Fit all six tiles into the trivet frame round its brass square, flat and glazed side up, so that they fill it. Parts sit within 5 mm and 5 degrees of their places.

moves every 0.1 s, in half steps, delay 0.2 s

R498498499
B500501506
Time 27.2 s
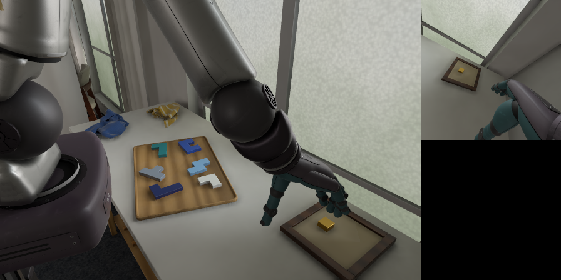C529 R532587341500600500595500531096t515488623i521606624m504606625r487607622l472604602e463461347

B499504520
B499508538
B498512554
B498514563
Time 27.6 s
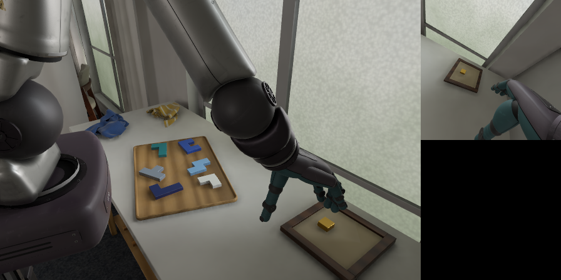C529 R531587348500600500593500536096t515488623i521606624m504606625r487607622l472604602e461461351

R496500502 B497514565
B497512558
B498509544
B499505525
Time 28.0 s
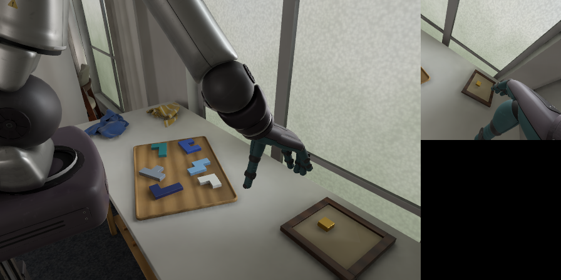C529 R523587374500600500585500552096t515488623i521606624m504606625r487607622l472604602e455461364

hold
R502500496
hold
hold
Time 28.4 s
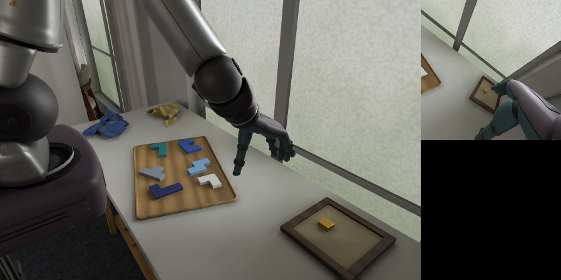C529 R521587380500600500583500556096t515488623i521606624m504606625r487607622l472604602e453461367

hold
hold
Rr500499500
Ri501500500m501500500r500480501l501492504
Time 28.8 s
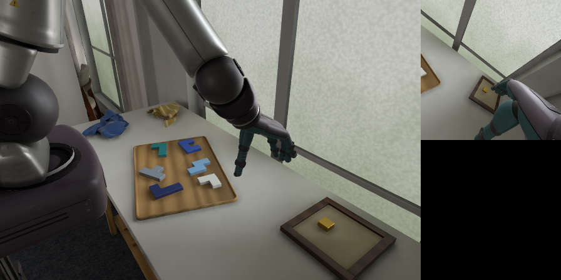C529 R521587380500600500583500556096t515488623i521606624m504606625r487607622l472604602e453461367

Ri502500500m502500500r501448487l503463506
Rr502437457l507439486
Ri502500500r502456447l506444457
Rr502484459l505472452
Rr501498486l501496470
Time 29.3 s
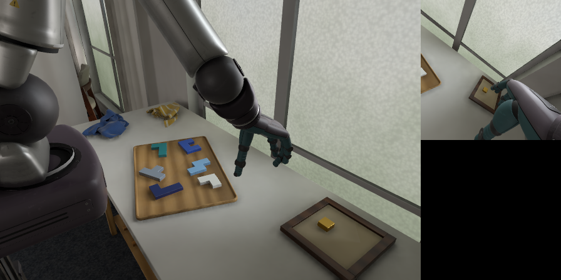C529 R521587380500600500583500556096t515488623i523605624m506606625r489546596l475553601e453461367

Rr500500498l500501493
R497500500t500504501i500493501m500495500r500500497l500500498
R494500509i500492501
R488502524500502500500t500504501m500495500
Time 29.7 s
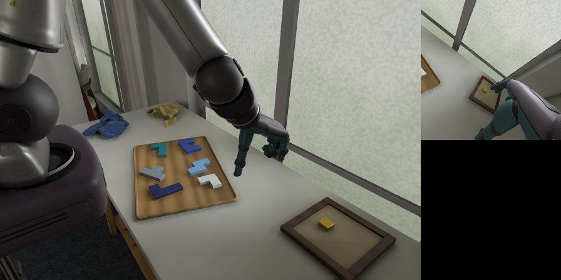C529 R521587380500600500583500556096t515488623i524605624m506606625r490540570l479539562e453461367

R479506552500504500500t500505501m500495500
R467510581500508500500t500507501i500498500m500497500r500500499l500500499
R457516611500510500500t500503500i500501500m500497500
R448518629500512500500t500505501i500498500m500498500
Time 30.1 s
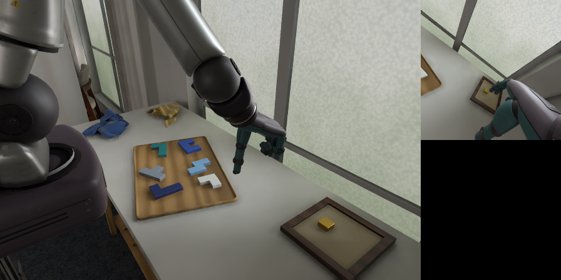C529 R519588385500600500584500554090t515494624i524597625m506599625r490540566l478539560e452461369

R445520639500512500500t500499500i500501500m501499500
R443520643500514500500e439524613
R443520646502514499500t500498499e424534620
R440520650502514499500e408544621
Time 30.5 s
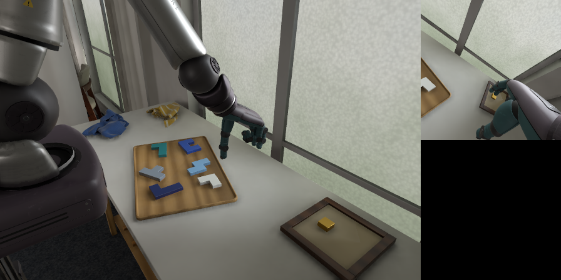C529 R511591407500600500587500549084t515498625i524597625m506597625r490540566l478539559e445463384

R440520652502514499500e397554617
R440520652502514499500
R445518639500512500500
R451516620500510500500
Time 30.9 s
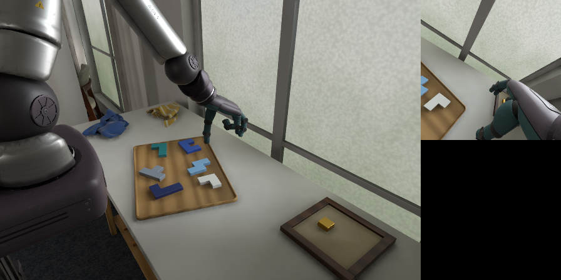C529 R501595433500600500591500541086t515496624i524598625m507597625r490540566l478539559e429472404

R463512589500508500500
R476508559502506499500
R488508531
R494510512
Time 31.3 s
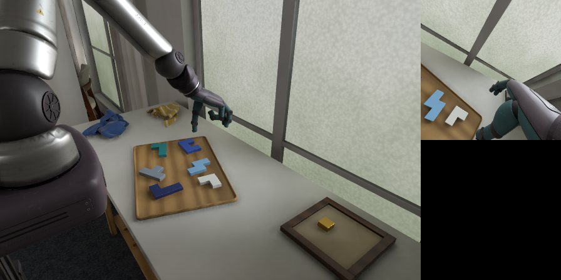C529 R493598453500600499594500535086t515496624i524598625m507597625r490540566l478539559e418480414

R498512501
R499508498
R500504497
hold
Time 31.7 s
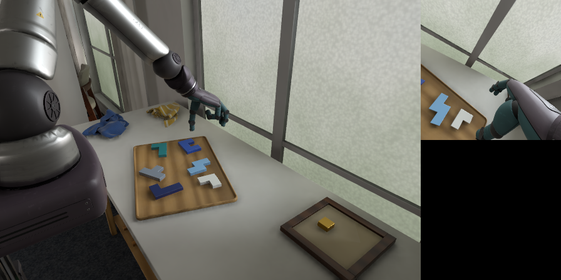C529 R492600456500600500594500534086t515496624i524598625m507597625r490540566l478539559e416482416

R499500496
hold
hold
hold
hold
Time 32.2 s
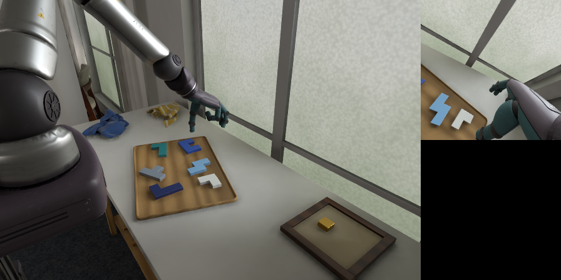C529 R492600456500600500594500534086t515496624i524598625m507597625r490540566l478539559e417482416

R499496496
R500496493
hold
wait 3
R499504498
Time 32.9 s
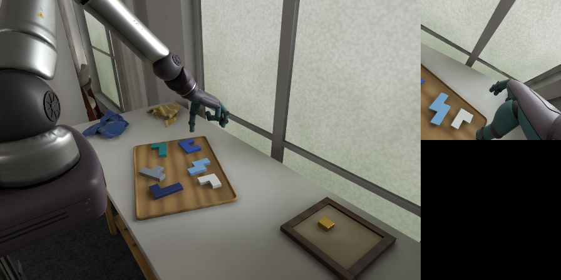C529 R492600455500600500594500534086t515496624i524598625m507597625r490540566l478539559e417482416

R499512498e497516502
R499526498e497530502
R500540497e498544501
R499552496e498554504
R499562496e500560507
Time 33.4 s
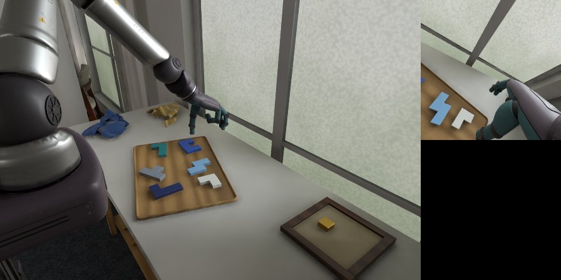C529 R492604455500600500594500534086t515496624i524598625m507597625r490540566l478539559e416486416

R499558496e499558506
R500554497e500554503
R499548498e500552500
R499550498e498554501
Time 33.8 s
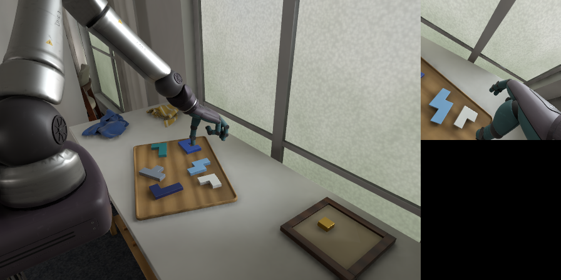C529 R492614455500600500594500534086t515496624i524598625m507597625r490540566l478539559e416495417

R499552498e498554501
R500552497e500556503
R500548497e500552500
R500548497e500550500
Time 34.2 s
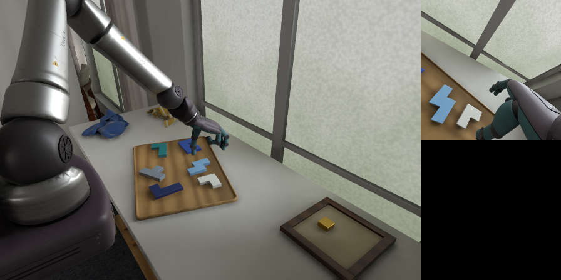C529 R492623455500600500594500534086t515496624i524598625m507597625r490540566l478539559e416505417

R499548498e500550500
R499548498e500552500
R499550498e498552501
R500548497e498552501
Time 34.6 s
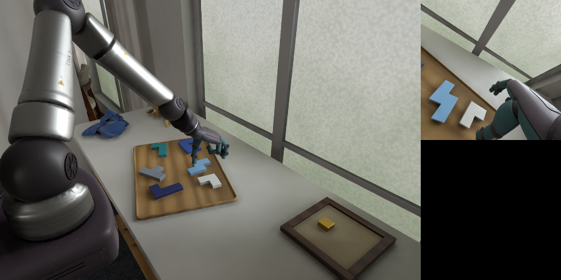C529 R492632455500600500594500534086t515496624i524598625m507597625r490540566l478539559e417513417

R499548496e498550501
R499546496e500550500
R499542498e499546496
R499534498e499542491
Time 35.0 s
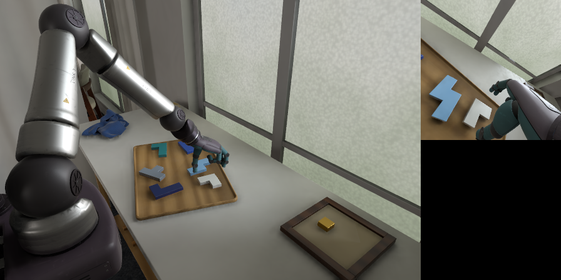C529 R492641455500600500594500534086t515496624i524598625m507597625r490540566l478539559e416522417

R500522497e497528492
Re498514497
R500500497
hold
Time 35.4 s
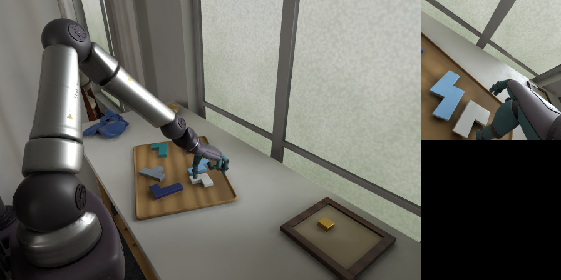C529 R492645455500600500594500534086t515496624i524598625m507597625r490540566l478539559e416527416

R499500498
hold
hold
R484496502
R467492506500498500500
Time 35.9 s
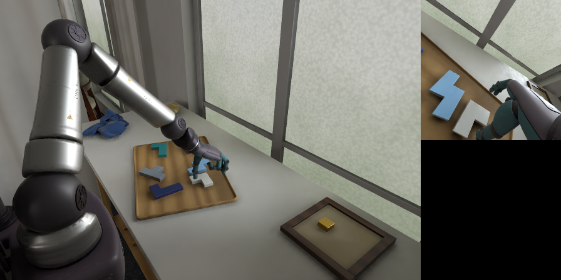C529 R492645455500600500594500534086t515496624i524598625m507597625r490540566l478539559e416527416

R453488510
R453488510
R466496505500498500500
R484506502
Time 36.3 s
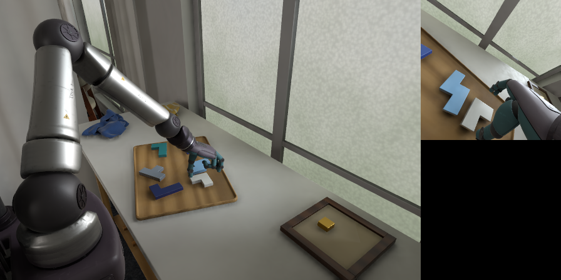C529 R486644457500600500594500535086t515496624i524598625m507597625r490540566l478539559e410527415

R494510499
R499508498
hold
hold
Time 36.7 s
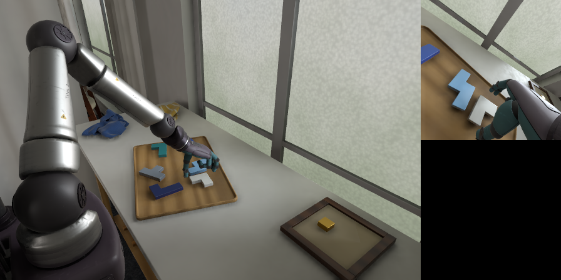C529 R484645458500600500593500536086t515496624i524598625m507597625r490540566l478539559e408528415

R500500497
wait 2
R499514498t500506500i500495500m500495500
R499528498
R499536498t500506500i500495500m500495500
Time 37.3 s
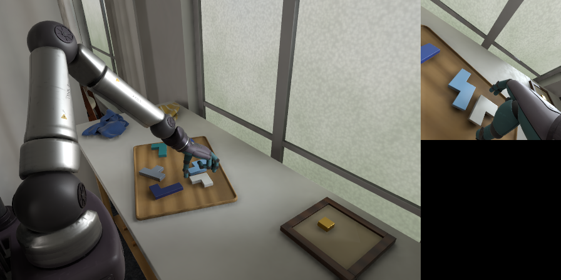C529 R484646458500600500593500536085t515497624i524597625m507597625r490540566l478539559e409528416

R500528497t500506500i500495500m500495500
R500518497t500506500i500495500m500495500
R500510497t500505500i500495500m500495500
R499504498t500505500i500495500m500495500
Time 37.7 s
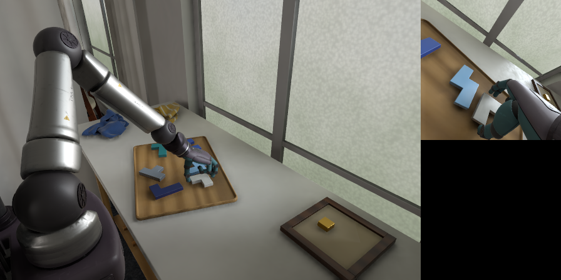C529 R484651457500600500593500536069t515505624i524589625m507590625r490540566l478539559e409532419

Rt499500500i500495500m500495500
Rt500501500i500499500m499500500
Rt500511500i500496500m500496499r500501499
Rt501523499i499492500m500492499r500500497l501501498
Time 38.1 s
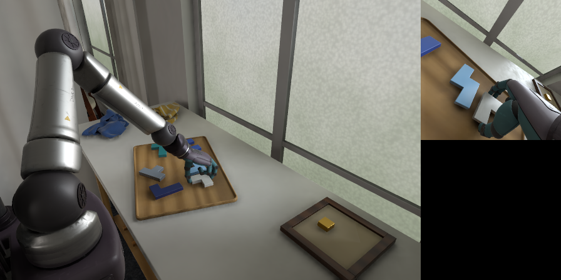C529 R484652458500600500593500536065t515506624i524586625m507586625r490540566l478539559e409532419

R500496497t502529496i499488499m500488498l501501497
R500478497i499487499m499487498r500500497
R500456497t502527496i499485499m499486498r500500497l501500498
R504440495r500500497l501500498
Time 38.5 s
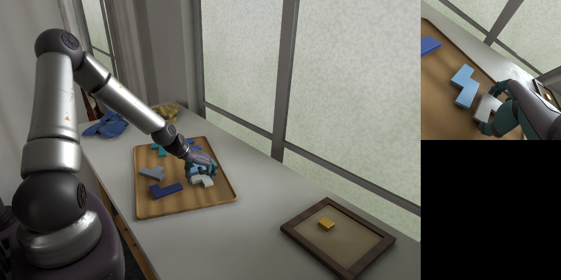C529 R484651458500600500593500536061t515510624i524586625m506586625r490540563l479540557e409532419

R513436491500500503500r500500497l500500498
R536446481499498506500
R560458471497496510500r500501497l500500498
R591472459494494512500
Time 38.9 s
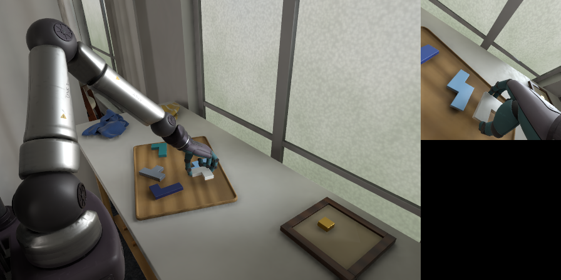C529 R486642456499600499593501536061t515509625i524586625m506586625r490540560l479540554e412524412

R613480448493492515500l500501498
R627486440495492516500
R633488435495490516500r499501499l500501499
R637490433497492512500
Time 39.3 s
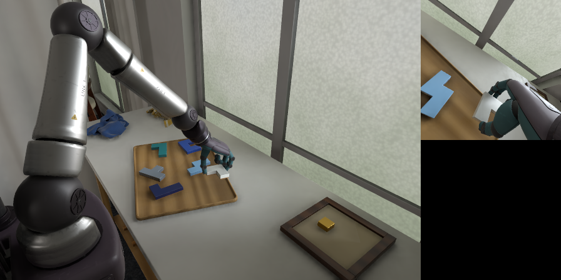C529 R503638449491599495591510540061t515509625i524586625m506586625r490541557l478540552e436518404

R638490435496492508500
R637494433498492504500m500486498r500501499l500501499
R637496433500490503500
R635500431502490499500
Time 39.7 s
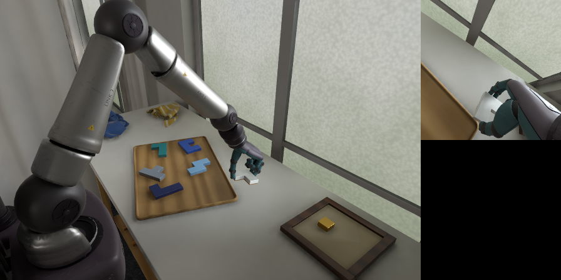C529 R526637438485599492588517544061t515510625i524586625m506586625r490542557l478541552e459519392

R635500431502490496500
R631502432504492492500
R631504432507492490500
R629506433509492486500
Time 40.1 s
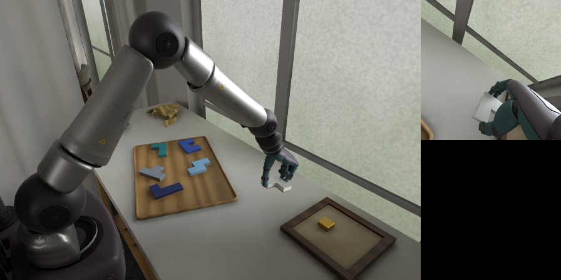C529 R550637427487599491585516550061t515509625i524586625m506586625r490542556l478542551e476525380

R628510434511492485500
R614514439511492485500
R597518447509494486500
R571520461507494490500
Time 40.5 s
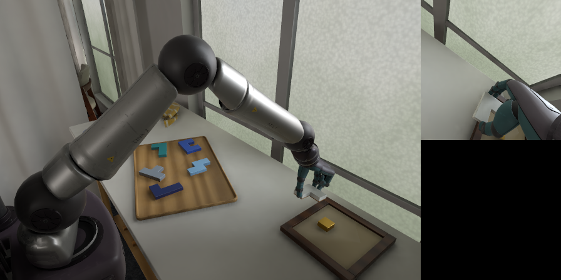C529 R572639416495600496584506554061t515509625i524586625m506586625r490542556l478542551e489534367

R547522476504496492500
R523520488
R509518496
R500512500
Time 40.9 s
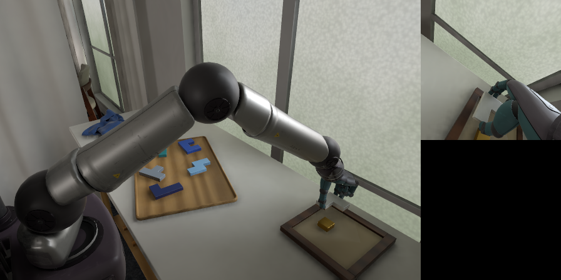C529 R582643411499600499582501557061t515509625i524586625m506586625r490542556l478542551e496542360

R497506500
R497502500
hold
hold
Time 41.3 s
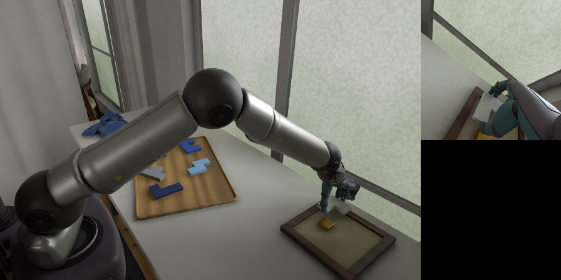C529 R583645411500600499582500557061t515509625i524586625m506586625r490542556l478542551e496543360

hold
R497498500
hold
R496498501
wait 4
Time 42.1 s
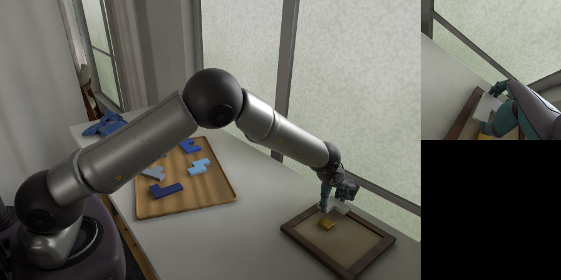C529 R582645411500600499582500557061t515509625i524586625m506586625r490542556l478542551e496543360

R496498498
R498500497502500499500
R496502495
R498504497
R499506498
R497508500
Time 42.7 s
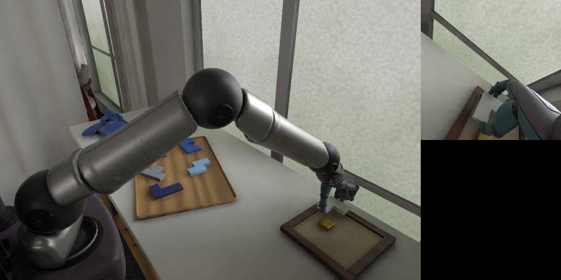C529 R582645411500600500582500557061t515509625i524586625m506586625r490542556l478542551e496543360

R496510498
R495512496
R495512496
R496510498
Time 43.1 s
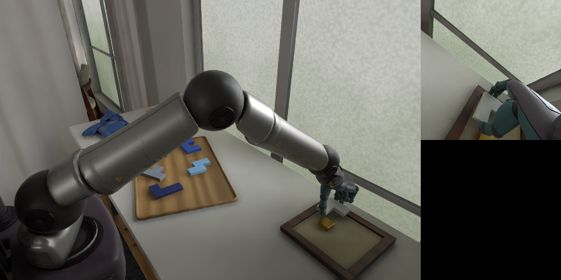C529 R582647411500600500582500557061t515509625i524586625m506586625r490542556l478542551e497544360

R498510501
R498510504
hold
hold
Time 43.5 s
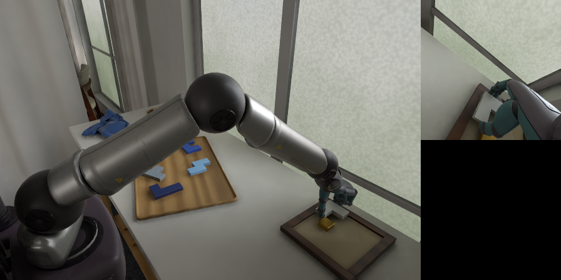C529 R582649411500600500582500557061t515509625i524586625m506586625r490542556l478542551e498545360

hold
Rt501518498i499491500m500491499
R498496501t500504500i500498500m500498500
R498490501t500498500i500502500m500502500
R498484501t500497500i500504500m500504500
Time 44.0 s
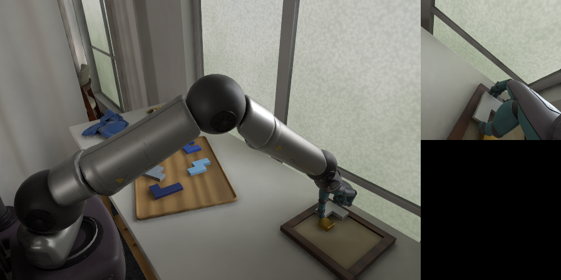C529 R582650411501600500582499557062t515509624i523586625m506586625r490542556l478542551e498545360

R497482500t500493500i500507500m500507500r500500501l500500501
R497484500t500493500i500506500m500506500r500500503l501498503
Rt500495500i500503500m500503500r500499504l500499503
Rt500499500r500498507l501498505
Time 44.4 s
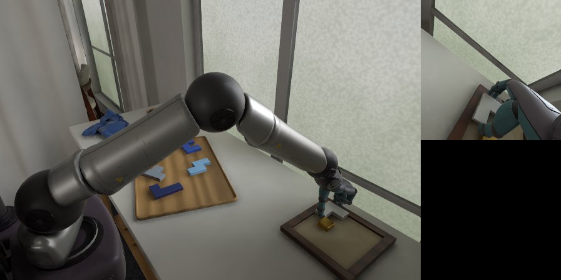C529 R582648411500600500582500557072t515504625i524591625m506591625r490542556l478542552e497544360

Ri500499500
R499498498r500500504l500500503
Rr500500502l500500502
Rr500500502
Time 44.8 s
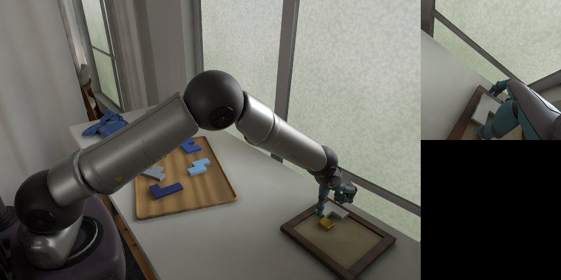C529 R582647411500600500582500557077t515501625i524593625m506593625r490540563l479539557e497544360

hold
R494492505t500495500i500505500m500505500l501500501
R485482511502502499500
R468472528502504496500
R448466548503508493500
R425468574504512492500
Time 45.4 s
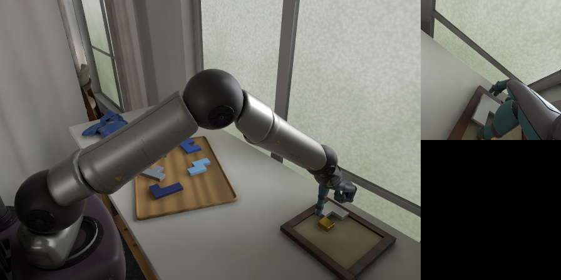C529 R580646412500600501583499556085t515497625i524597625m506597625r490540566l479540559e495541361

R405474594506516491500
R389480606506518488500
R382486610506518488500
R383488612506518488500
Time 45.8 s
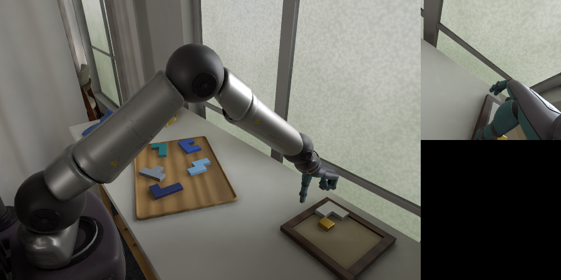C529 R568641425505600503586494550086t515496625i524597625m506598625r490540566l479540559e483531378

R385490611505516489500
R385492613503514490500
R383494615503512490500
R383494615503510493500
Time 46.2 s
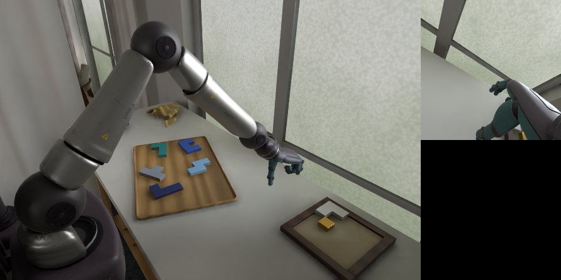C529 R548639444512599506590486540086t515496625i524597625m506598625r490540566l479540559e459529405

R383494615501508494500
R383496615
R383498615
R383498615498500501500
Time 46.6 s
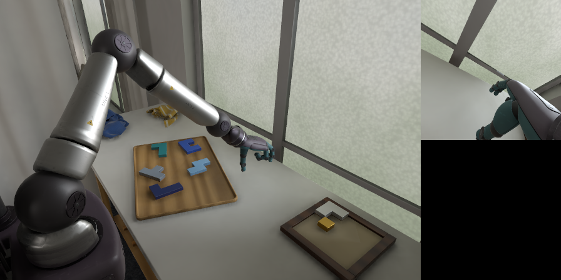C529 R529639464516598506592483534086t515496625i524597625m506598625r490540566l479540559e430538424

R385500613498498504500
R386500612499496506500
R386502612499494508500
R386502612497492510500
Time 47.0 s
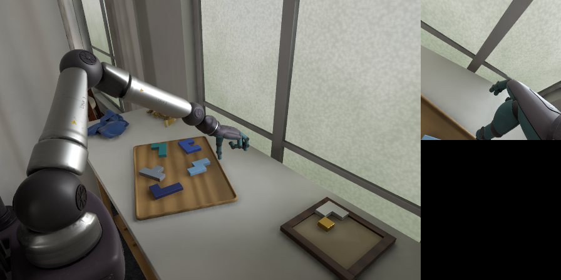C529 R509639484515599505592484534086t515496625i524597625m506598625r490540566l479540559e408550430

R386504612495490511500
R388506611495488511500
R389508610495488514500
R395510604495488514500
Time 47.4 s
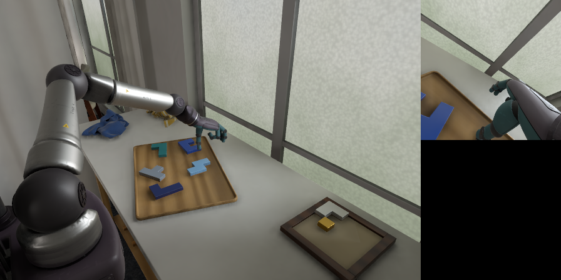C529 R489640504510599504591489539086t515496625i524597625m506598625r490540566l479540559e401558432

R408512591494488512500
R428512572497490510500
R449512549497492507500
R471514528
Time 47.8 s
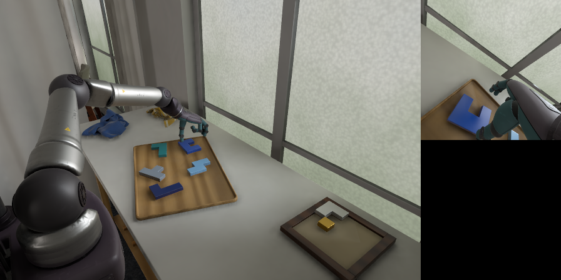C529 R472642521503600501589497546086t515496625i524597625m506598625r490540566l479540559e402565434

R487516512
R494514502
R499508498
R499504496
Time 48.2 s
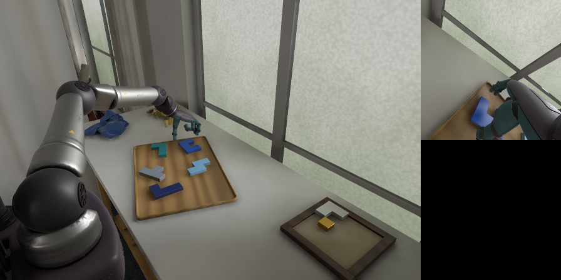C529 R466645527500600500588500548086t515496625i524597625m506598625r490540566l479540559e403568436

R500502497
hold
hold
hold
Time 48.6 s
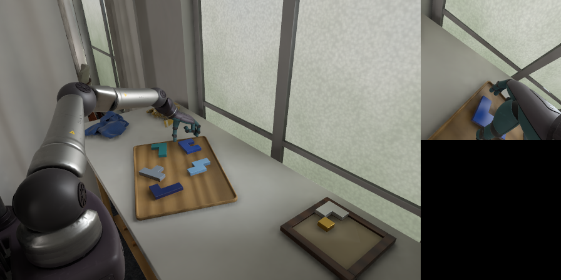C529 R466646527500600500588500548086t515496625i524597625m506598625r490540566l479540559e403568436

hold
hold
R499496496
R501496494
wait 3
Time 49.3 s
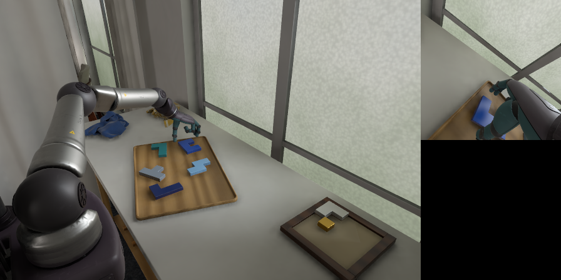C529 R467646527500600500588500548086t515496625i524597625m506598625r490540566l479540559e403568436

R500514497t500504500i500495500m500495500
R500528497
R500536497t500504500m500495500
R500530497t500504500i500495500m500495500
R500518497t500504500i500495500m500495500
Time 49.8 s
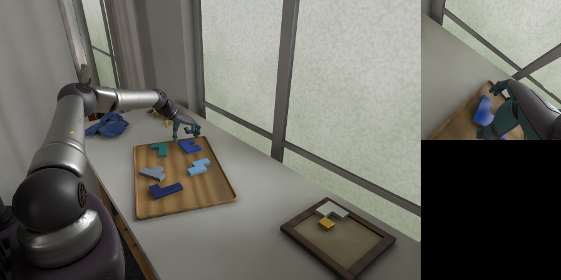C529 R467649527500600500588500548078t515500625i524593625m506593625r490540566l479540559e404570436

R500510497t500504500i500495500m500495500
R500504497t500504500i500495500m500495500
Rt500504500i500495500m500495500
Ri500495500m500495500
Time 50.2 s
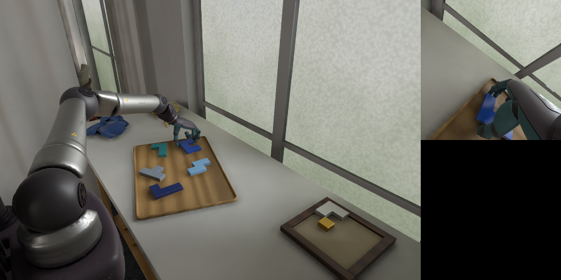C529 R467652527500600500588500548069t515504625i523587625m506588625r490540566l479540559e404572436

Rt500499500i501500500m500499500
Rt501512500i500495500m500495499r500500499
Rt501526498i499489499m500490498r500500497l500500498
Rt502536495i498484499m500485497
R500494497t502533495m500485497r500500497l501500497
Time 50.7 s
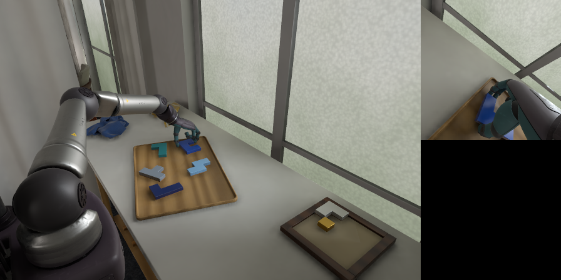C529 R467653527500600500588500548062t515507625i524584625m506584625r490540565l479540559e404572436

R500474497t502534494i499482498m499482496r500500497e496494498
R500452497l501501498e496484498
R503436493r500500497l500500498
R508434484500496500500l500500498
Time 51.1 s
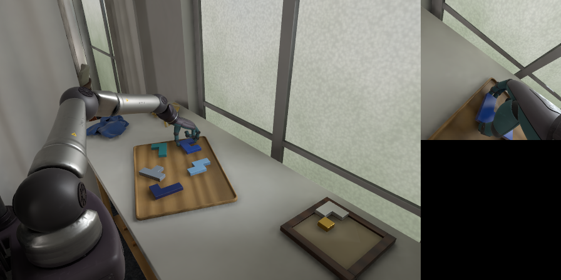C529 R467650527500600500588500548061t515508625i524584625m506584625r490540561l479540556e403571436

R524442465500488500500r500501497l500500498
R542456442500480500500
R564474414497472500500r500501498l500501498
R580486395497464500500
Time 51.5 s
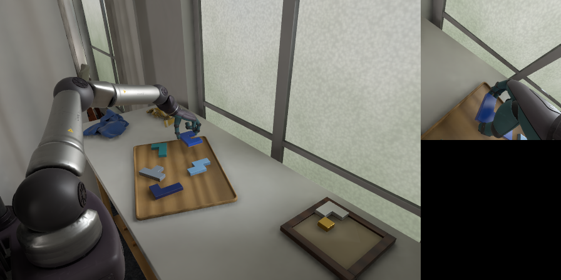C529 R470640522500600500585500553061t515508625i524584625m506584625r490541558l479540553e403561433

R591494380497460500500r499501498
R595496372499456498500
R595498369499456498500l500501499
R594496370499454498500e688404401
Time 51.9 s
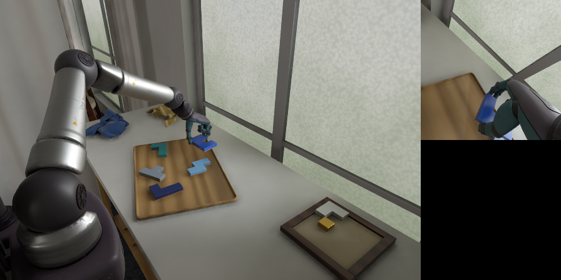C529 R485639503500600499571500570061t515508625i524584625m506584625r490542556l478541552e418540426

R592496374499454498500r500502499e688428388
R590494375499456498500e678452378
R588496379499458498500e664474371
R586494383500458500500e647490369
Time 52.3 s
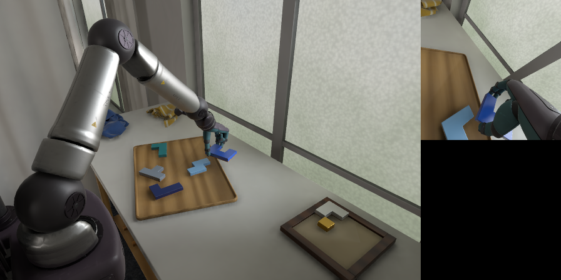C529 R501639482502600499550500586061t515508625i524584625m506584625r490543556l478542551e450525407

R586496383500458500500e630504369
R591496377500456500500e612514372
R596498373500456497500e595522379
R598496370500456497500e579528391
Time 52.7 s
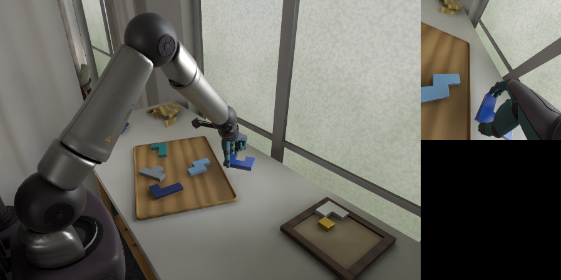C529 R516639462503600499527501596061t515508625i524584625m506584625r490543556l478542551e473525385

R598498370502456499500e567532402
R597498368500456500500
R596498371500454500500
R596498371499454498500
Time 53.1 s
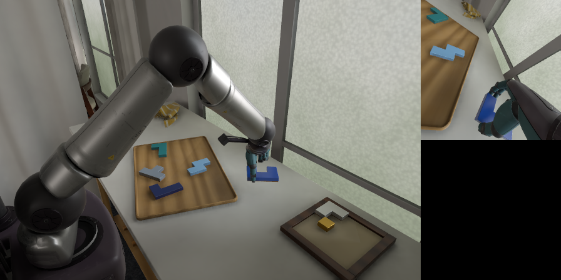C529 R533639440504600500501500600061t515508625i524584625m506584625r490543556l478542551e485529367

R595500372500454497500
R594500370500456497500
R594500370500456497500
R595502372499456498500
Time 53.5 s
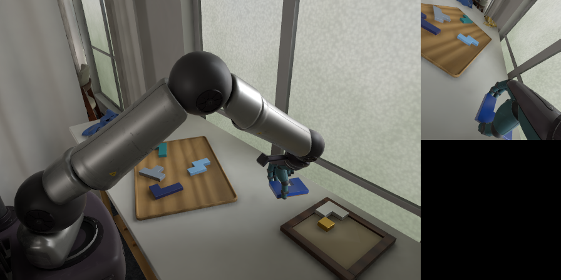C529 R550639418505600502474500597061t515508625i524584625m506584625r490543556l478542551e494538356

R587508382499460498500
R575512396500464500500
R556516420500472500500
R539518445500480500500
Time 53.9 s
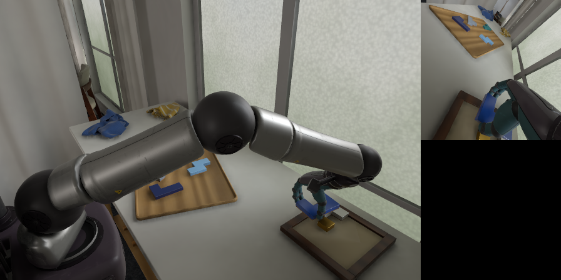C529 R565640398505600503451500587061t515508625i524584625m506584625r490543556l478542551e502554350

R521520468499488498500
R509518486
R502514496
hold
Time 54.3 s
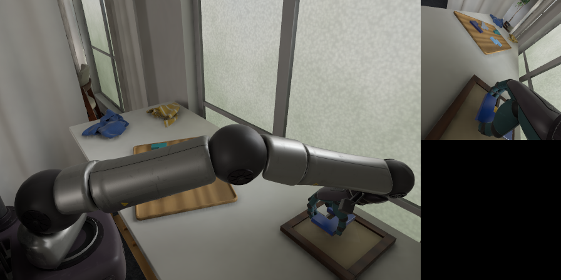C529 R571644390505600503443500582061t515508625i524584625m506584625r490543556l478542551e506564350

R498502501
R497500500
hold
R497498500t501534494i498482498m500483497
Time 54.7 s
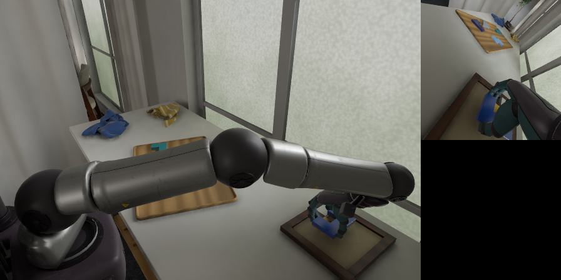C529 R571645390505600503443500582061t515508625i524584625m506584625r490543556l478542551e506565350

hold
hold
hold
hold
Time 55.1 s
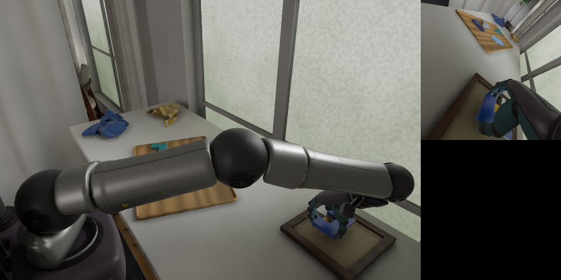C529 R571645390505600503443500582061t515508625i523584625m506584626r490543556l478542551e506565350

R497498502
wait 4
R497498500
R496502498
R496506498
R496510498
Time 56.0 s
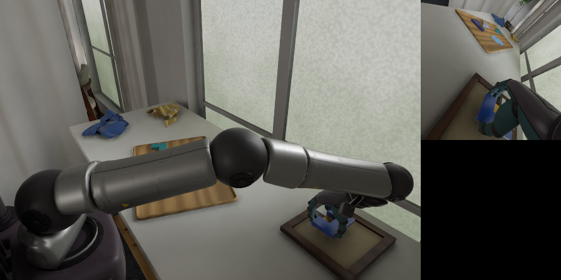C529 R571645390505600503443500582061t515508625i523584625m506584626r490543556l478542551e506565350

R497512500
R497512502
R497510502
R497510502
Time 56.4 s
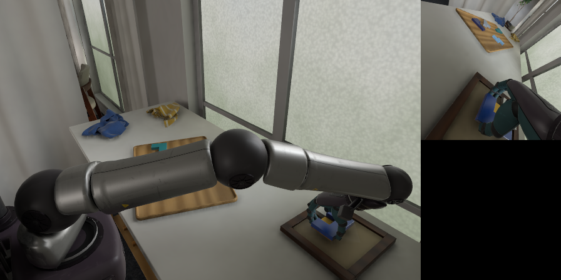C529 R571647390505600503443500582061t515508625i523584625m506584626r490543556l478542551e506566350

R496510501
R496512501
R497508500
R498504501
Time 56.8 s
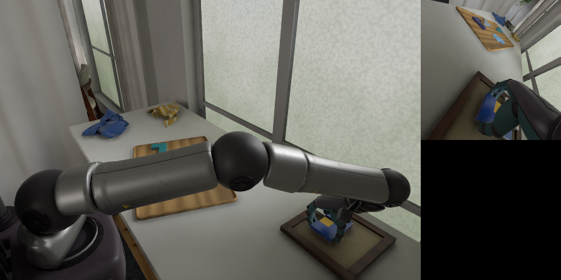C529 R570650390505600503443500582061t515508625i523584625m506584626r490543556l478542551e506567350

hold
hold
hold
R497496500t501524497i499487499m500488498
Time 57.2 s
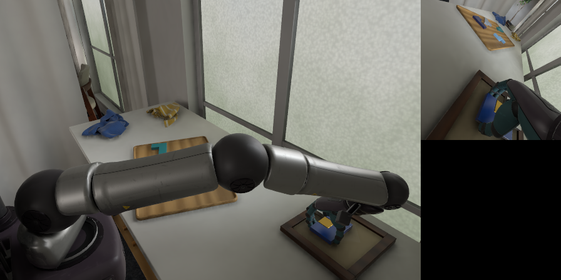C529 R570651391505600503443500582061t515508625i523584625m506584626r490543556l478542551e507568350

R497494500t500507500i500496500m500496500
R497486500t500499500i500501500m500501500
R497478500t500497500i500504500m500503500
R497476500t500496500i500506500m500507500
R497482500t500494500i500508500m500509500r500499502l500500503
R497490500t500496500i500505500m500506500r500498506l501498505
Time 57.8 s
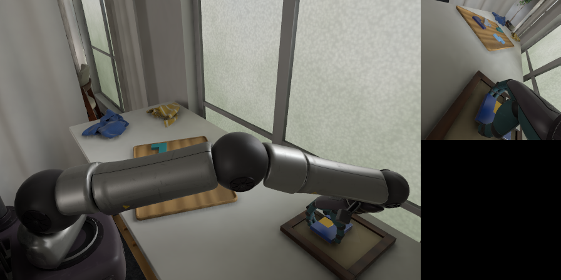C529 R570649391505600503443500582066t515505625i523586626m506586626r490543556l478542551e506566350

Rt500499500m500502499r500498504l501497505
Rr500498507l501498505
Rl500500503
Rr500499505l500500502
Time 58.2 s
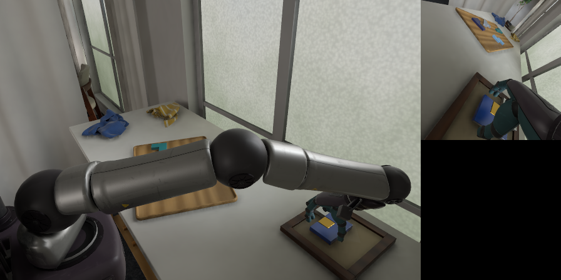C529 R570647391505600503443500582077t515501625i523592626m506593626r490541560l479540556e506566350

R496498501t500495500i500505500m500505500r500500502l500500502
R489488508498504501500
R477476519497508500500
R456466542496518498500e471414508
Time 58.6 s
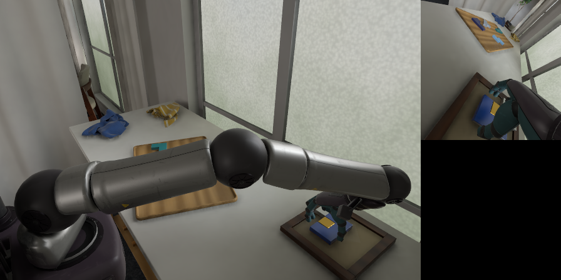C529 R570647391505600503443500582081t514499625i523595626m506595625r490540566l478539559e506565350

R433466564492528496500
R409470589489540495500
R392474606488548497500
R380482614488554497500
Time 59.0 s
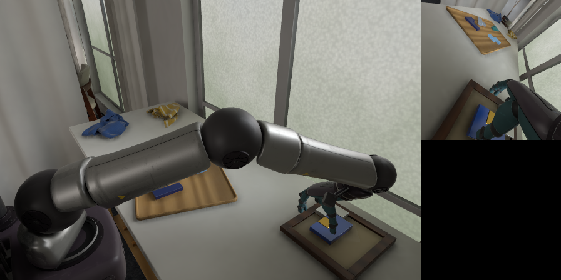C529 R563642398506600499453504588086t514496625i523597626m506597625r490540566l478539559e499548352

R377488617489554498500
R375492618489556498500
R377494617490554500500
R378494618491554501500
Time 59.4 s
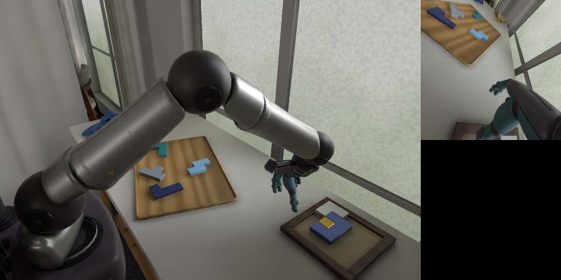C529 R543639417506599489483511598086t514496625i523597626m506597625r490540566l478539559e487530362

R379494615494554502500
R380496617496556501500
R379496615496556501500
R380496614498554501500
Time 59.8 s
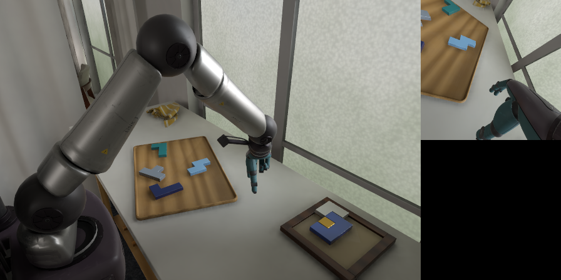C529 R522639437501599483515517598086t514496625i523597626m506597625r490540566l478539559e472521378

R382496613501552502500
R383496612503552500500e366504608
R380498614503554500500e358516601
R379500615504554499500e352526593
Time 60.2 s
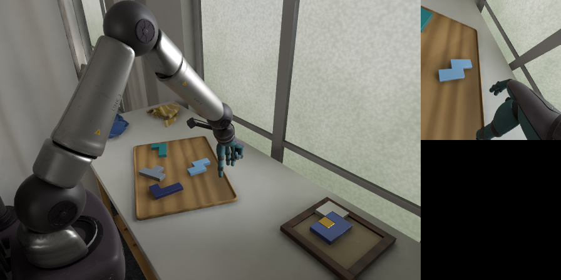C529 R502639457494598483545518588086t514496625i523597626m506597625r490540566l478539559e451519398

R376500615505556496500e339542588
R376502615506556495500e323560584
R376502615507556493500e316578574
R374502616509554491500e323596562
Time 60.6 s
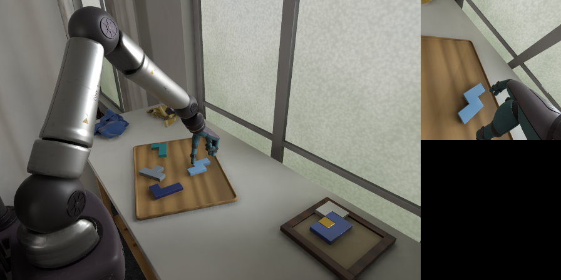C529 R481639477490599487570516569086t514496625i523597626m506597625r490540566l478539559e425525413

R373502614509554489500
R373504614509554489500
R376506612508554487500
R388512601506550488500
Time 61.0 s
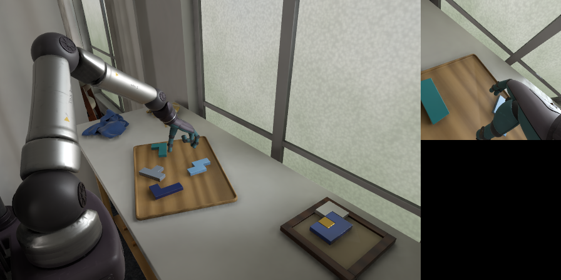C529 R460640497492600494590509543086t514496625i523597626m506597625r490540566l478539559e396542423

R403514585505542489500
R427516560504532492500
R452516540502520496500
R475516520502512499500
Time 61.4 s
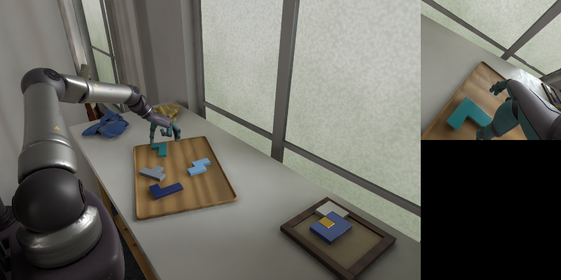C529 R442642515499600499599502517086t515496625i523597626m506597625r490540566l478539559e388562429

R490514507
R497510500
R500508497
hold
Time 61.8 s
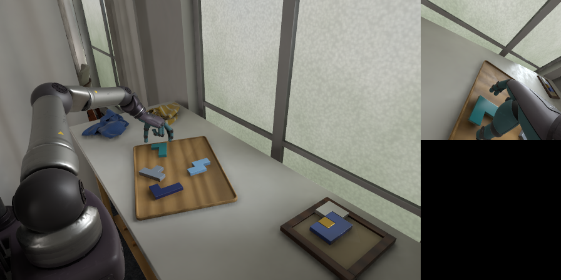C529 R437645519500600500600500509086t515496625i523597626m506597625r490540566l478539559e389567431

hold
hold
hold
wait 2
R501498494
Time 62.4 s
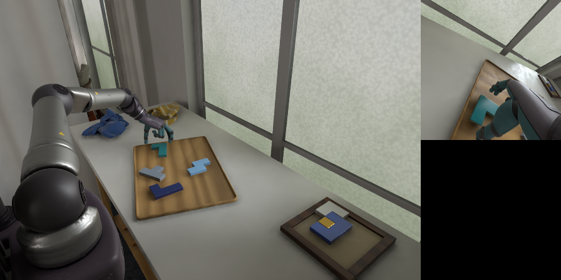C529 R437646519500600500600500509086t515496625i523597626m506597625r490540566l478539559e389568431

hold
hold
R500496497
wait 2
R500514497500498500500t500504500i500496500m500495500
R499528498500494500500
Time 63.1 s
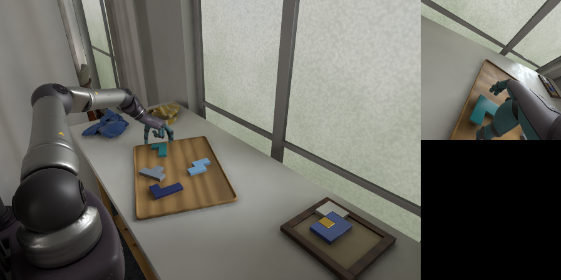C529 R438645519500600500600500509086t515496625i523597626m506597625r490540566l478539559e389567431

R499536498i500496500m500495500
R499528498t500503500i500496500m500495500
R500518497t500503500i500496500m500495500
R500510497t500503500i500496500m500495500
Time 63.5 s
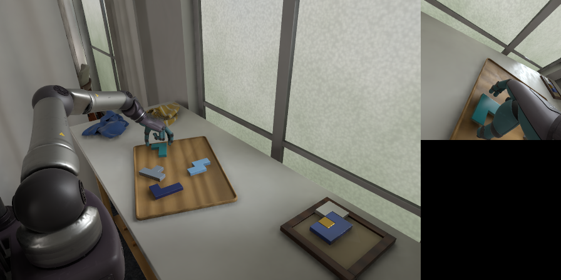C529 R438650519500600500599500512078t515500625i523593626m506592625r490540566l478539559e389570431

Rt500503500i500496500m500495500
Rt500503500i500496500m500495500
Rt500503500i500496500m500495500
Rt500503500i500496500m500501500
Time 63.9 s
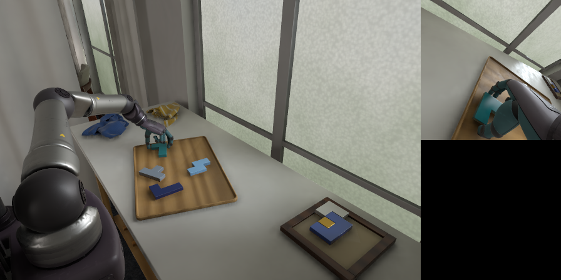C529 R438652519500600500599500512068t515504625i523588626m506586625r490540566l478539559e389571432

Rt500498500i500496500m500501500
Ri500496500
Rt501511500i500495500m500493499r500500499l501500499
R500494497t501525498i499490499m500487498r500500497l501500497
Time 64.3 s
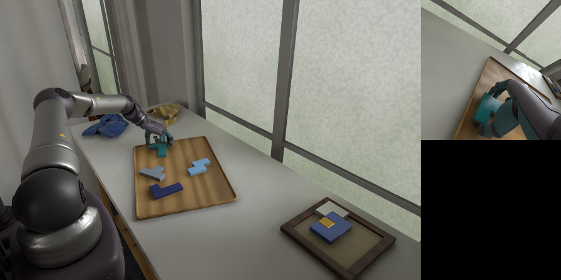C529 R438652519500600500599500512066t515503625i523584626m506586625r490540566l478539559e389571432

R500476497t502536495i499485498m500483496
R500454497t502533495i499484498m500485497r500500497
R504438492500498500500t502534494i499481497m500482496r500500497l501500498
R511434485500494500500l501500498
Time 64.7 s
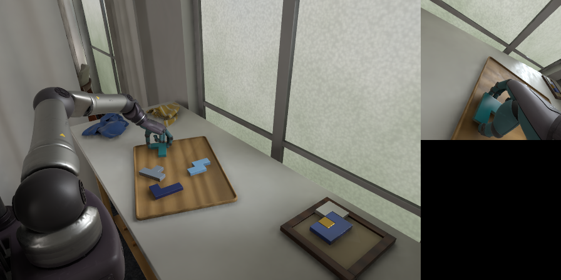C529 R438649519499600500599501512061t515507625i524583625m506583625r490540563l479539557e389569431

R529444469500486503500r500500497l500500498
R550456449499476506500r500500497l500500498
R575472423497464510500
R593482403495456511500i498483498r500501498l500501498
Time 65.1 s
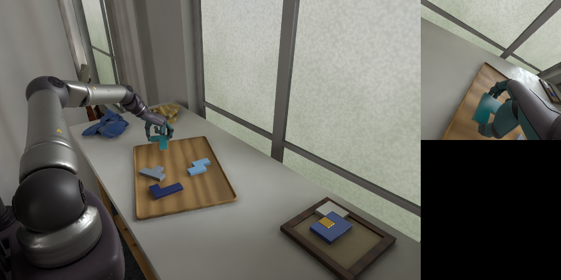C529 R442640515498600499598502519061t515506624i524582625m507582625r490540560l479540554e388558428

R607488388495450511500
R610490383495448511500
R613492381494446509500r500501499l500501499
R613492383493444507500
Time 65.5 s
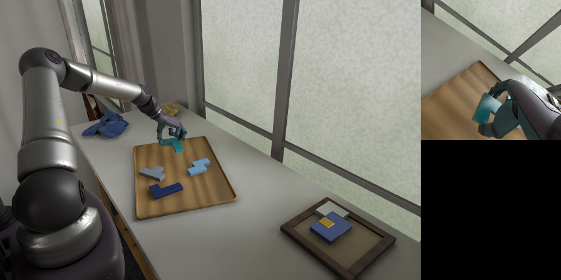C529 R459638498492600495589509545061t515506624i523582625m507582625r490541558l479540552e399537421

R613494383493444507500
R611492384492444506500r499501499l500501499e672432424
R612492382494444505500e660450418
R610492383497444502500e645466414
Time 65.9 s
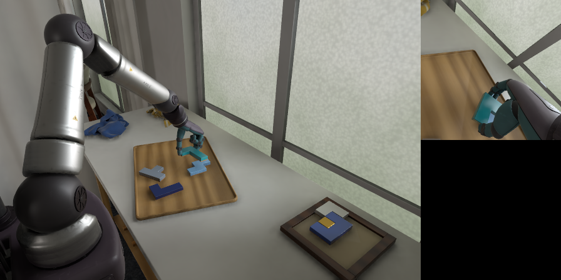C529 R478637478490599488569516571061t515506624i523582625m507582625r490541557l478541552e428522410

R610494383498446501500e634480412
R610496386500446500500e629490406
R610498383500446500500
R612500382502446499500
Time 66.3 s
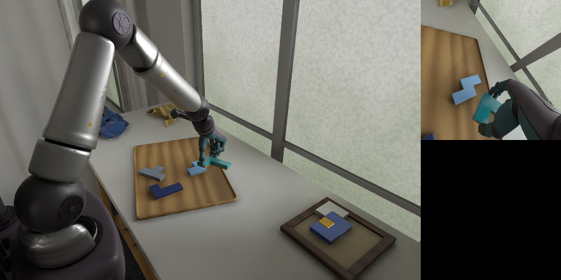C529 R497636458493598483543518589061t515506624i523582625m507582625r490542556l478542551e451517395

R614500378503444498500
R614500378506444498500
R614500378509444499500
R614502378510446500500
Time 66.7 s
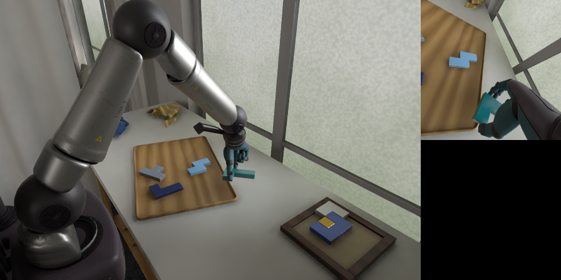C529 R516637438500599484512516598061t515506624i523582625m507582625r490542556l478542551e471519376

R614502378512446499500e578556414
R614504378513446501500e575566423
R611506377513444501500e575578433
R609510381512446503500e575592440
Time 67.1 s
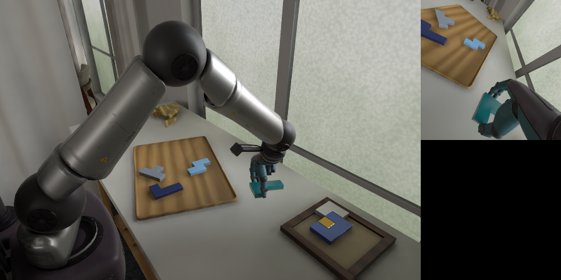C529 R536637418504599491480510597061t515506624i523582625m507582625r490542556l478542551e485528360

R599514391512450503500e570600454
R585518406511458505500
R561520431508468504500
R540520453504480502500
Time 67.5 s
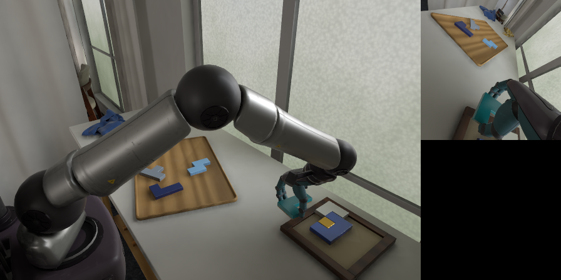C529 R554640400503600500451502587061t515506624i523582625m507582625r490542556l478542551e497544351

R520518476501488502500
R507516490
R502512499
R498508501
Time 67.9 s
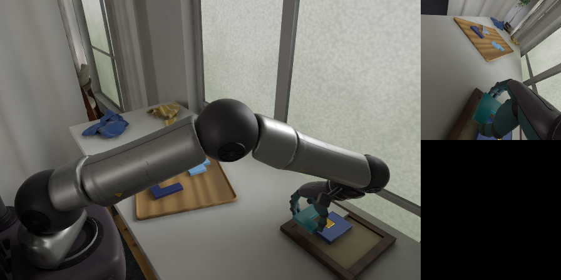C529 R559643393502600502443499582061t515506624i523582625m507582625r490542556l478542551e502553349

hold
R497500500
hold
hold
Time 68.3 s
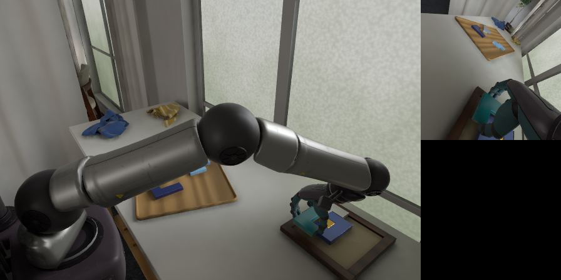C529 R559645394502600502443500582061t515506624i523582625m507582625r490542556l478542551e502554350

hold
hold
R497498502
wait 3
R497498500
hold
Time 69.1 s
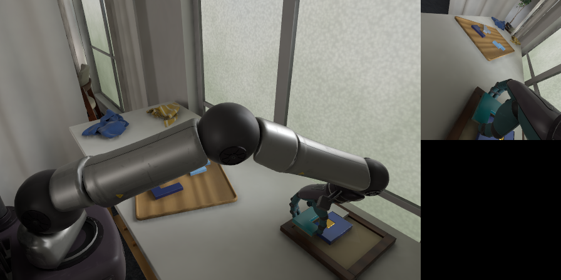C529 R559645394502600502443500582061t515506624i523582625m507582625r490542556l478542551e502554350

hold
R497502500
R497506500500502497500
R496510498
R497510500
R499510498
R504510499
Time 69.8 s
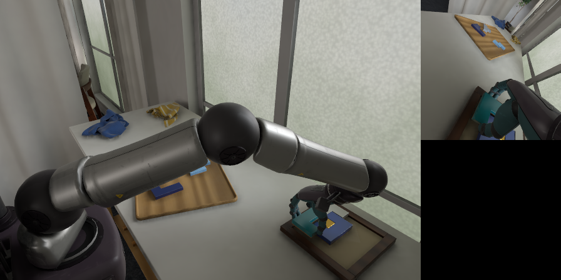C529 R559646394503600502444500583061t515506624i523582625m507582625r490542556l478542551e502554349

R504510499
R502510499
R499510498
R497508500
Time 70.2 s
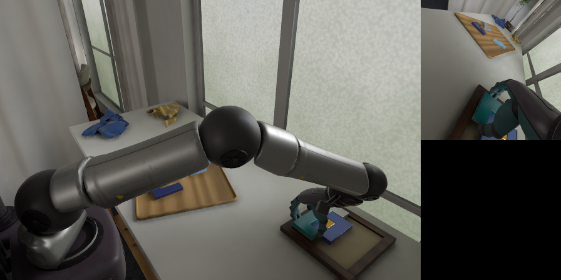C529 R560648394503600502444500583061t515506624i523582625m507582625r490542556l478542551e503556350

R497506500
hold
hold
R497500500t500518499i500491499m499491498
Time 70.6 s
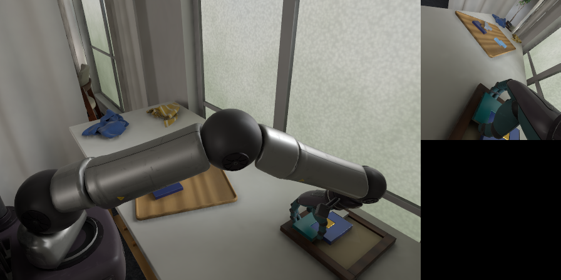C529 R560650394503600502444500583061t515506624i523582625m507582625r490542556l478542551e503556350

R497496500t500501500i501500500m500499500
R497490500t500498500i500502500m500502500
R497484500t500496500i500505500m500504500
R497482500t500494500i499509500m500509500r500499502l500499501
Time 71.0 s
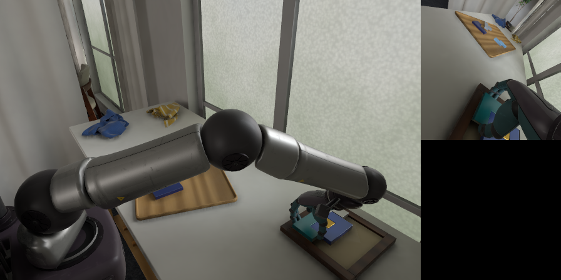C529 R560650394503600502444500583064t515504624i524583625m506584625r490542556l478542551e503556349

R497484500t500496500i500508500m500509500r501497503l501498505
Rt500499500m500506500r500499506l500499503
Rt500502500l501498505
Rr500500504l501499504
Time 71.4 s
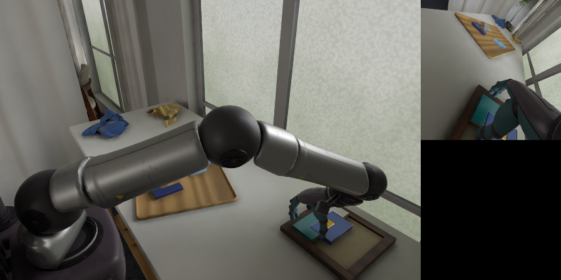C529 R560647394503600502444500583078t515499624i523592625m506593625r490540559l478540554e502555349

Rr500500502
Rr500500502l500500502
R497496502t500495500i500505500m500505500r500500502l500500502
R487488507497504500500r500500502
R476476515497506500500r500500502
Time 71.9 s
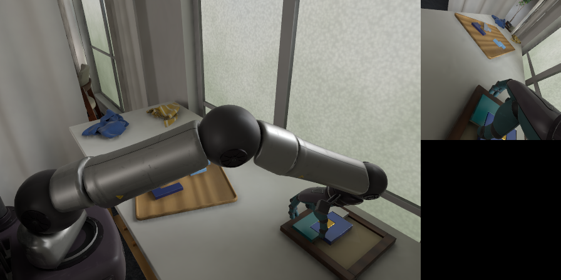C529 R560647394503600502444500583077t515501624i524593625m506593625r490540564l479539558e502555349

R452468530495512496500
R430466546492518496500
R403470563489526495500
R385476576486530495500
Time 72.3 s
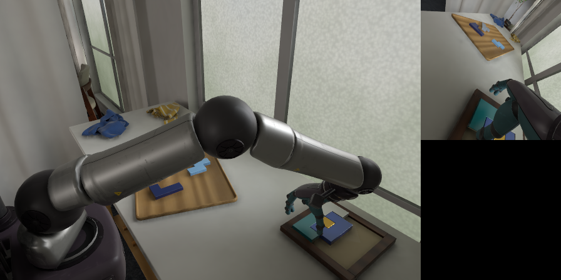C529 R555644397504600499447502585086t515496624i524597625m506597625r490540566l479539560e498545350

R372482583486534495500
R369486585486534495500
R369490585489534495500e425426557
R371494584490534497500
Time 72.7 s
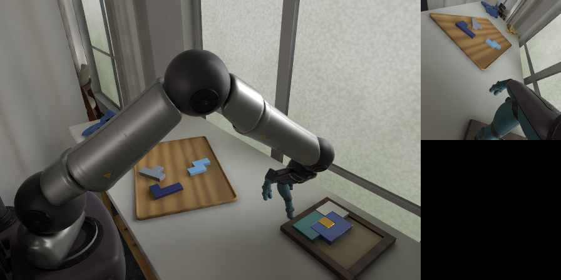C529 R536640410506599491464511593086t515496624i524597625m506598625r490540566l479539560e486528356

R371496584492534499500
R372496583493534500500
R372496583497534502500
R372498583500534500500
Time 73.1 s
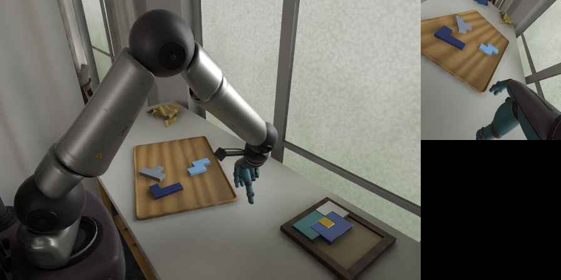C529 R514639424505598483484517597086t515496624i524597625m506598625r490540566l479539560e473518367

R371498581503536500500
R371500581504536499500
R371500581507534500500
R371502581510534500500
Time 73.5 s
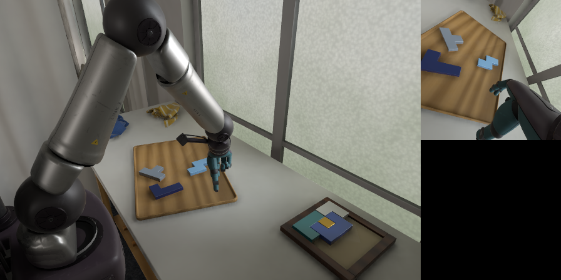C529 R492639438501598482504518598086t515496624i524597625m506598625r490540566l479539560e462513376

R373502580512534499500
R372504578513534498500
R375504576513532498500
R378508574515532497500e376508571
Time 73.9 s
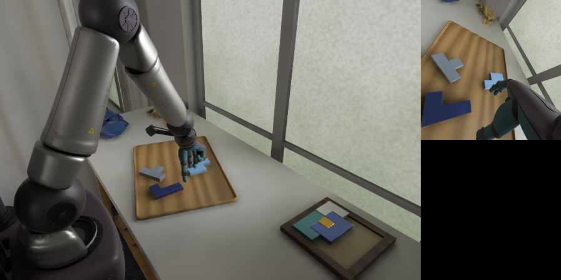C529 R470639453498599488524513596086t515496624i524597625m506598625r490540566l479539560e447511388

R389510566514528495500e375514563
R402512559513526493500e380520555
R423514544509520496500e405522542
R445514530508514497500
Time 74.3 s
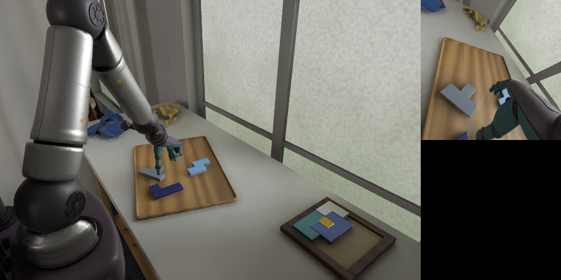C529 R450641466498600496542504591086t515496624i524597625m506598625r490540566l479539560e426513399

R470516517
R487514507
R496514501
hold
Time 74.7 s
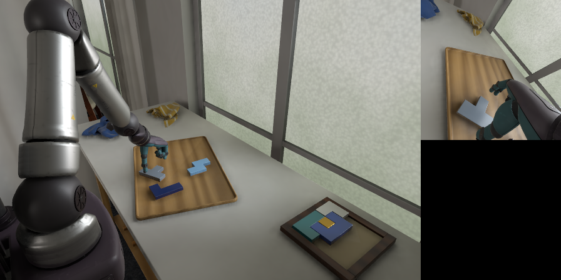C529 R441644472500600500549500587086t515496624i524597625m506598625r490540566l479539560e419516403

R500504497
hold
hold
hold
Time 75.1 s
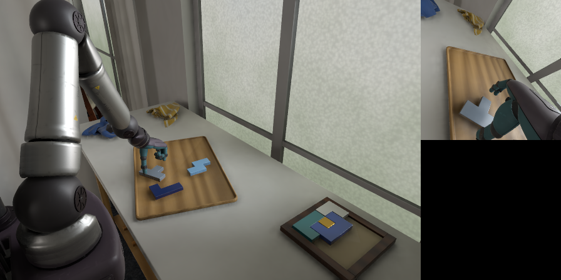C529 R441645472500600500549500587086t515496624i524597625m506598625r490540566l479539560e420517404

hold
hold
R499500496
R501500494
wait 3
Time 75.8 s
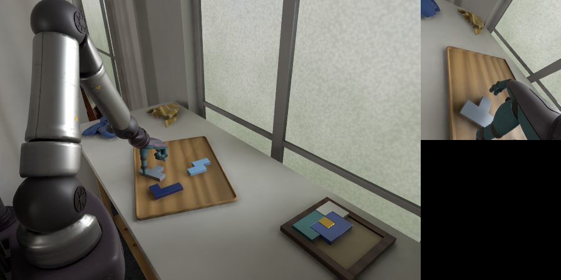C529 R441646471500600500549500587086t515496624i524597625m506598625r490540566l479539560e421517404

R499514498t500504500i500496500m500496500
R500528500t500505500i500495500m500495500
R500534500t500505500i500495500m500495500
R500528500t500505500i500495500m500495500
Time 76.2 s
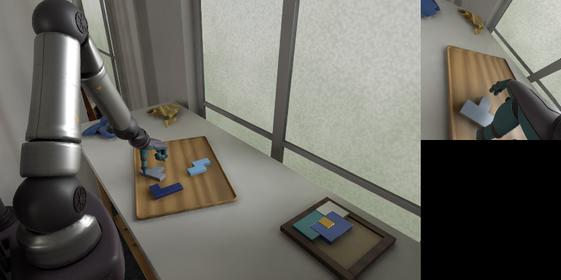C529 R441648471500600500549500587080t515499624i524594625m506595625r490540566l479539560e422518406

R500518497t500505500i500495500m500495500
R500510497t500505500i500495500m500495500
R500504497t500505500i500495500m500495500
Rt500505500i500495500m500495500
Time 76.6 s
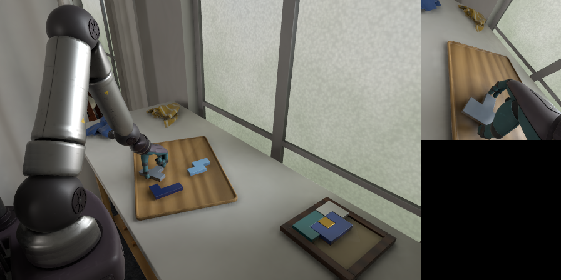C529 R441652472500600500549500587069t515505624i523588625m506589625r490540566l479539560e425520409

Rt500505500i500495500m500495500
Rt500504500i500498500m500498500
Rt501514500i500494500m500495499r500500498l500500498
R499496496t502524498i499490500m500490499r500500497
R500476497t502527497i499488499m500488498l501500497
R500456497t502527496i499486499m499487498r500500497
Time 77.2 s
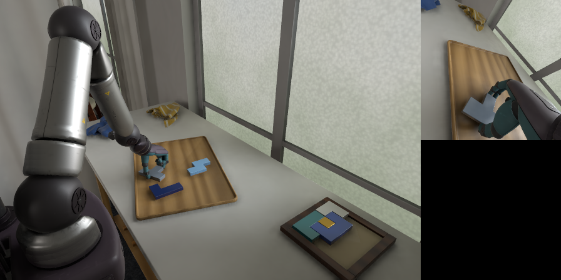C529 R441652472500600500549500587063t515507624i524585625m506585625r490540565l479539559e426521409

R505438494500502500500i499485499m499486498r500500497l501501497
R513436488
R534446473500504500500r500500497l500500498
R558462458500506500500i499486499r500500497l500500498
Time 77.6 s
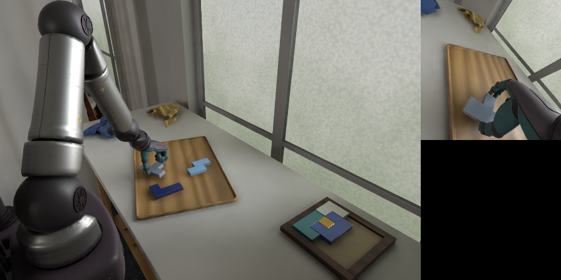C529 R442645471500600500550500587061t515509624i524585625m506585625r490540562l479540556e419516403

R589478435500508500500
R612488419500510500500t501526497r500501497l500501498
R626494408500512500500
R632496402500512500500
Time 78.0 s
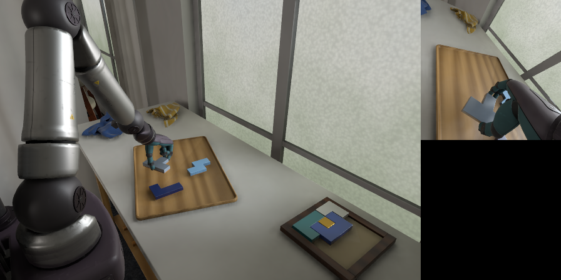C529 R452639464500600500553500585061t515509624i523585625m506585625r490540559l479540553e428511395

R633498401500512500500r500501499l500501498
R635498400500514500500
R635500400500514500500
R635498400500514500500t500527496m500488498r499502499
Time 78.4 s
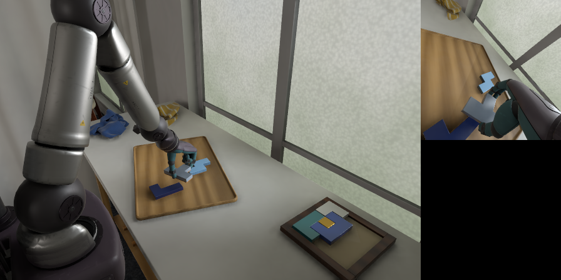C529 R478639446500600500559500581061t515508625i523585625m506584625r490541556l478542551e447509384

R635498400500514500500
R638498400500514500500
R636498399500514500500
R636498398500512500500
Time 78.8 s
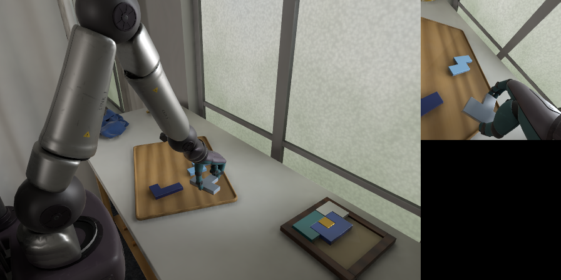C529 R498639431500600500565500576061t514508624i523585625m506585625r490543556l478542551e461511369

R635498400500512500500
R635498400500512500500
R633498401502514499500
R633498401502514499500
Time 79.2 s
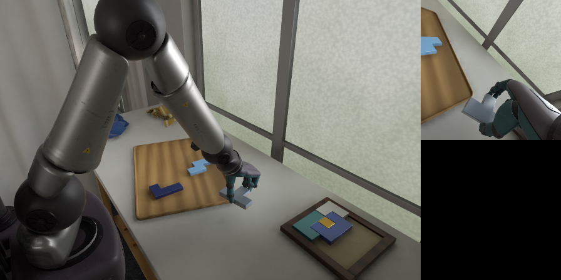C529 R521639414500600499570501571061t514508624i523585625m506585625r490543556l478542551e472516353

R633498401502514499500
R634498402500514500500
R634500402500514500500
R629504406500512500500t503527496m500487497
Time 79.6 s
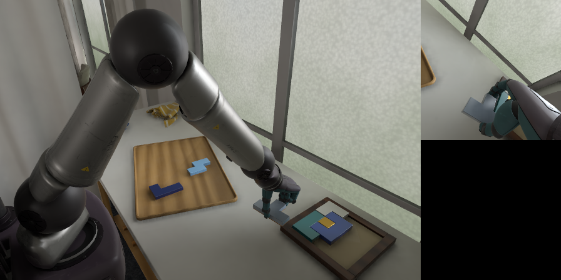C529 R545639398500600500576500565061t514508624i523585625m506585625r490543556l478542551e480523340

R615508414499512498500e543554467
R599512426499510498500e538550477
R570516447e531542488
R547518463e526536491
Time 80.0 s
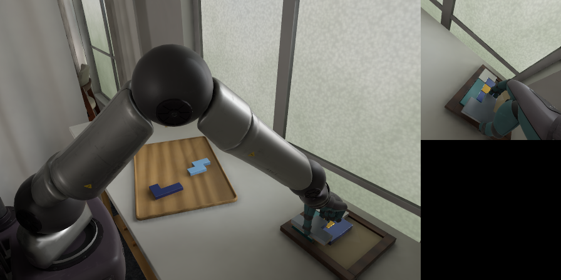C529 R567640382499600500580501560061t515508624i523585625m506585625r490543556l478542551e487532333

R523518484500502497500
R508514494
R499512498
hold
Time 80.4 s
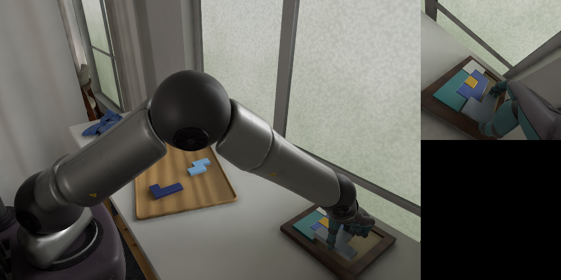C529 R575643376500600500582500558061t515508624i523585625m506585625r490543556l478542551e490537332

R497502500500500500500
hold
hold
hold
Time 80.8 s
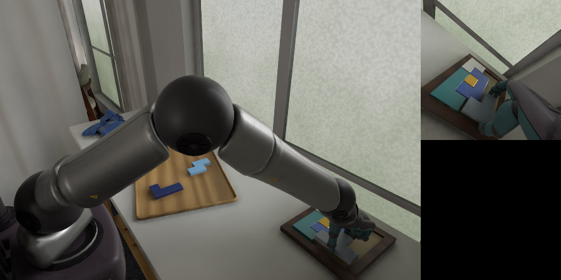C529 R575645376500600500582500558061t515508624i523585625m506585625r490543556l478542551e491538331

hold
hold
R497496502
hold
hold
R496498501
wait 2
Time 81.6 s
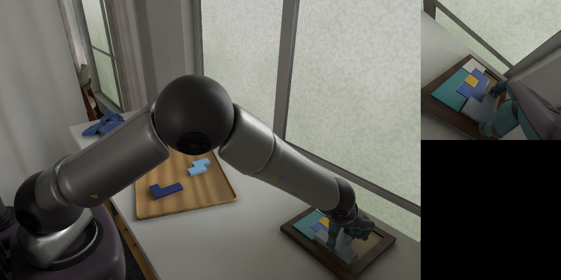C529 R575645376500600500582500558061t515508624i523585625m506585625r490543556l478542551e490537332

hold
R499500498500500503500
R499506496500498503500t501527497
R499510496
R498512497
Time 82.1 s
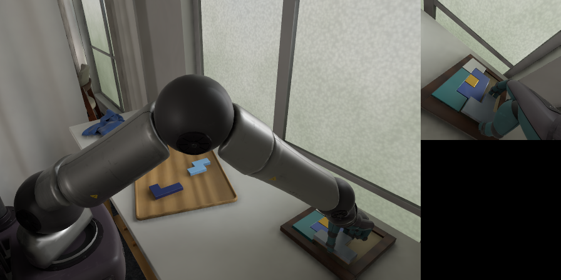C529 R575645376499600500582501558061t515508624i523585625m506585625r490543556l478542551e491538332

R497510502
R497510507
R497510507500502500500
R500510503
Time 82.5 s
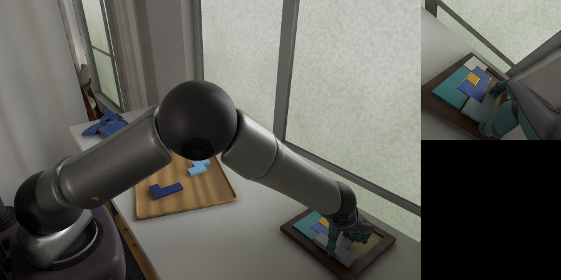C529 R575648376499600500581501558061t515508625i523585625m506585625r490543556l478542551e492539331

R497510500
R496510498
hold
R497502500
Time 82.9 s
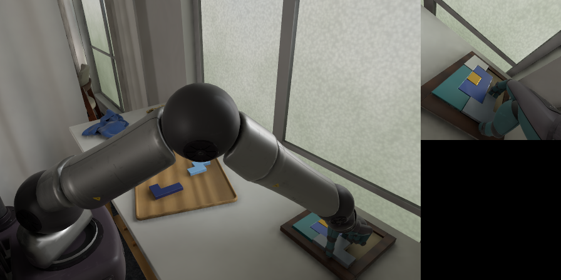C529 R575650376499600500582501558061t515508625i523585625m506585625r490543556l478542551e493540332

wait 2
Rt500518499i500491500m500492499
R497496500t500504500i500498500m500498500
R497490500t500498500i500502500m500501500
R497484500t500496500i500503500m500503500
R497482500t500494500i500506500m500507500r500499501l500500501
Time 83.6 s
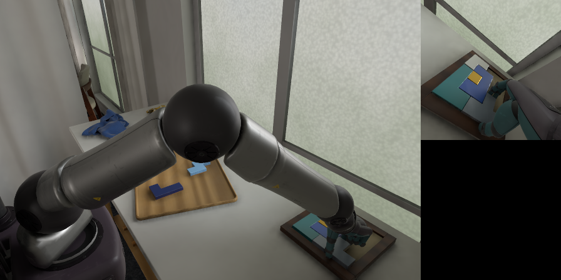C529 R574650376498600500582501557064t515507625i524586626m506586625r490543556l478542551e493540332

R497484500t500494500i500506500m500507500r500498504l500499504
Rt500497500i500504500m500504500l501497504
Rr500499507l500499504
Rr500499505
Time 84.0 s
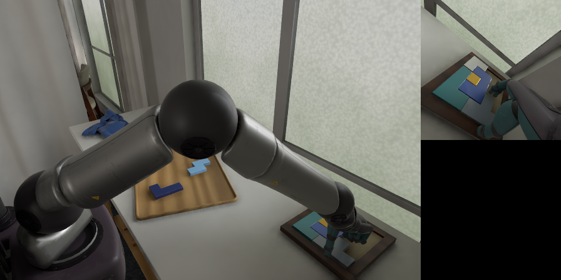C529 R574647376499600500582501558077t515501625i524592626m507593625r490541559l478540554e492539332

Rr500500504l500500502
Rr500500502l501500502
R497496502t500495500i500505500m500505500r500500502
R490486510500498500500l501500502
R480476520500492500500l500500502
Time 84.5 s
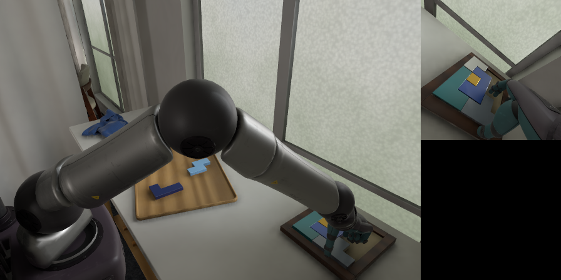C529 R574647376499600500582501558076t515501625i524592626m507593625r490541564l478540557e492539332

R459470542500484500500r500500501
R440468563502474499500i500501500
R417474590502464499500l501499501
R403480605500456500500
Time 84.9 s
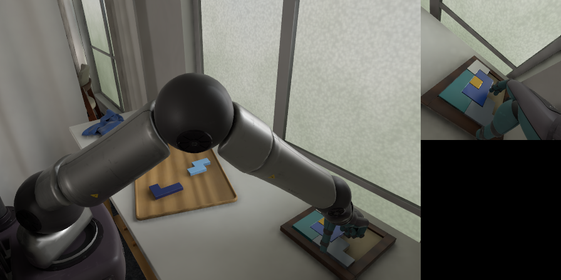C529 R570644381499600500578501562086t515496625i524597626m507597625r490540566l478540559e489535332

R393488618500452500500
R389492623500452500500
R389496623500452500500
R389498623500452500500
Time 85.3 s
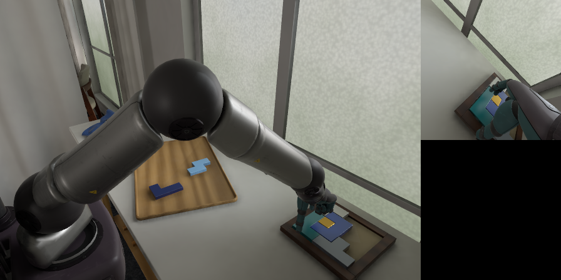C529 R554641399499600500560501580087t515496625i524598626m507597625r490540566l479539560e487532334

R389498620500450500500
R388498621503450500500
R388498621503452500500
R388500621501452502500
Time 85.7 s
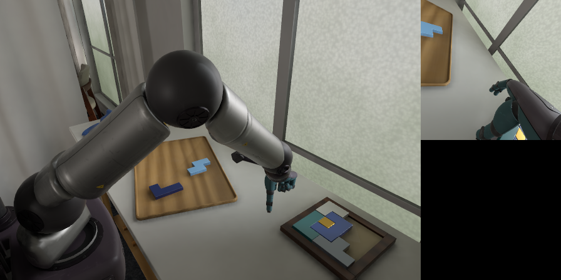C529 R535641420500600499535501594087t515496625i524598626m507597625r490540566l479539560e488532341

R388498621500452500500
R389498620500450500500
R389498620502452499500
R389500620502452499500
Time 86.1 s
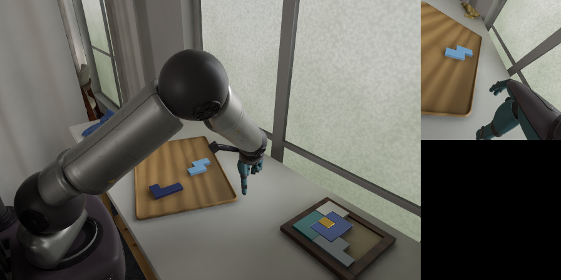C529 R516641441500600499506501600087t515496625i524598626m507597625r490540566l479539560e491534352

R389502620502452499500
R393502618501452502500
R403506605501456502500
R416508588501464502500
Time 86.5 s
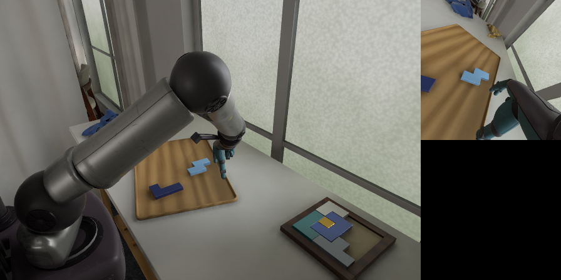C529 R497641462500600500477501597087t515496625i524598626m507597625r490540566l479539560e493539368

R438510565502474499500
R459510542502482499500
R480512520
R492514506
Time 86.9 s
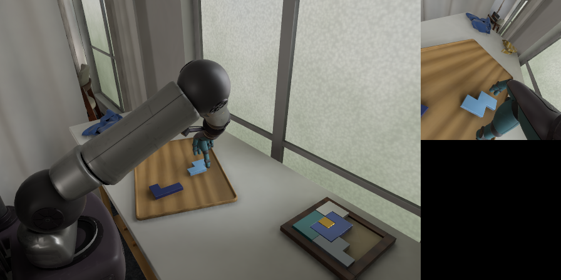C529 R484643477500600500458500591087t515496625i524598626m507597625r490540566l479539560e493544380

R499512498
R500508497
hold
R499500498
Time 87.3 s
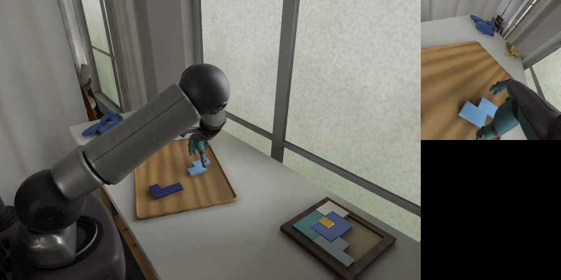C529 R482645479500600500455500589087t515496625i524598626m507597625r490540566l479539560e493546381

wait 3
R500498497
R502498496
hold
hold
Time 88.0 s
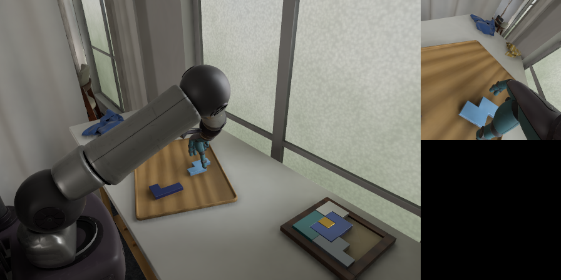C529 R482646479500600500455500589087t515496625i524598626m507597625r490540566l479539560e493547381

hold
R499514496t500504500i500496500m500495500
R499528496
R499534496i500496500m500495500
R499528498t500503500i500496500m500495500
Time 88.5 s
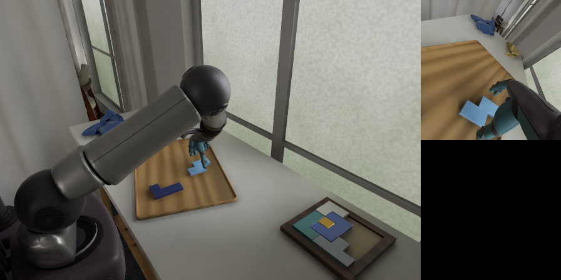C529 R482647479500600500455500589082t515498625i524596626m507595625r490540566l479539560e494548381

R499518498t500503500i500496500m500495500
R499510498i500496500m500495500
Rt500503500i500496500m500495500
Ri500496500m500495500
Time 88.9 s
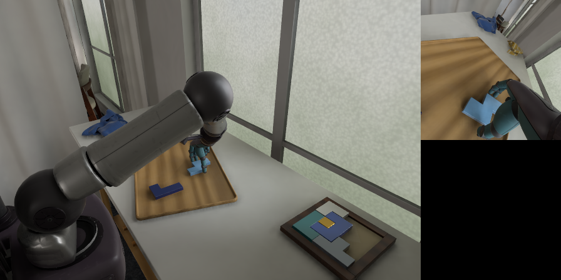C529 R482652479500600500455500589073t515502625i524591626m506589625r490540566l479539560e495550382

Rt500503500i500496500m500495500
Ri500496500m500501500
Rt500498500i500496500
Ri500496500
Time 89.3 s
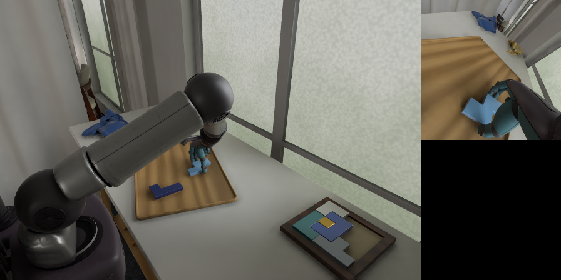C529 R482652479500600500455500589066t515504625i524585626m506585625r490540566l479539560e495551382

Rt500503500i500499500m500497500
R500494497t501514500i499495500m500492499r500500498l500500498
R500476497t501523498i499491499m500488498r500500497l500500497
R500454497t501524498i499488499m500488498l501500497
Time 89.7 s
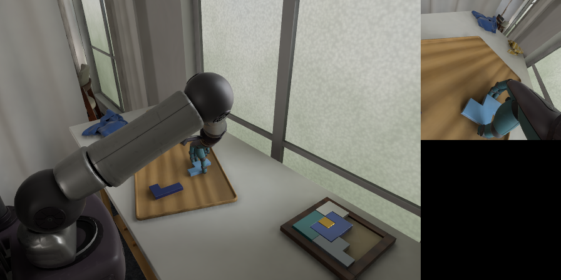C529 R482652479500600500455500589064t515505625i524584626m506584625r490540566l479539559e495550382

R502438496500502500500t501524497i499486498m499487497r500500497l501501497
R507436490500506500500t501524497i499485498m499486497r500500497
R521448478500518500500l500500498
R537462463500530500500t501526498i499487499r500500497l500500498
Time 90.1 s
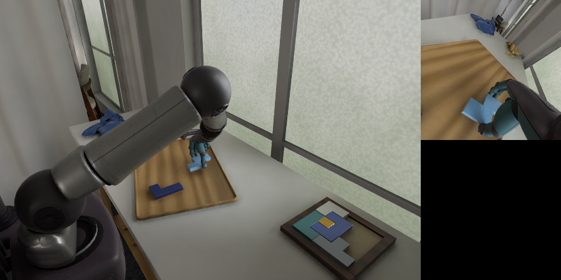C529 R483644478500600500456500590061t515506624i523583625m506583625r490540562l479540555e493545380

R554476446500544500500
R568486433500556500500m500488498r500501497l500501498
R578494424500564500500
R583496420500568500500
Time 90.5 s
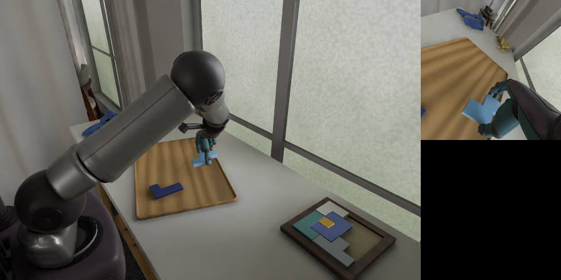C529 R491639471500600500478500597061t515506625i523582625m506582625r490540559l479540553e489536373

R584498419500568500500t501526497r500501498l500501498
R584498419500568500500
R583498417500568500500
R583498417499570498500r500501499
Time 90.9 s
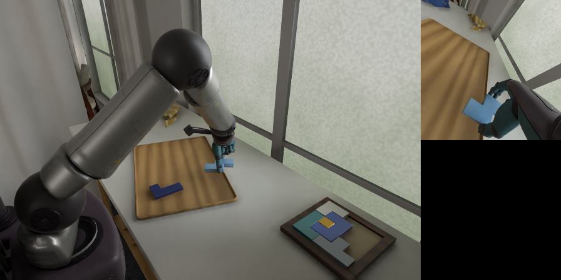C529 R505639457500600500518500598061t515506625i523582625m506582625r490542557l478541551e483527368

R582496418499570498500
R583496420499570498500
R583496420499568498500
R583498420499568498500
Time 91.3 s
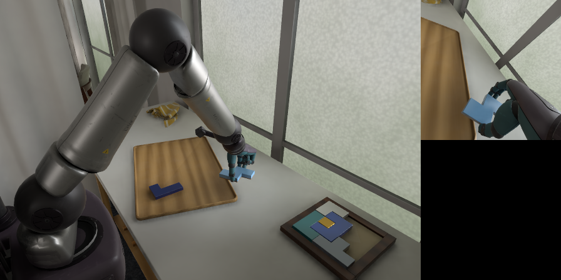C529 R520639443500600500556500583061t515506625i523583625m506583625r490542556l478541551e474520372

R583498420499568498500
R583498420500570500500
R584498419499570498500
R584498419497570500500
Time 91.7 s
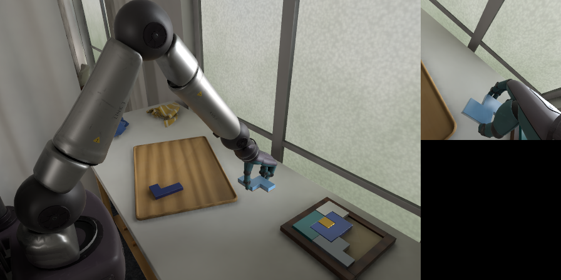C529 R534639430500600500585500553061t515506625i523583625m506583625r490542556l478541551e466518382

R583498420497568500500
R584496422499568498500
R584498422499568498500
R584498422499570498500
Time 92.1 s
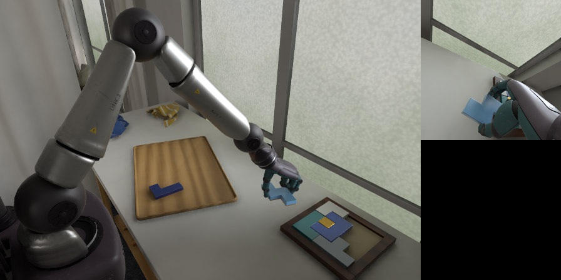C529 R549639416499600501599500514061t515506625i523583625m506583625r490542556l478541551e461524397

R584498422497570500500
R584498422497570500500
R583498420497568500500
R583500420499568498500
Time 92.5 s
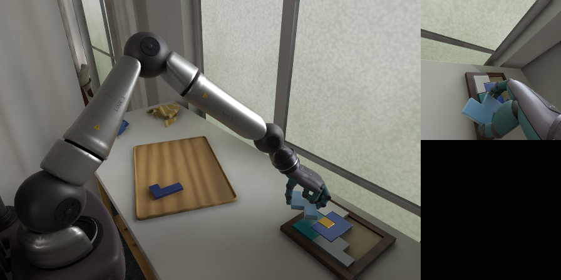C529 R564639402500600500596500473061t515506625i523583625m506583625r490542556l478541551e462539412

R582502418500568500500
R581506421500568500500
R573510427500562500500
R561512438499552498500
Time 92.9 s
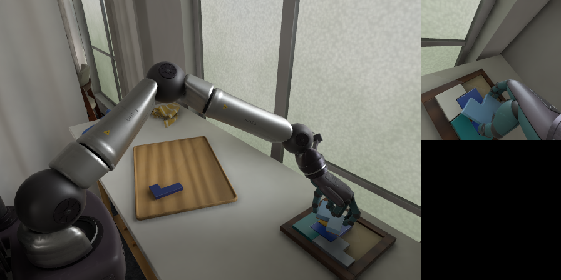C529 R578639389499600500577501437061t515506625i523583625m506583625r490542556l478541551e473556416

R543516454499538498500
R529518469500524497500
R514518482502512499500
R505516494
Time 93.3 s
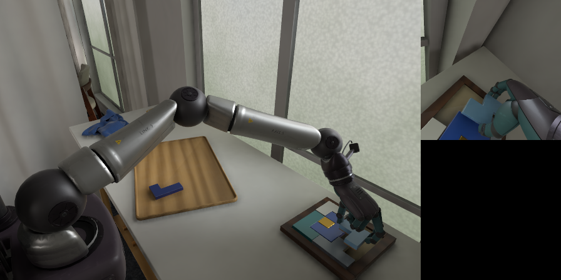C529 R587642380500600499558500419061t515506625i523583625m506583625r490542556l478541551e483568411

R499512496500502500500
hold
R499502498
hold
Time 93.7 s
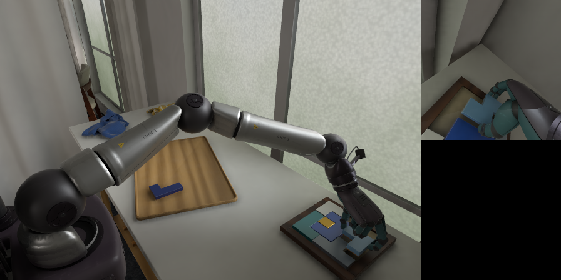C529 R588645380500600500556500417061t515506625i523583625m506583625r490542556l478541551e484570410

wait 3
R498498501
hold
hold
R497500500
R497504500503500500500
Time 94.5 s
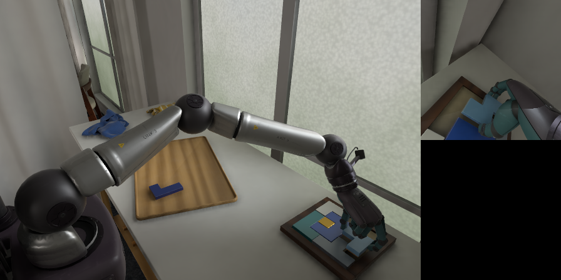C529 R588645380500600500556500417061t515506625i523583625m506583625r490542556l478541551e484570410

R497508500
R497510500
R497510500
R497510500
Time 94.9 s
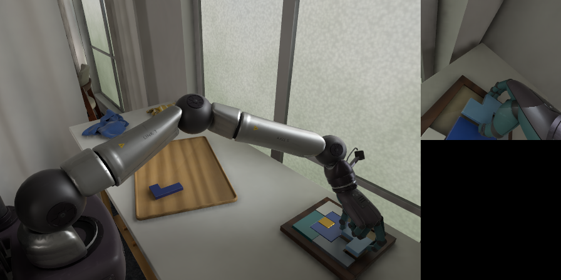C529 R588646380500600501556501417061t515506625i523583625m506583625r490542556l478541551e484571410

R496508501
R494506499
R494502499
hold
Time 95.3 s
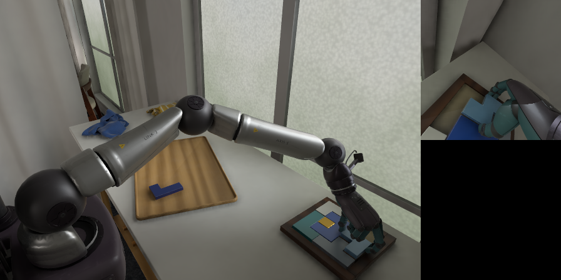C529 R587648380500600501556501417061t515506625i523583625m506583625r490542556l478541551e484571410

hold
R497500500t500519498i500490499m500490498
R497498500t500506500i500497500m500497500
R497494500t500499500i500501500m500501500
Rt500497500i499503500m500503500
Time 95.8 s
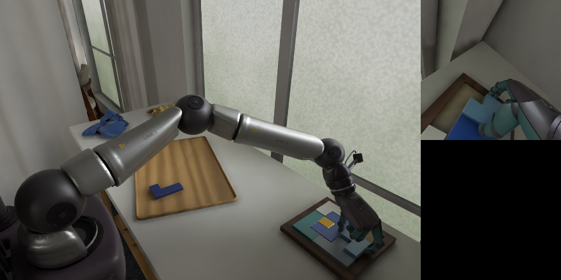C529 R587648380500600501556501417062t515506624i524583625m507583625r490542556l478541551e484571410

R499492498t500495500i500505500m500505500
Rt501487500i500519500m500519500r500500503l500500503
Rt500485499m500520500r500499504l500499503
Rr500498507l501498506
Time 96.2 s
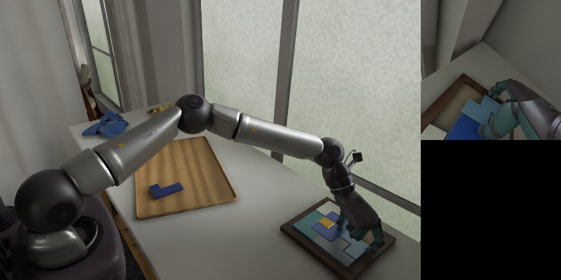C529 R587647380500600501556501417077t515499625i524591626m507591626r490542557l478541551e484571411

Ri500504499l500499504
R497498500t500508501i500496500m500494500r500499506l501499505
R488488504t500511501i500490500m500488500e490498510
R475478510t500514501i500488500e477486519
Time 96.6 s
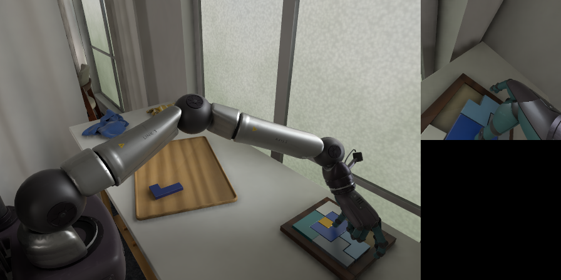C529 R587647380500600501556501417096t515490624i524603625m507604625r490540564l478540557e484571411

R449470522t500511500i500490500m500489500l500500501e454472536
R423468534t500511500i500489500m500488500e432460549
R394474548500502500500t500510500i500490500m500488500e407458563
R374480557t500505500i500496500m500495500
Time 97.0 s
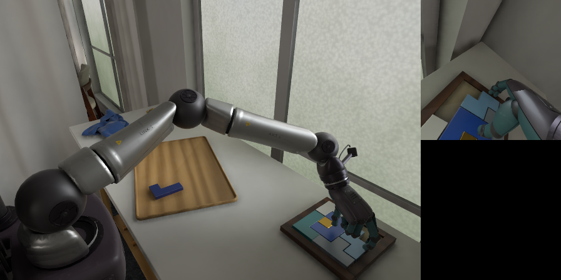C529 R580643384500600501556501417067t515506625i524588626m507589626r490540566l479539559e477566416

R363490563500504500500t500504500i500497500m500496500
R358494563t500504500i500498500r500500499
R357496565t500501500i500498500r499500500
R357498565498502501500t500506499i500497499m500496499r500500499l500500499
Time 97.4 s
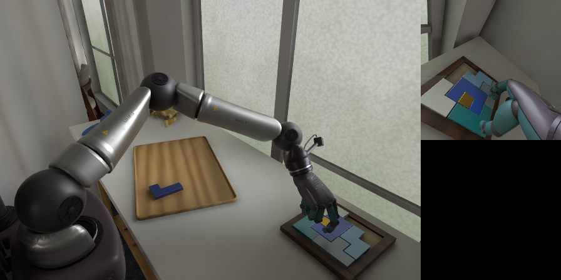C529 R558641394501600501555501417054t515513625i523581626m507582626r490540566l479539559e457559427

R357500565t500499500i500500499m500499500r500500501l500499500e366490533
R358500563498504501500i500501500l500500501
R358498563m500502500l500500501
R357500565501504502500
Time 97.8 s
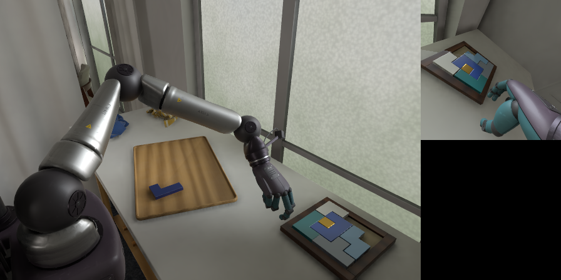C529 R533641406501600501554500416051t515514624i523580625m507580625r490540566l479539559e433556433

R358498563r500500499
R358500563500504503500
R359498565e371504480
R358500566
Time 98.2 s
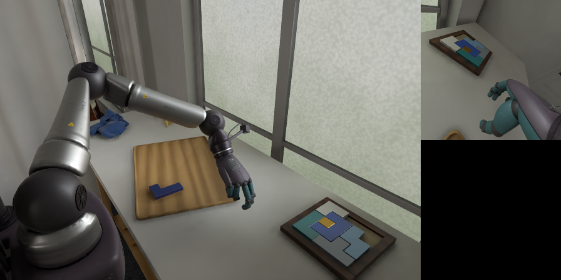C529 R509641417501600501553500415053t515513625i524581625m507581625r490540566l478539560e410554432

R358500566500502500500
R358500563
R358500563500504500500
R363502563
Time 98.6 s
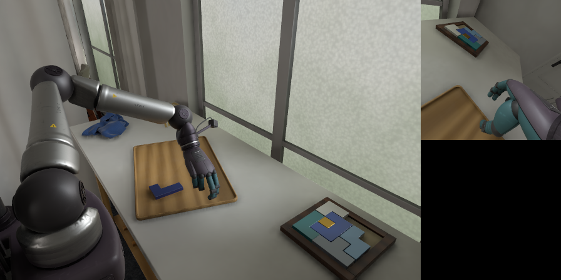C529 R484641429501600500551500414053t515513625i524581625m507581625r490540566l478539560e389555427

R375506556
R394510548500502503500e443512470
R421512535
R448514523
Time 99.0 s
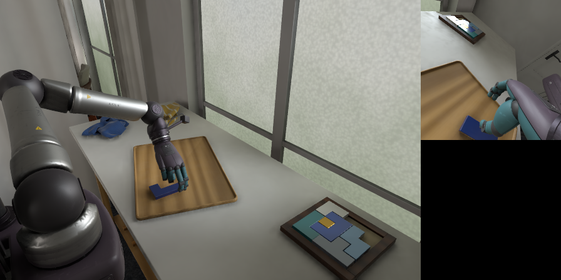C529 R462642439501600500550500413053t515513625i524581625m507581625r490540566l478539560e375556420

R474514512
R490514503
R499512498
R500510497
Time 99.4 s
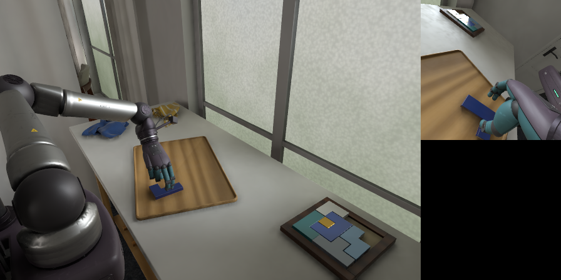C529 R455644442500600500550500413053t515513625i524581625m507581625r490540566l478539560e372558418

hold
hold
hold
hold
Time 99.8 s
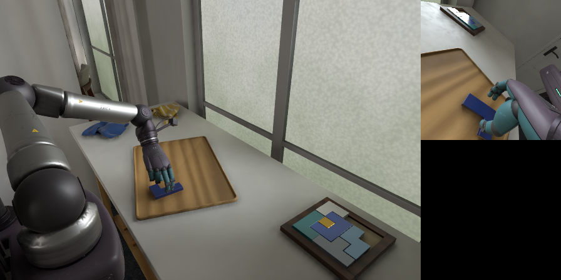C529 R455645442500600500550500413053t515513625i524581625m507581625r490540566l478539560e372558419

hold
R502498499
R503498498
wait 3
R499516498t500505500i500495500m500495500
R499530498500502500500
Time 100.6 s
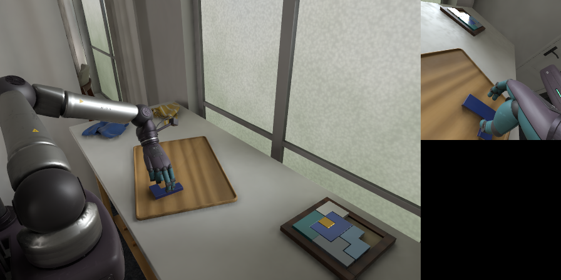C529 R456645442500600500550500413053t515513625i524581625m507581625r490540566l478539560e373558419

R499536498t500505500i500495500m500495500
R499528498t500505500i500495500m500495500
R499518498t500504500i500495500m500495500
R499510498t500504500i500495500m500495500
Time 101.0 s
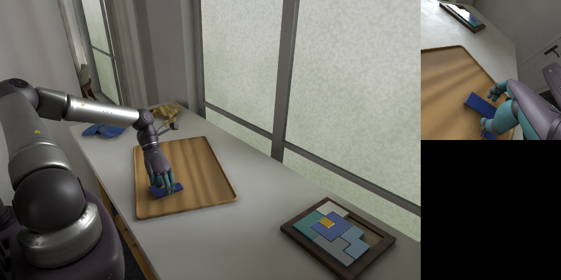C529 R455650442500600500549500413042t515518625i523575625m507575625r490540566l478539560e373561420

R500504497t500504500i500495500m500495500
Rt500505500i500495500m500495500
Rt500505500i500495500m500495500
Rt500500499i500494500m499500500
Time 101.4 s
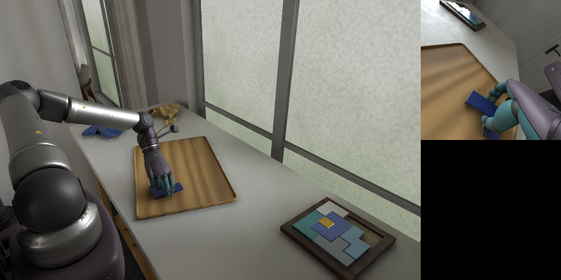C529 R455652442500600500549500413031t515523625i524569626m507569625r490540566l478539560e373562421

Rt501510498i500496499m500497499r500500499l501500499
R499496498t502520494i499492497m500492497r500500497l501500497
R499478498t503529491i498489496m500488495
R502456499r500500497l501500497
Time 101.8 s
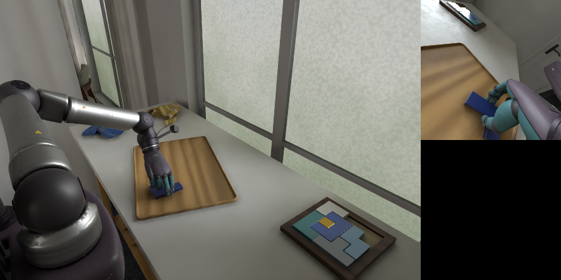C529 R455652442500600500549500413029t515524624i524567626m507568625r490540565l479539559e373562421

R506440495500498500500t502526492i498487496m499488495r500500497l501500497
R516438491500494500500
R538448485500488500500r500500497l500500498e504474492
R562460477500480500500r500500497l500500498
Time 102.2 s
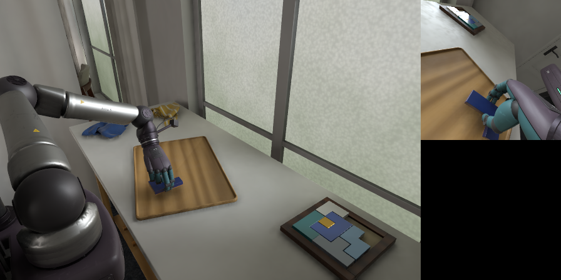C529 R456644442500600500550500413027t515525624i523567625m506568625r490540561l480539555e373557419

R594476466500470500500
R618486459500460500500r500501498l500501498
R637494450500456500500
R644498447500452500500
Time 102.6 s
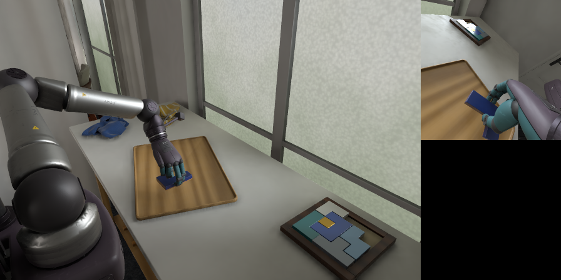C529 R470639437499600500563500422027t515525624i523567625m506568625r491540558l479539553e378553420

R647498447502452499500r499501499l500501499
R647498447502450499500
R647498447500452497500
R646498446500452497500r500501499l500501499
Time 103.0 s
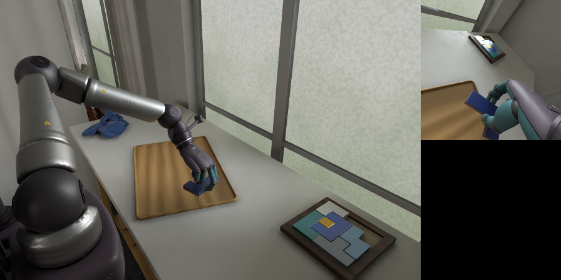C529 R495639429499600500582501443027t515525624i523567625m506568625r490541557l479541552e395546424

R647498447500452497500
R649498446502450499500
R649498446502450499500
R647498447502450499500
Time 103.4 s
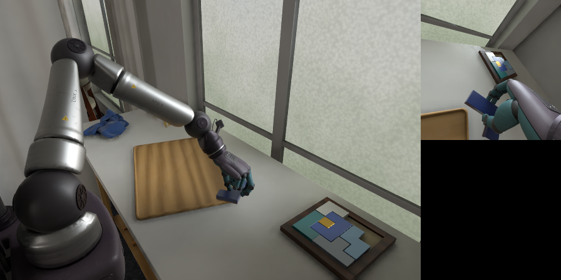C529 R520639420499600499595501469027t515525624i523567625m506568625r490542556l478542551e422535423

R648498449502452499500e684456396
R648496449502452499500e676472382
R647496450502452499500e667488369
R644494450502452499500e656498354
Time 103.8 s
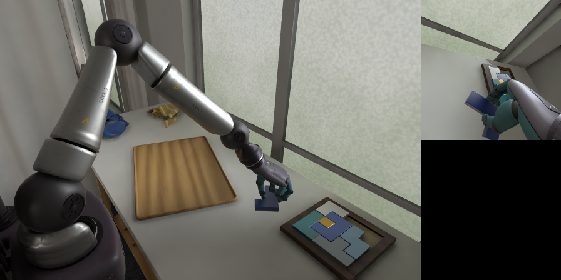C529 R545640412499600499600501497027t515525624i523567625m506568625r490542556l478542551e454527407

R644494450502452499500
R646494449503452498500
R648496449503452498500
R647500447503452498500
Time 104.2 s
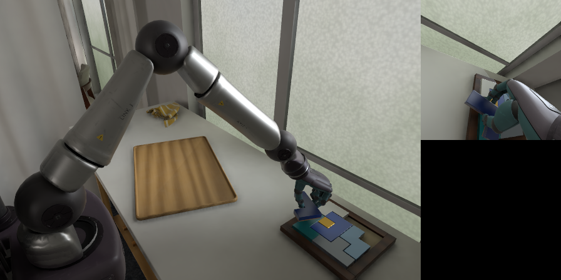C529 R569639403499600498597502525027t515525624i523567625m506568625r490542556l478542551e479529383

R634504452503456498500
R615510458503462500500
R584514469503474500500
R556516479502482499500
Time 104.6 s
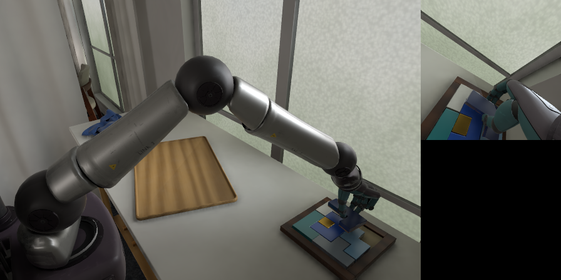C529 R593640395500600499587501550027t515525624i523567625m506568625r490542556l478542551e496543363

R527516490
R511514495
R502512499
R498508501
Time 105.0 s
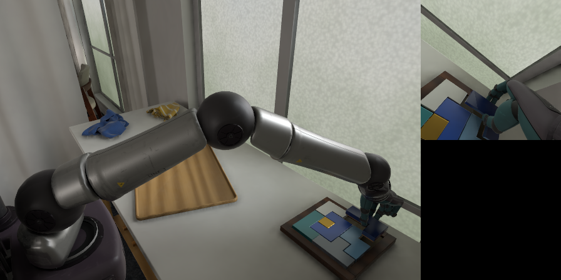C529 R601643392500600499582501557027t515525624i523567625m506568625r490542556l478542551e502553359

hold
hold
R497498500
hold
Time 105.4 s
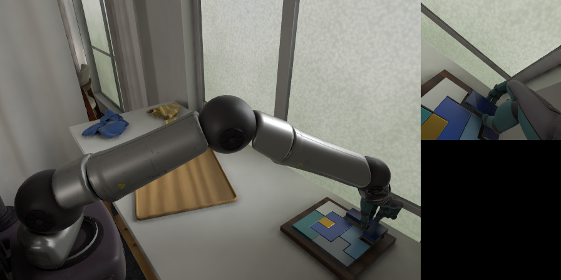C529 R601645392500600499582500557027t515525624i523567625m506568625r490542556l478542551e502554359

hold
hold
hold
R496496501
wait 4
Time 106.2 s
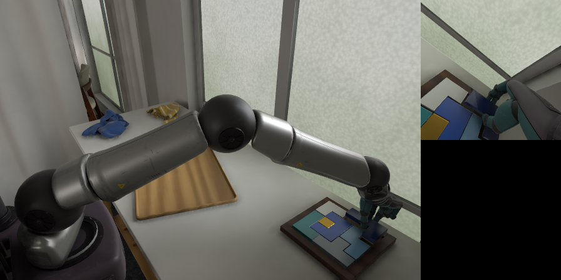C529 R600645393500600499582500557027t515525624i523567625m506568625r490542556l478542551e502554359

R497500500500498500500
R497504500
R497508500502496499500
R497508500
R497508500
R496508501
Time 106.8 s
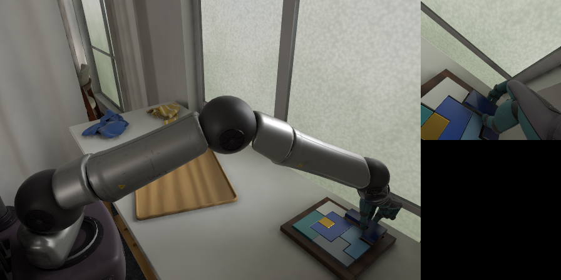C529 R600646393500600500582500558027t515525624i523567625m506568625r490542556l478542551e502555358

R493506500
R492504499
R492502499
hold
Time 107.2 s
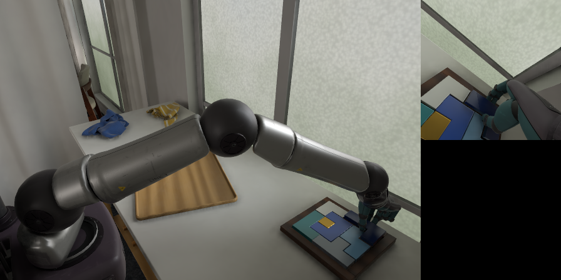C529 R600647393501600500581499558027t515525624i523567625m506568625r490542556l478542551e502555358

hold
hold
Rt501514497i500493499m500493498r500501500
R497498500t500501500i500499500m500499500r500501500
R497492500t500498500i500502500m500502500r500499500
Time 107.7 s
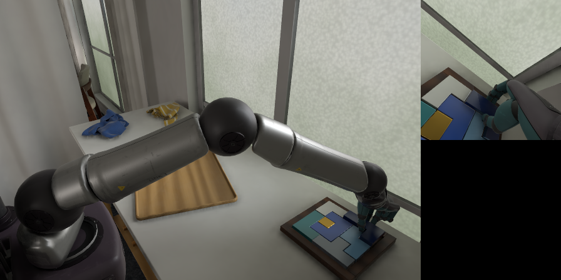C529 R600647393501600500581499558027t515525624i523568625m506568625r490542556l478542551e502555357

R496484498t500496500i499504500m500504500r500499500
R497462500t500491500i500509500m500509500r500499502l500499501
R496438498t500481500i500519500m500519500r500498503l500498504
R490418497t500484500r500499506l500499503
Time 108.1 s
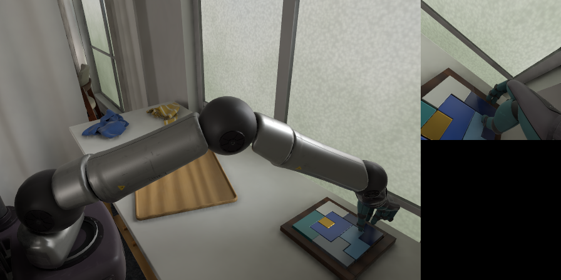C529 R599645393500600500581500558037t515521624i523572626m506573625r490541556l478542551e502553357

R482404496r500499504l501499505
R468402494r500500503
R459408491r500500502l500500503
R449424488r500500502l500500502e451428501
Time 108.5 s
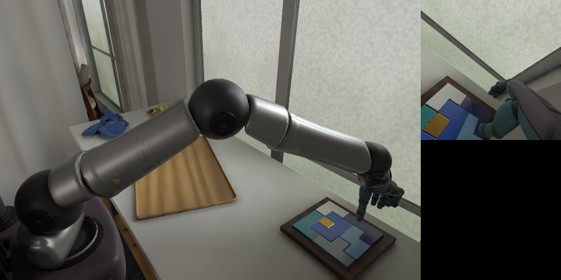C529 R597631392501600500581499558068t515505624i523588625m506589625r490540562l479540556e497543357

R447442489r500500502l500500502e453436500
R457462492r500500502e466454500
R471478494r500500502e478472496
R485490496l500499501e490488497
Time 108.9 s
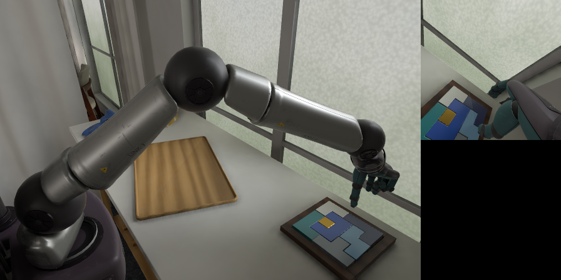C529 R589620390501600500581499558069t515505624i523589625m506589625r490540564l478540559e489532357

Re497496500
hold
hold
hold
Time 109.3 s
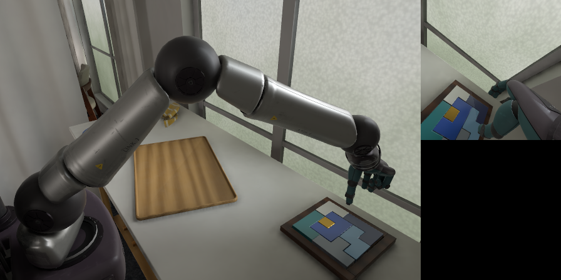C529 R587618390501600500581499558069t515505624i523589625m506589625r490540566l478539560e487530356

hold
hold
hold
hold
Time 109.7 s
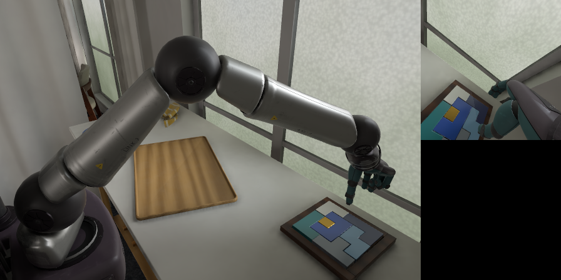C529 R587618390501600500581500558069t515505624i523589625m506589625r490540566l478539560e488530356

hold
hold
hold
hold
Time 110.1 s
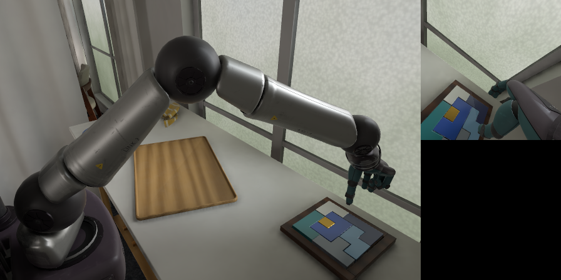C529 R587618390501600500581500558069t515505624i523589625m506589625r490540566l478539560e488530356

done
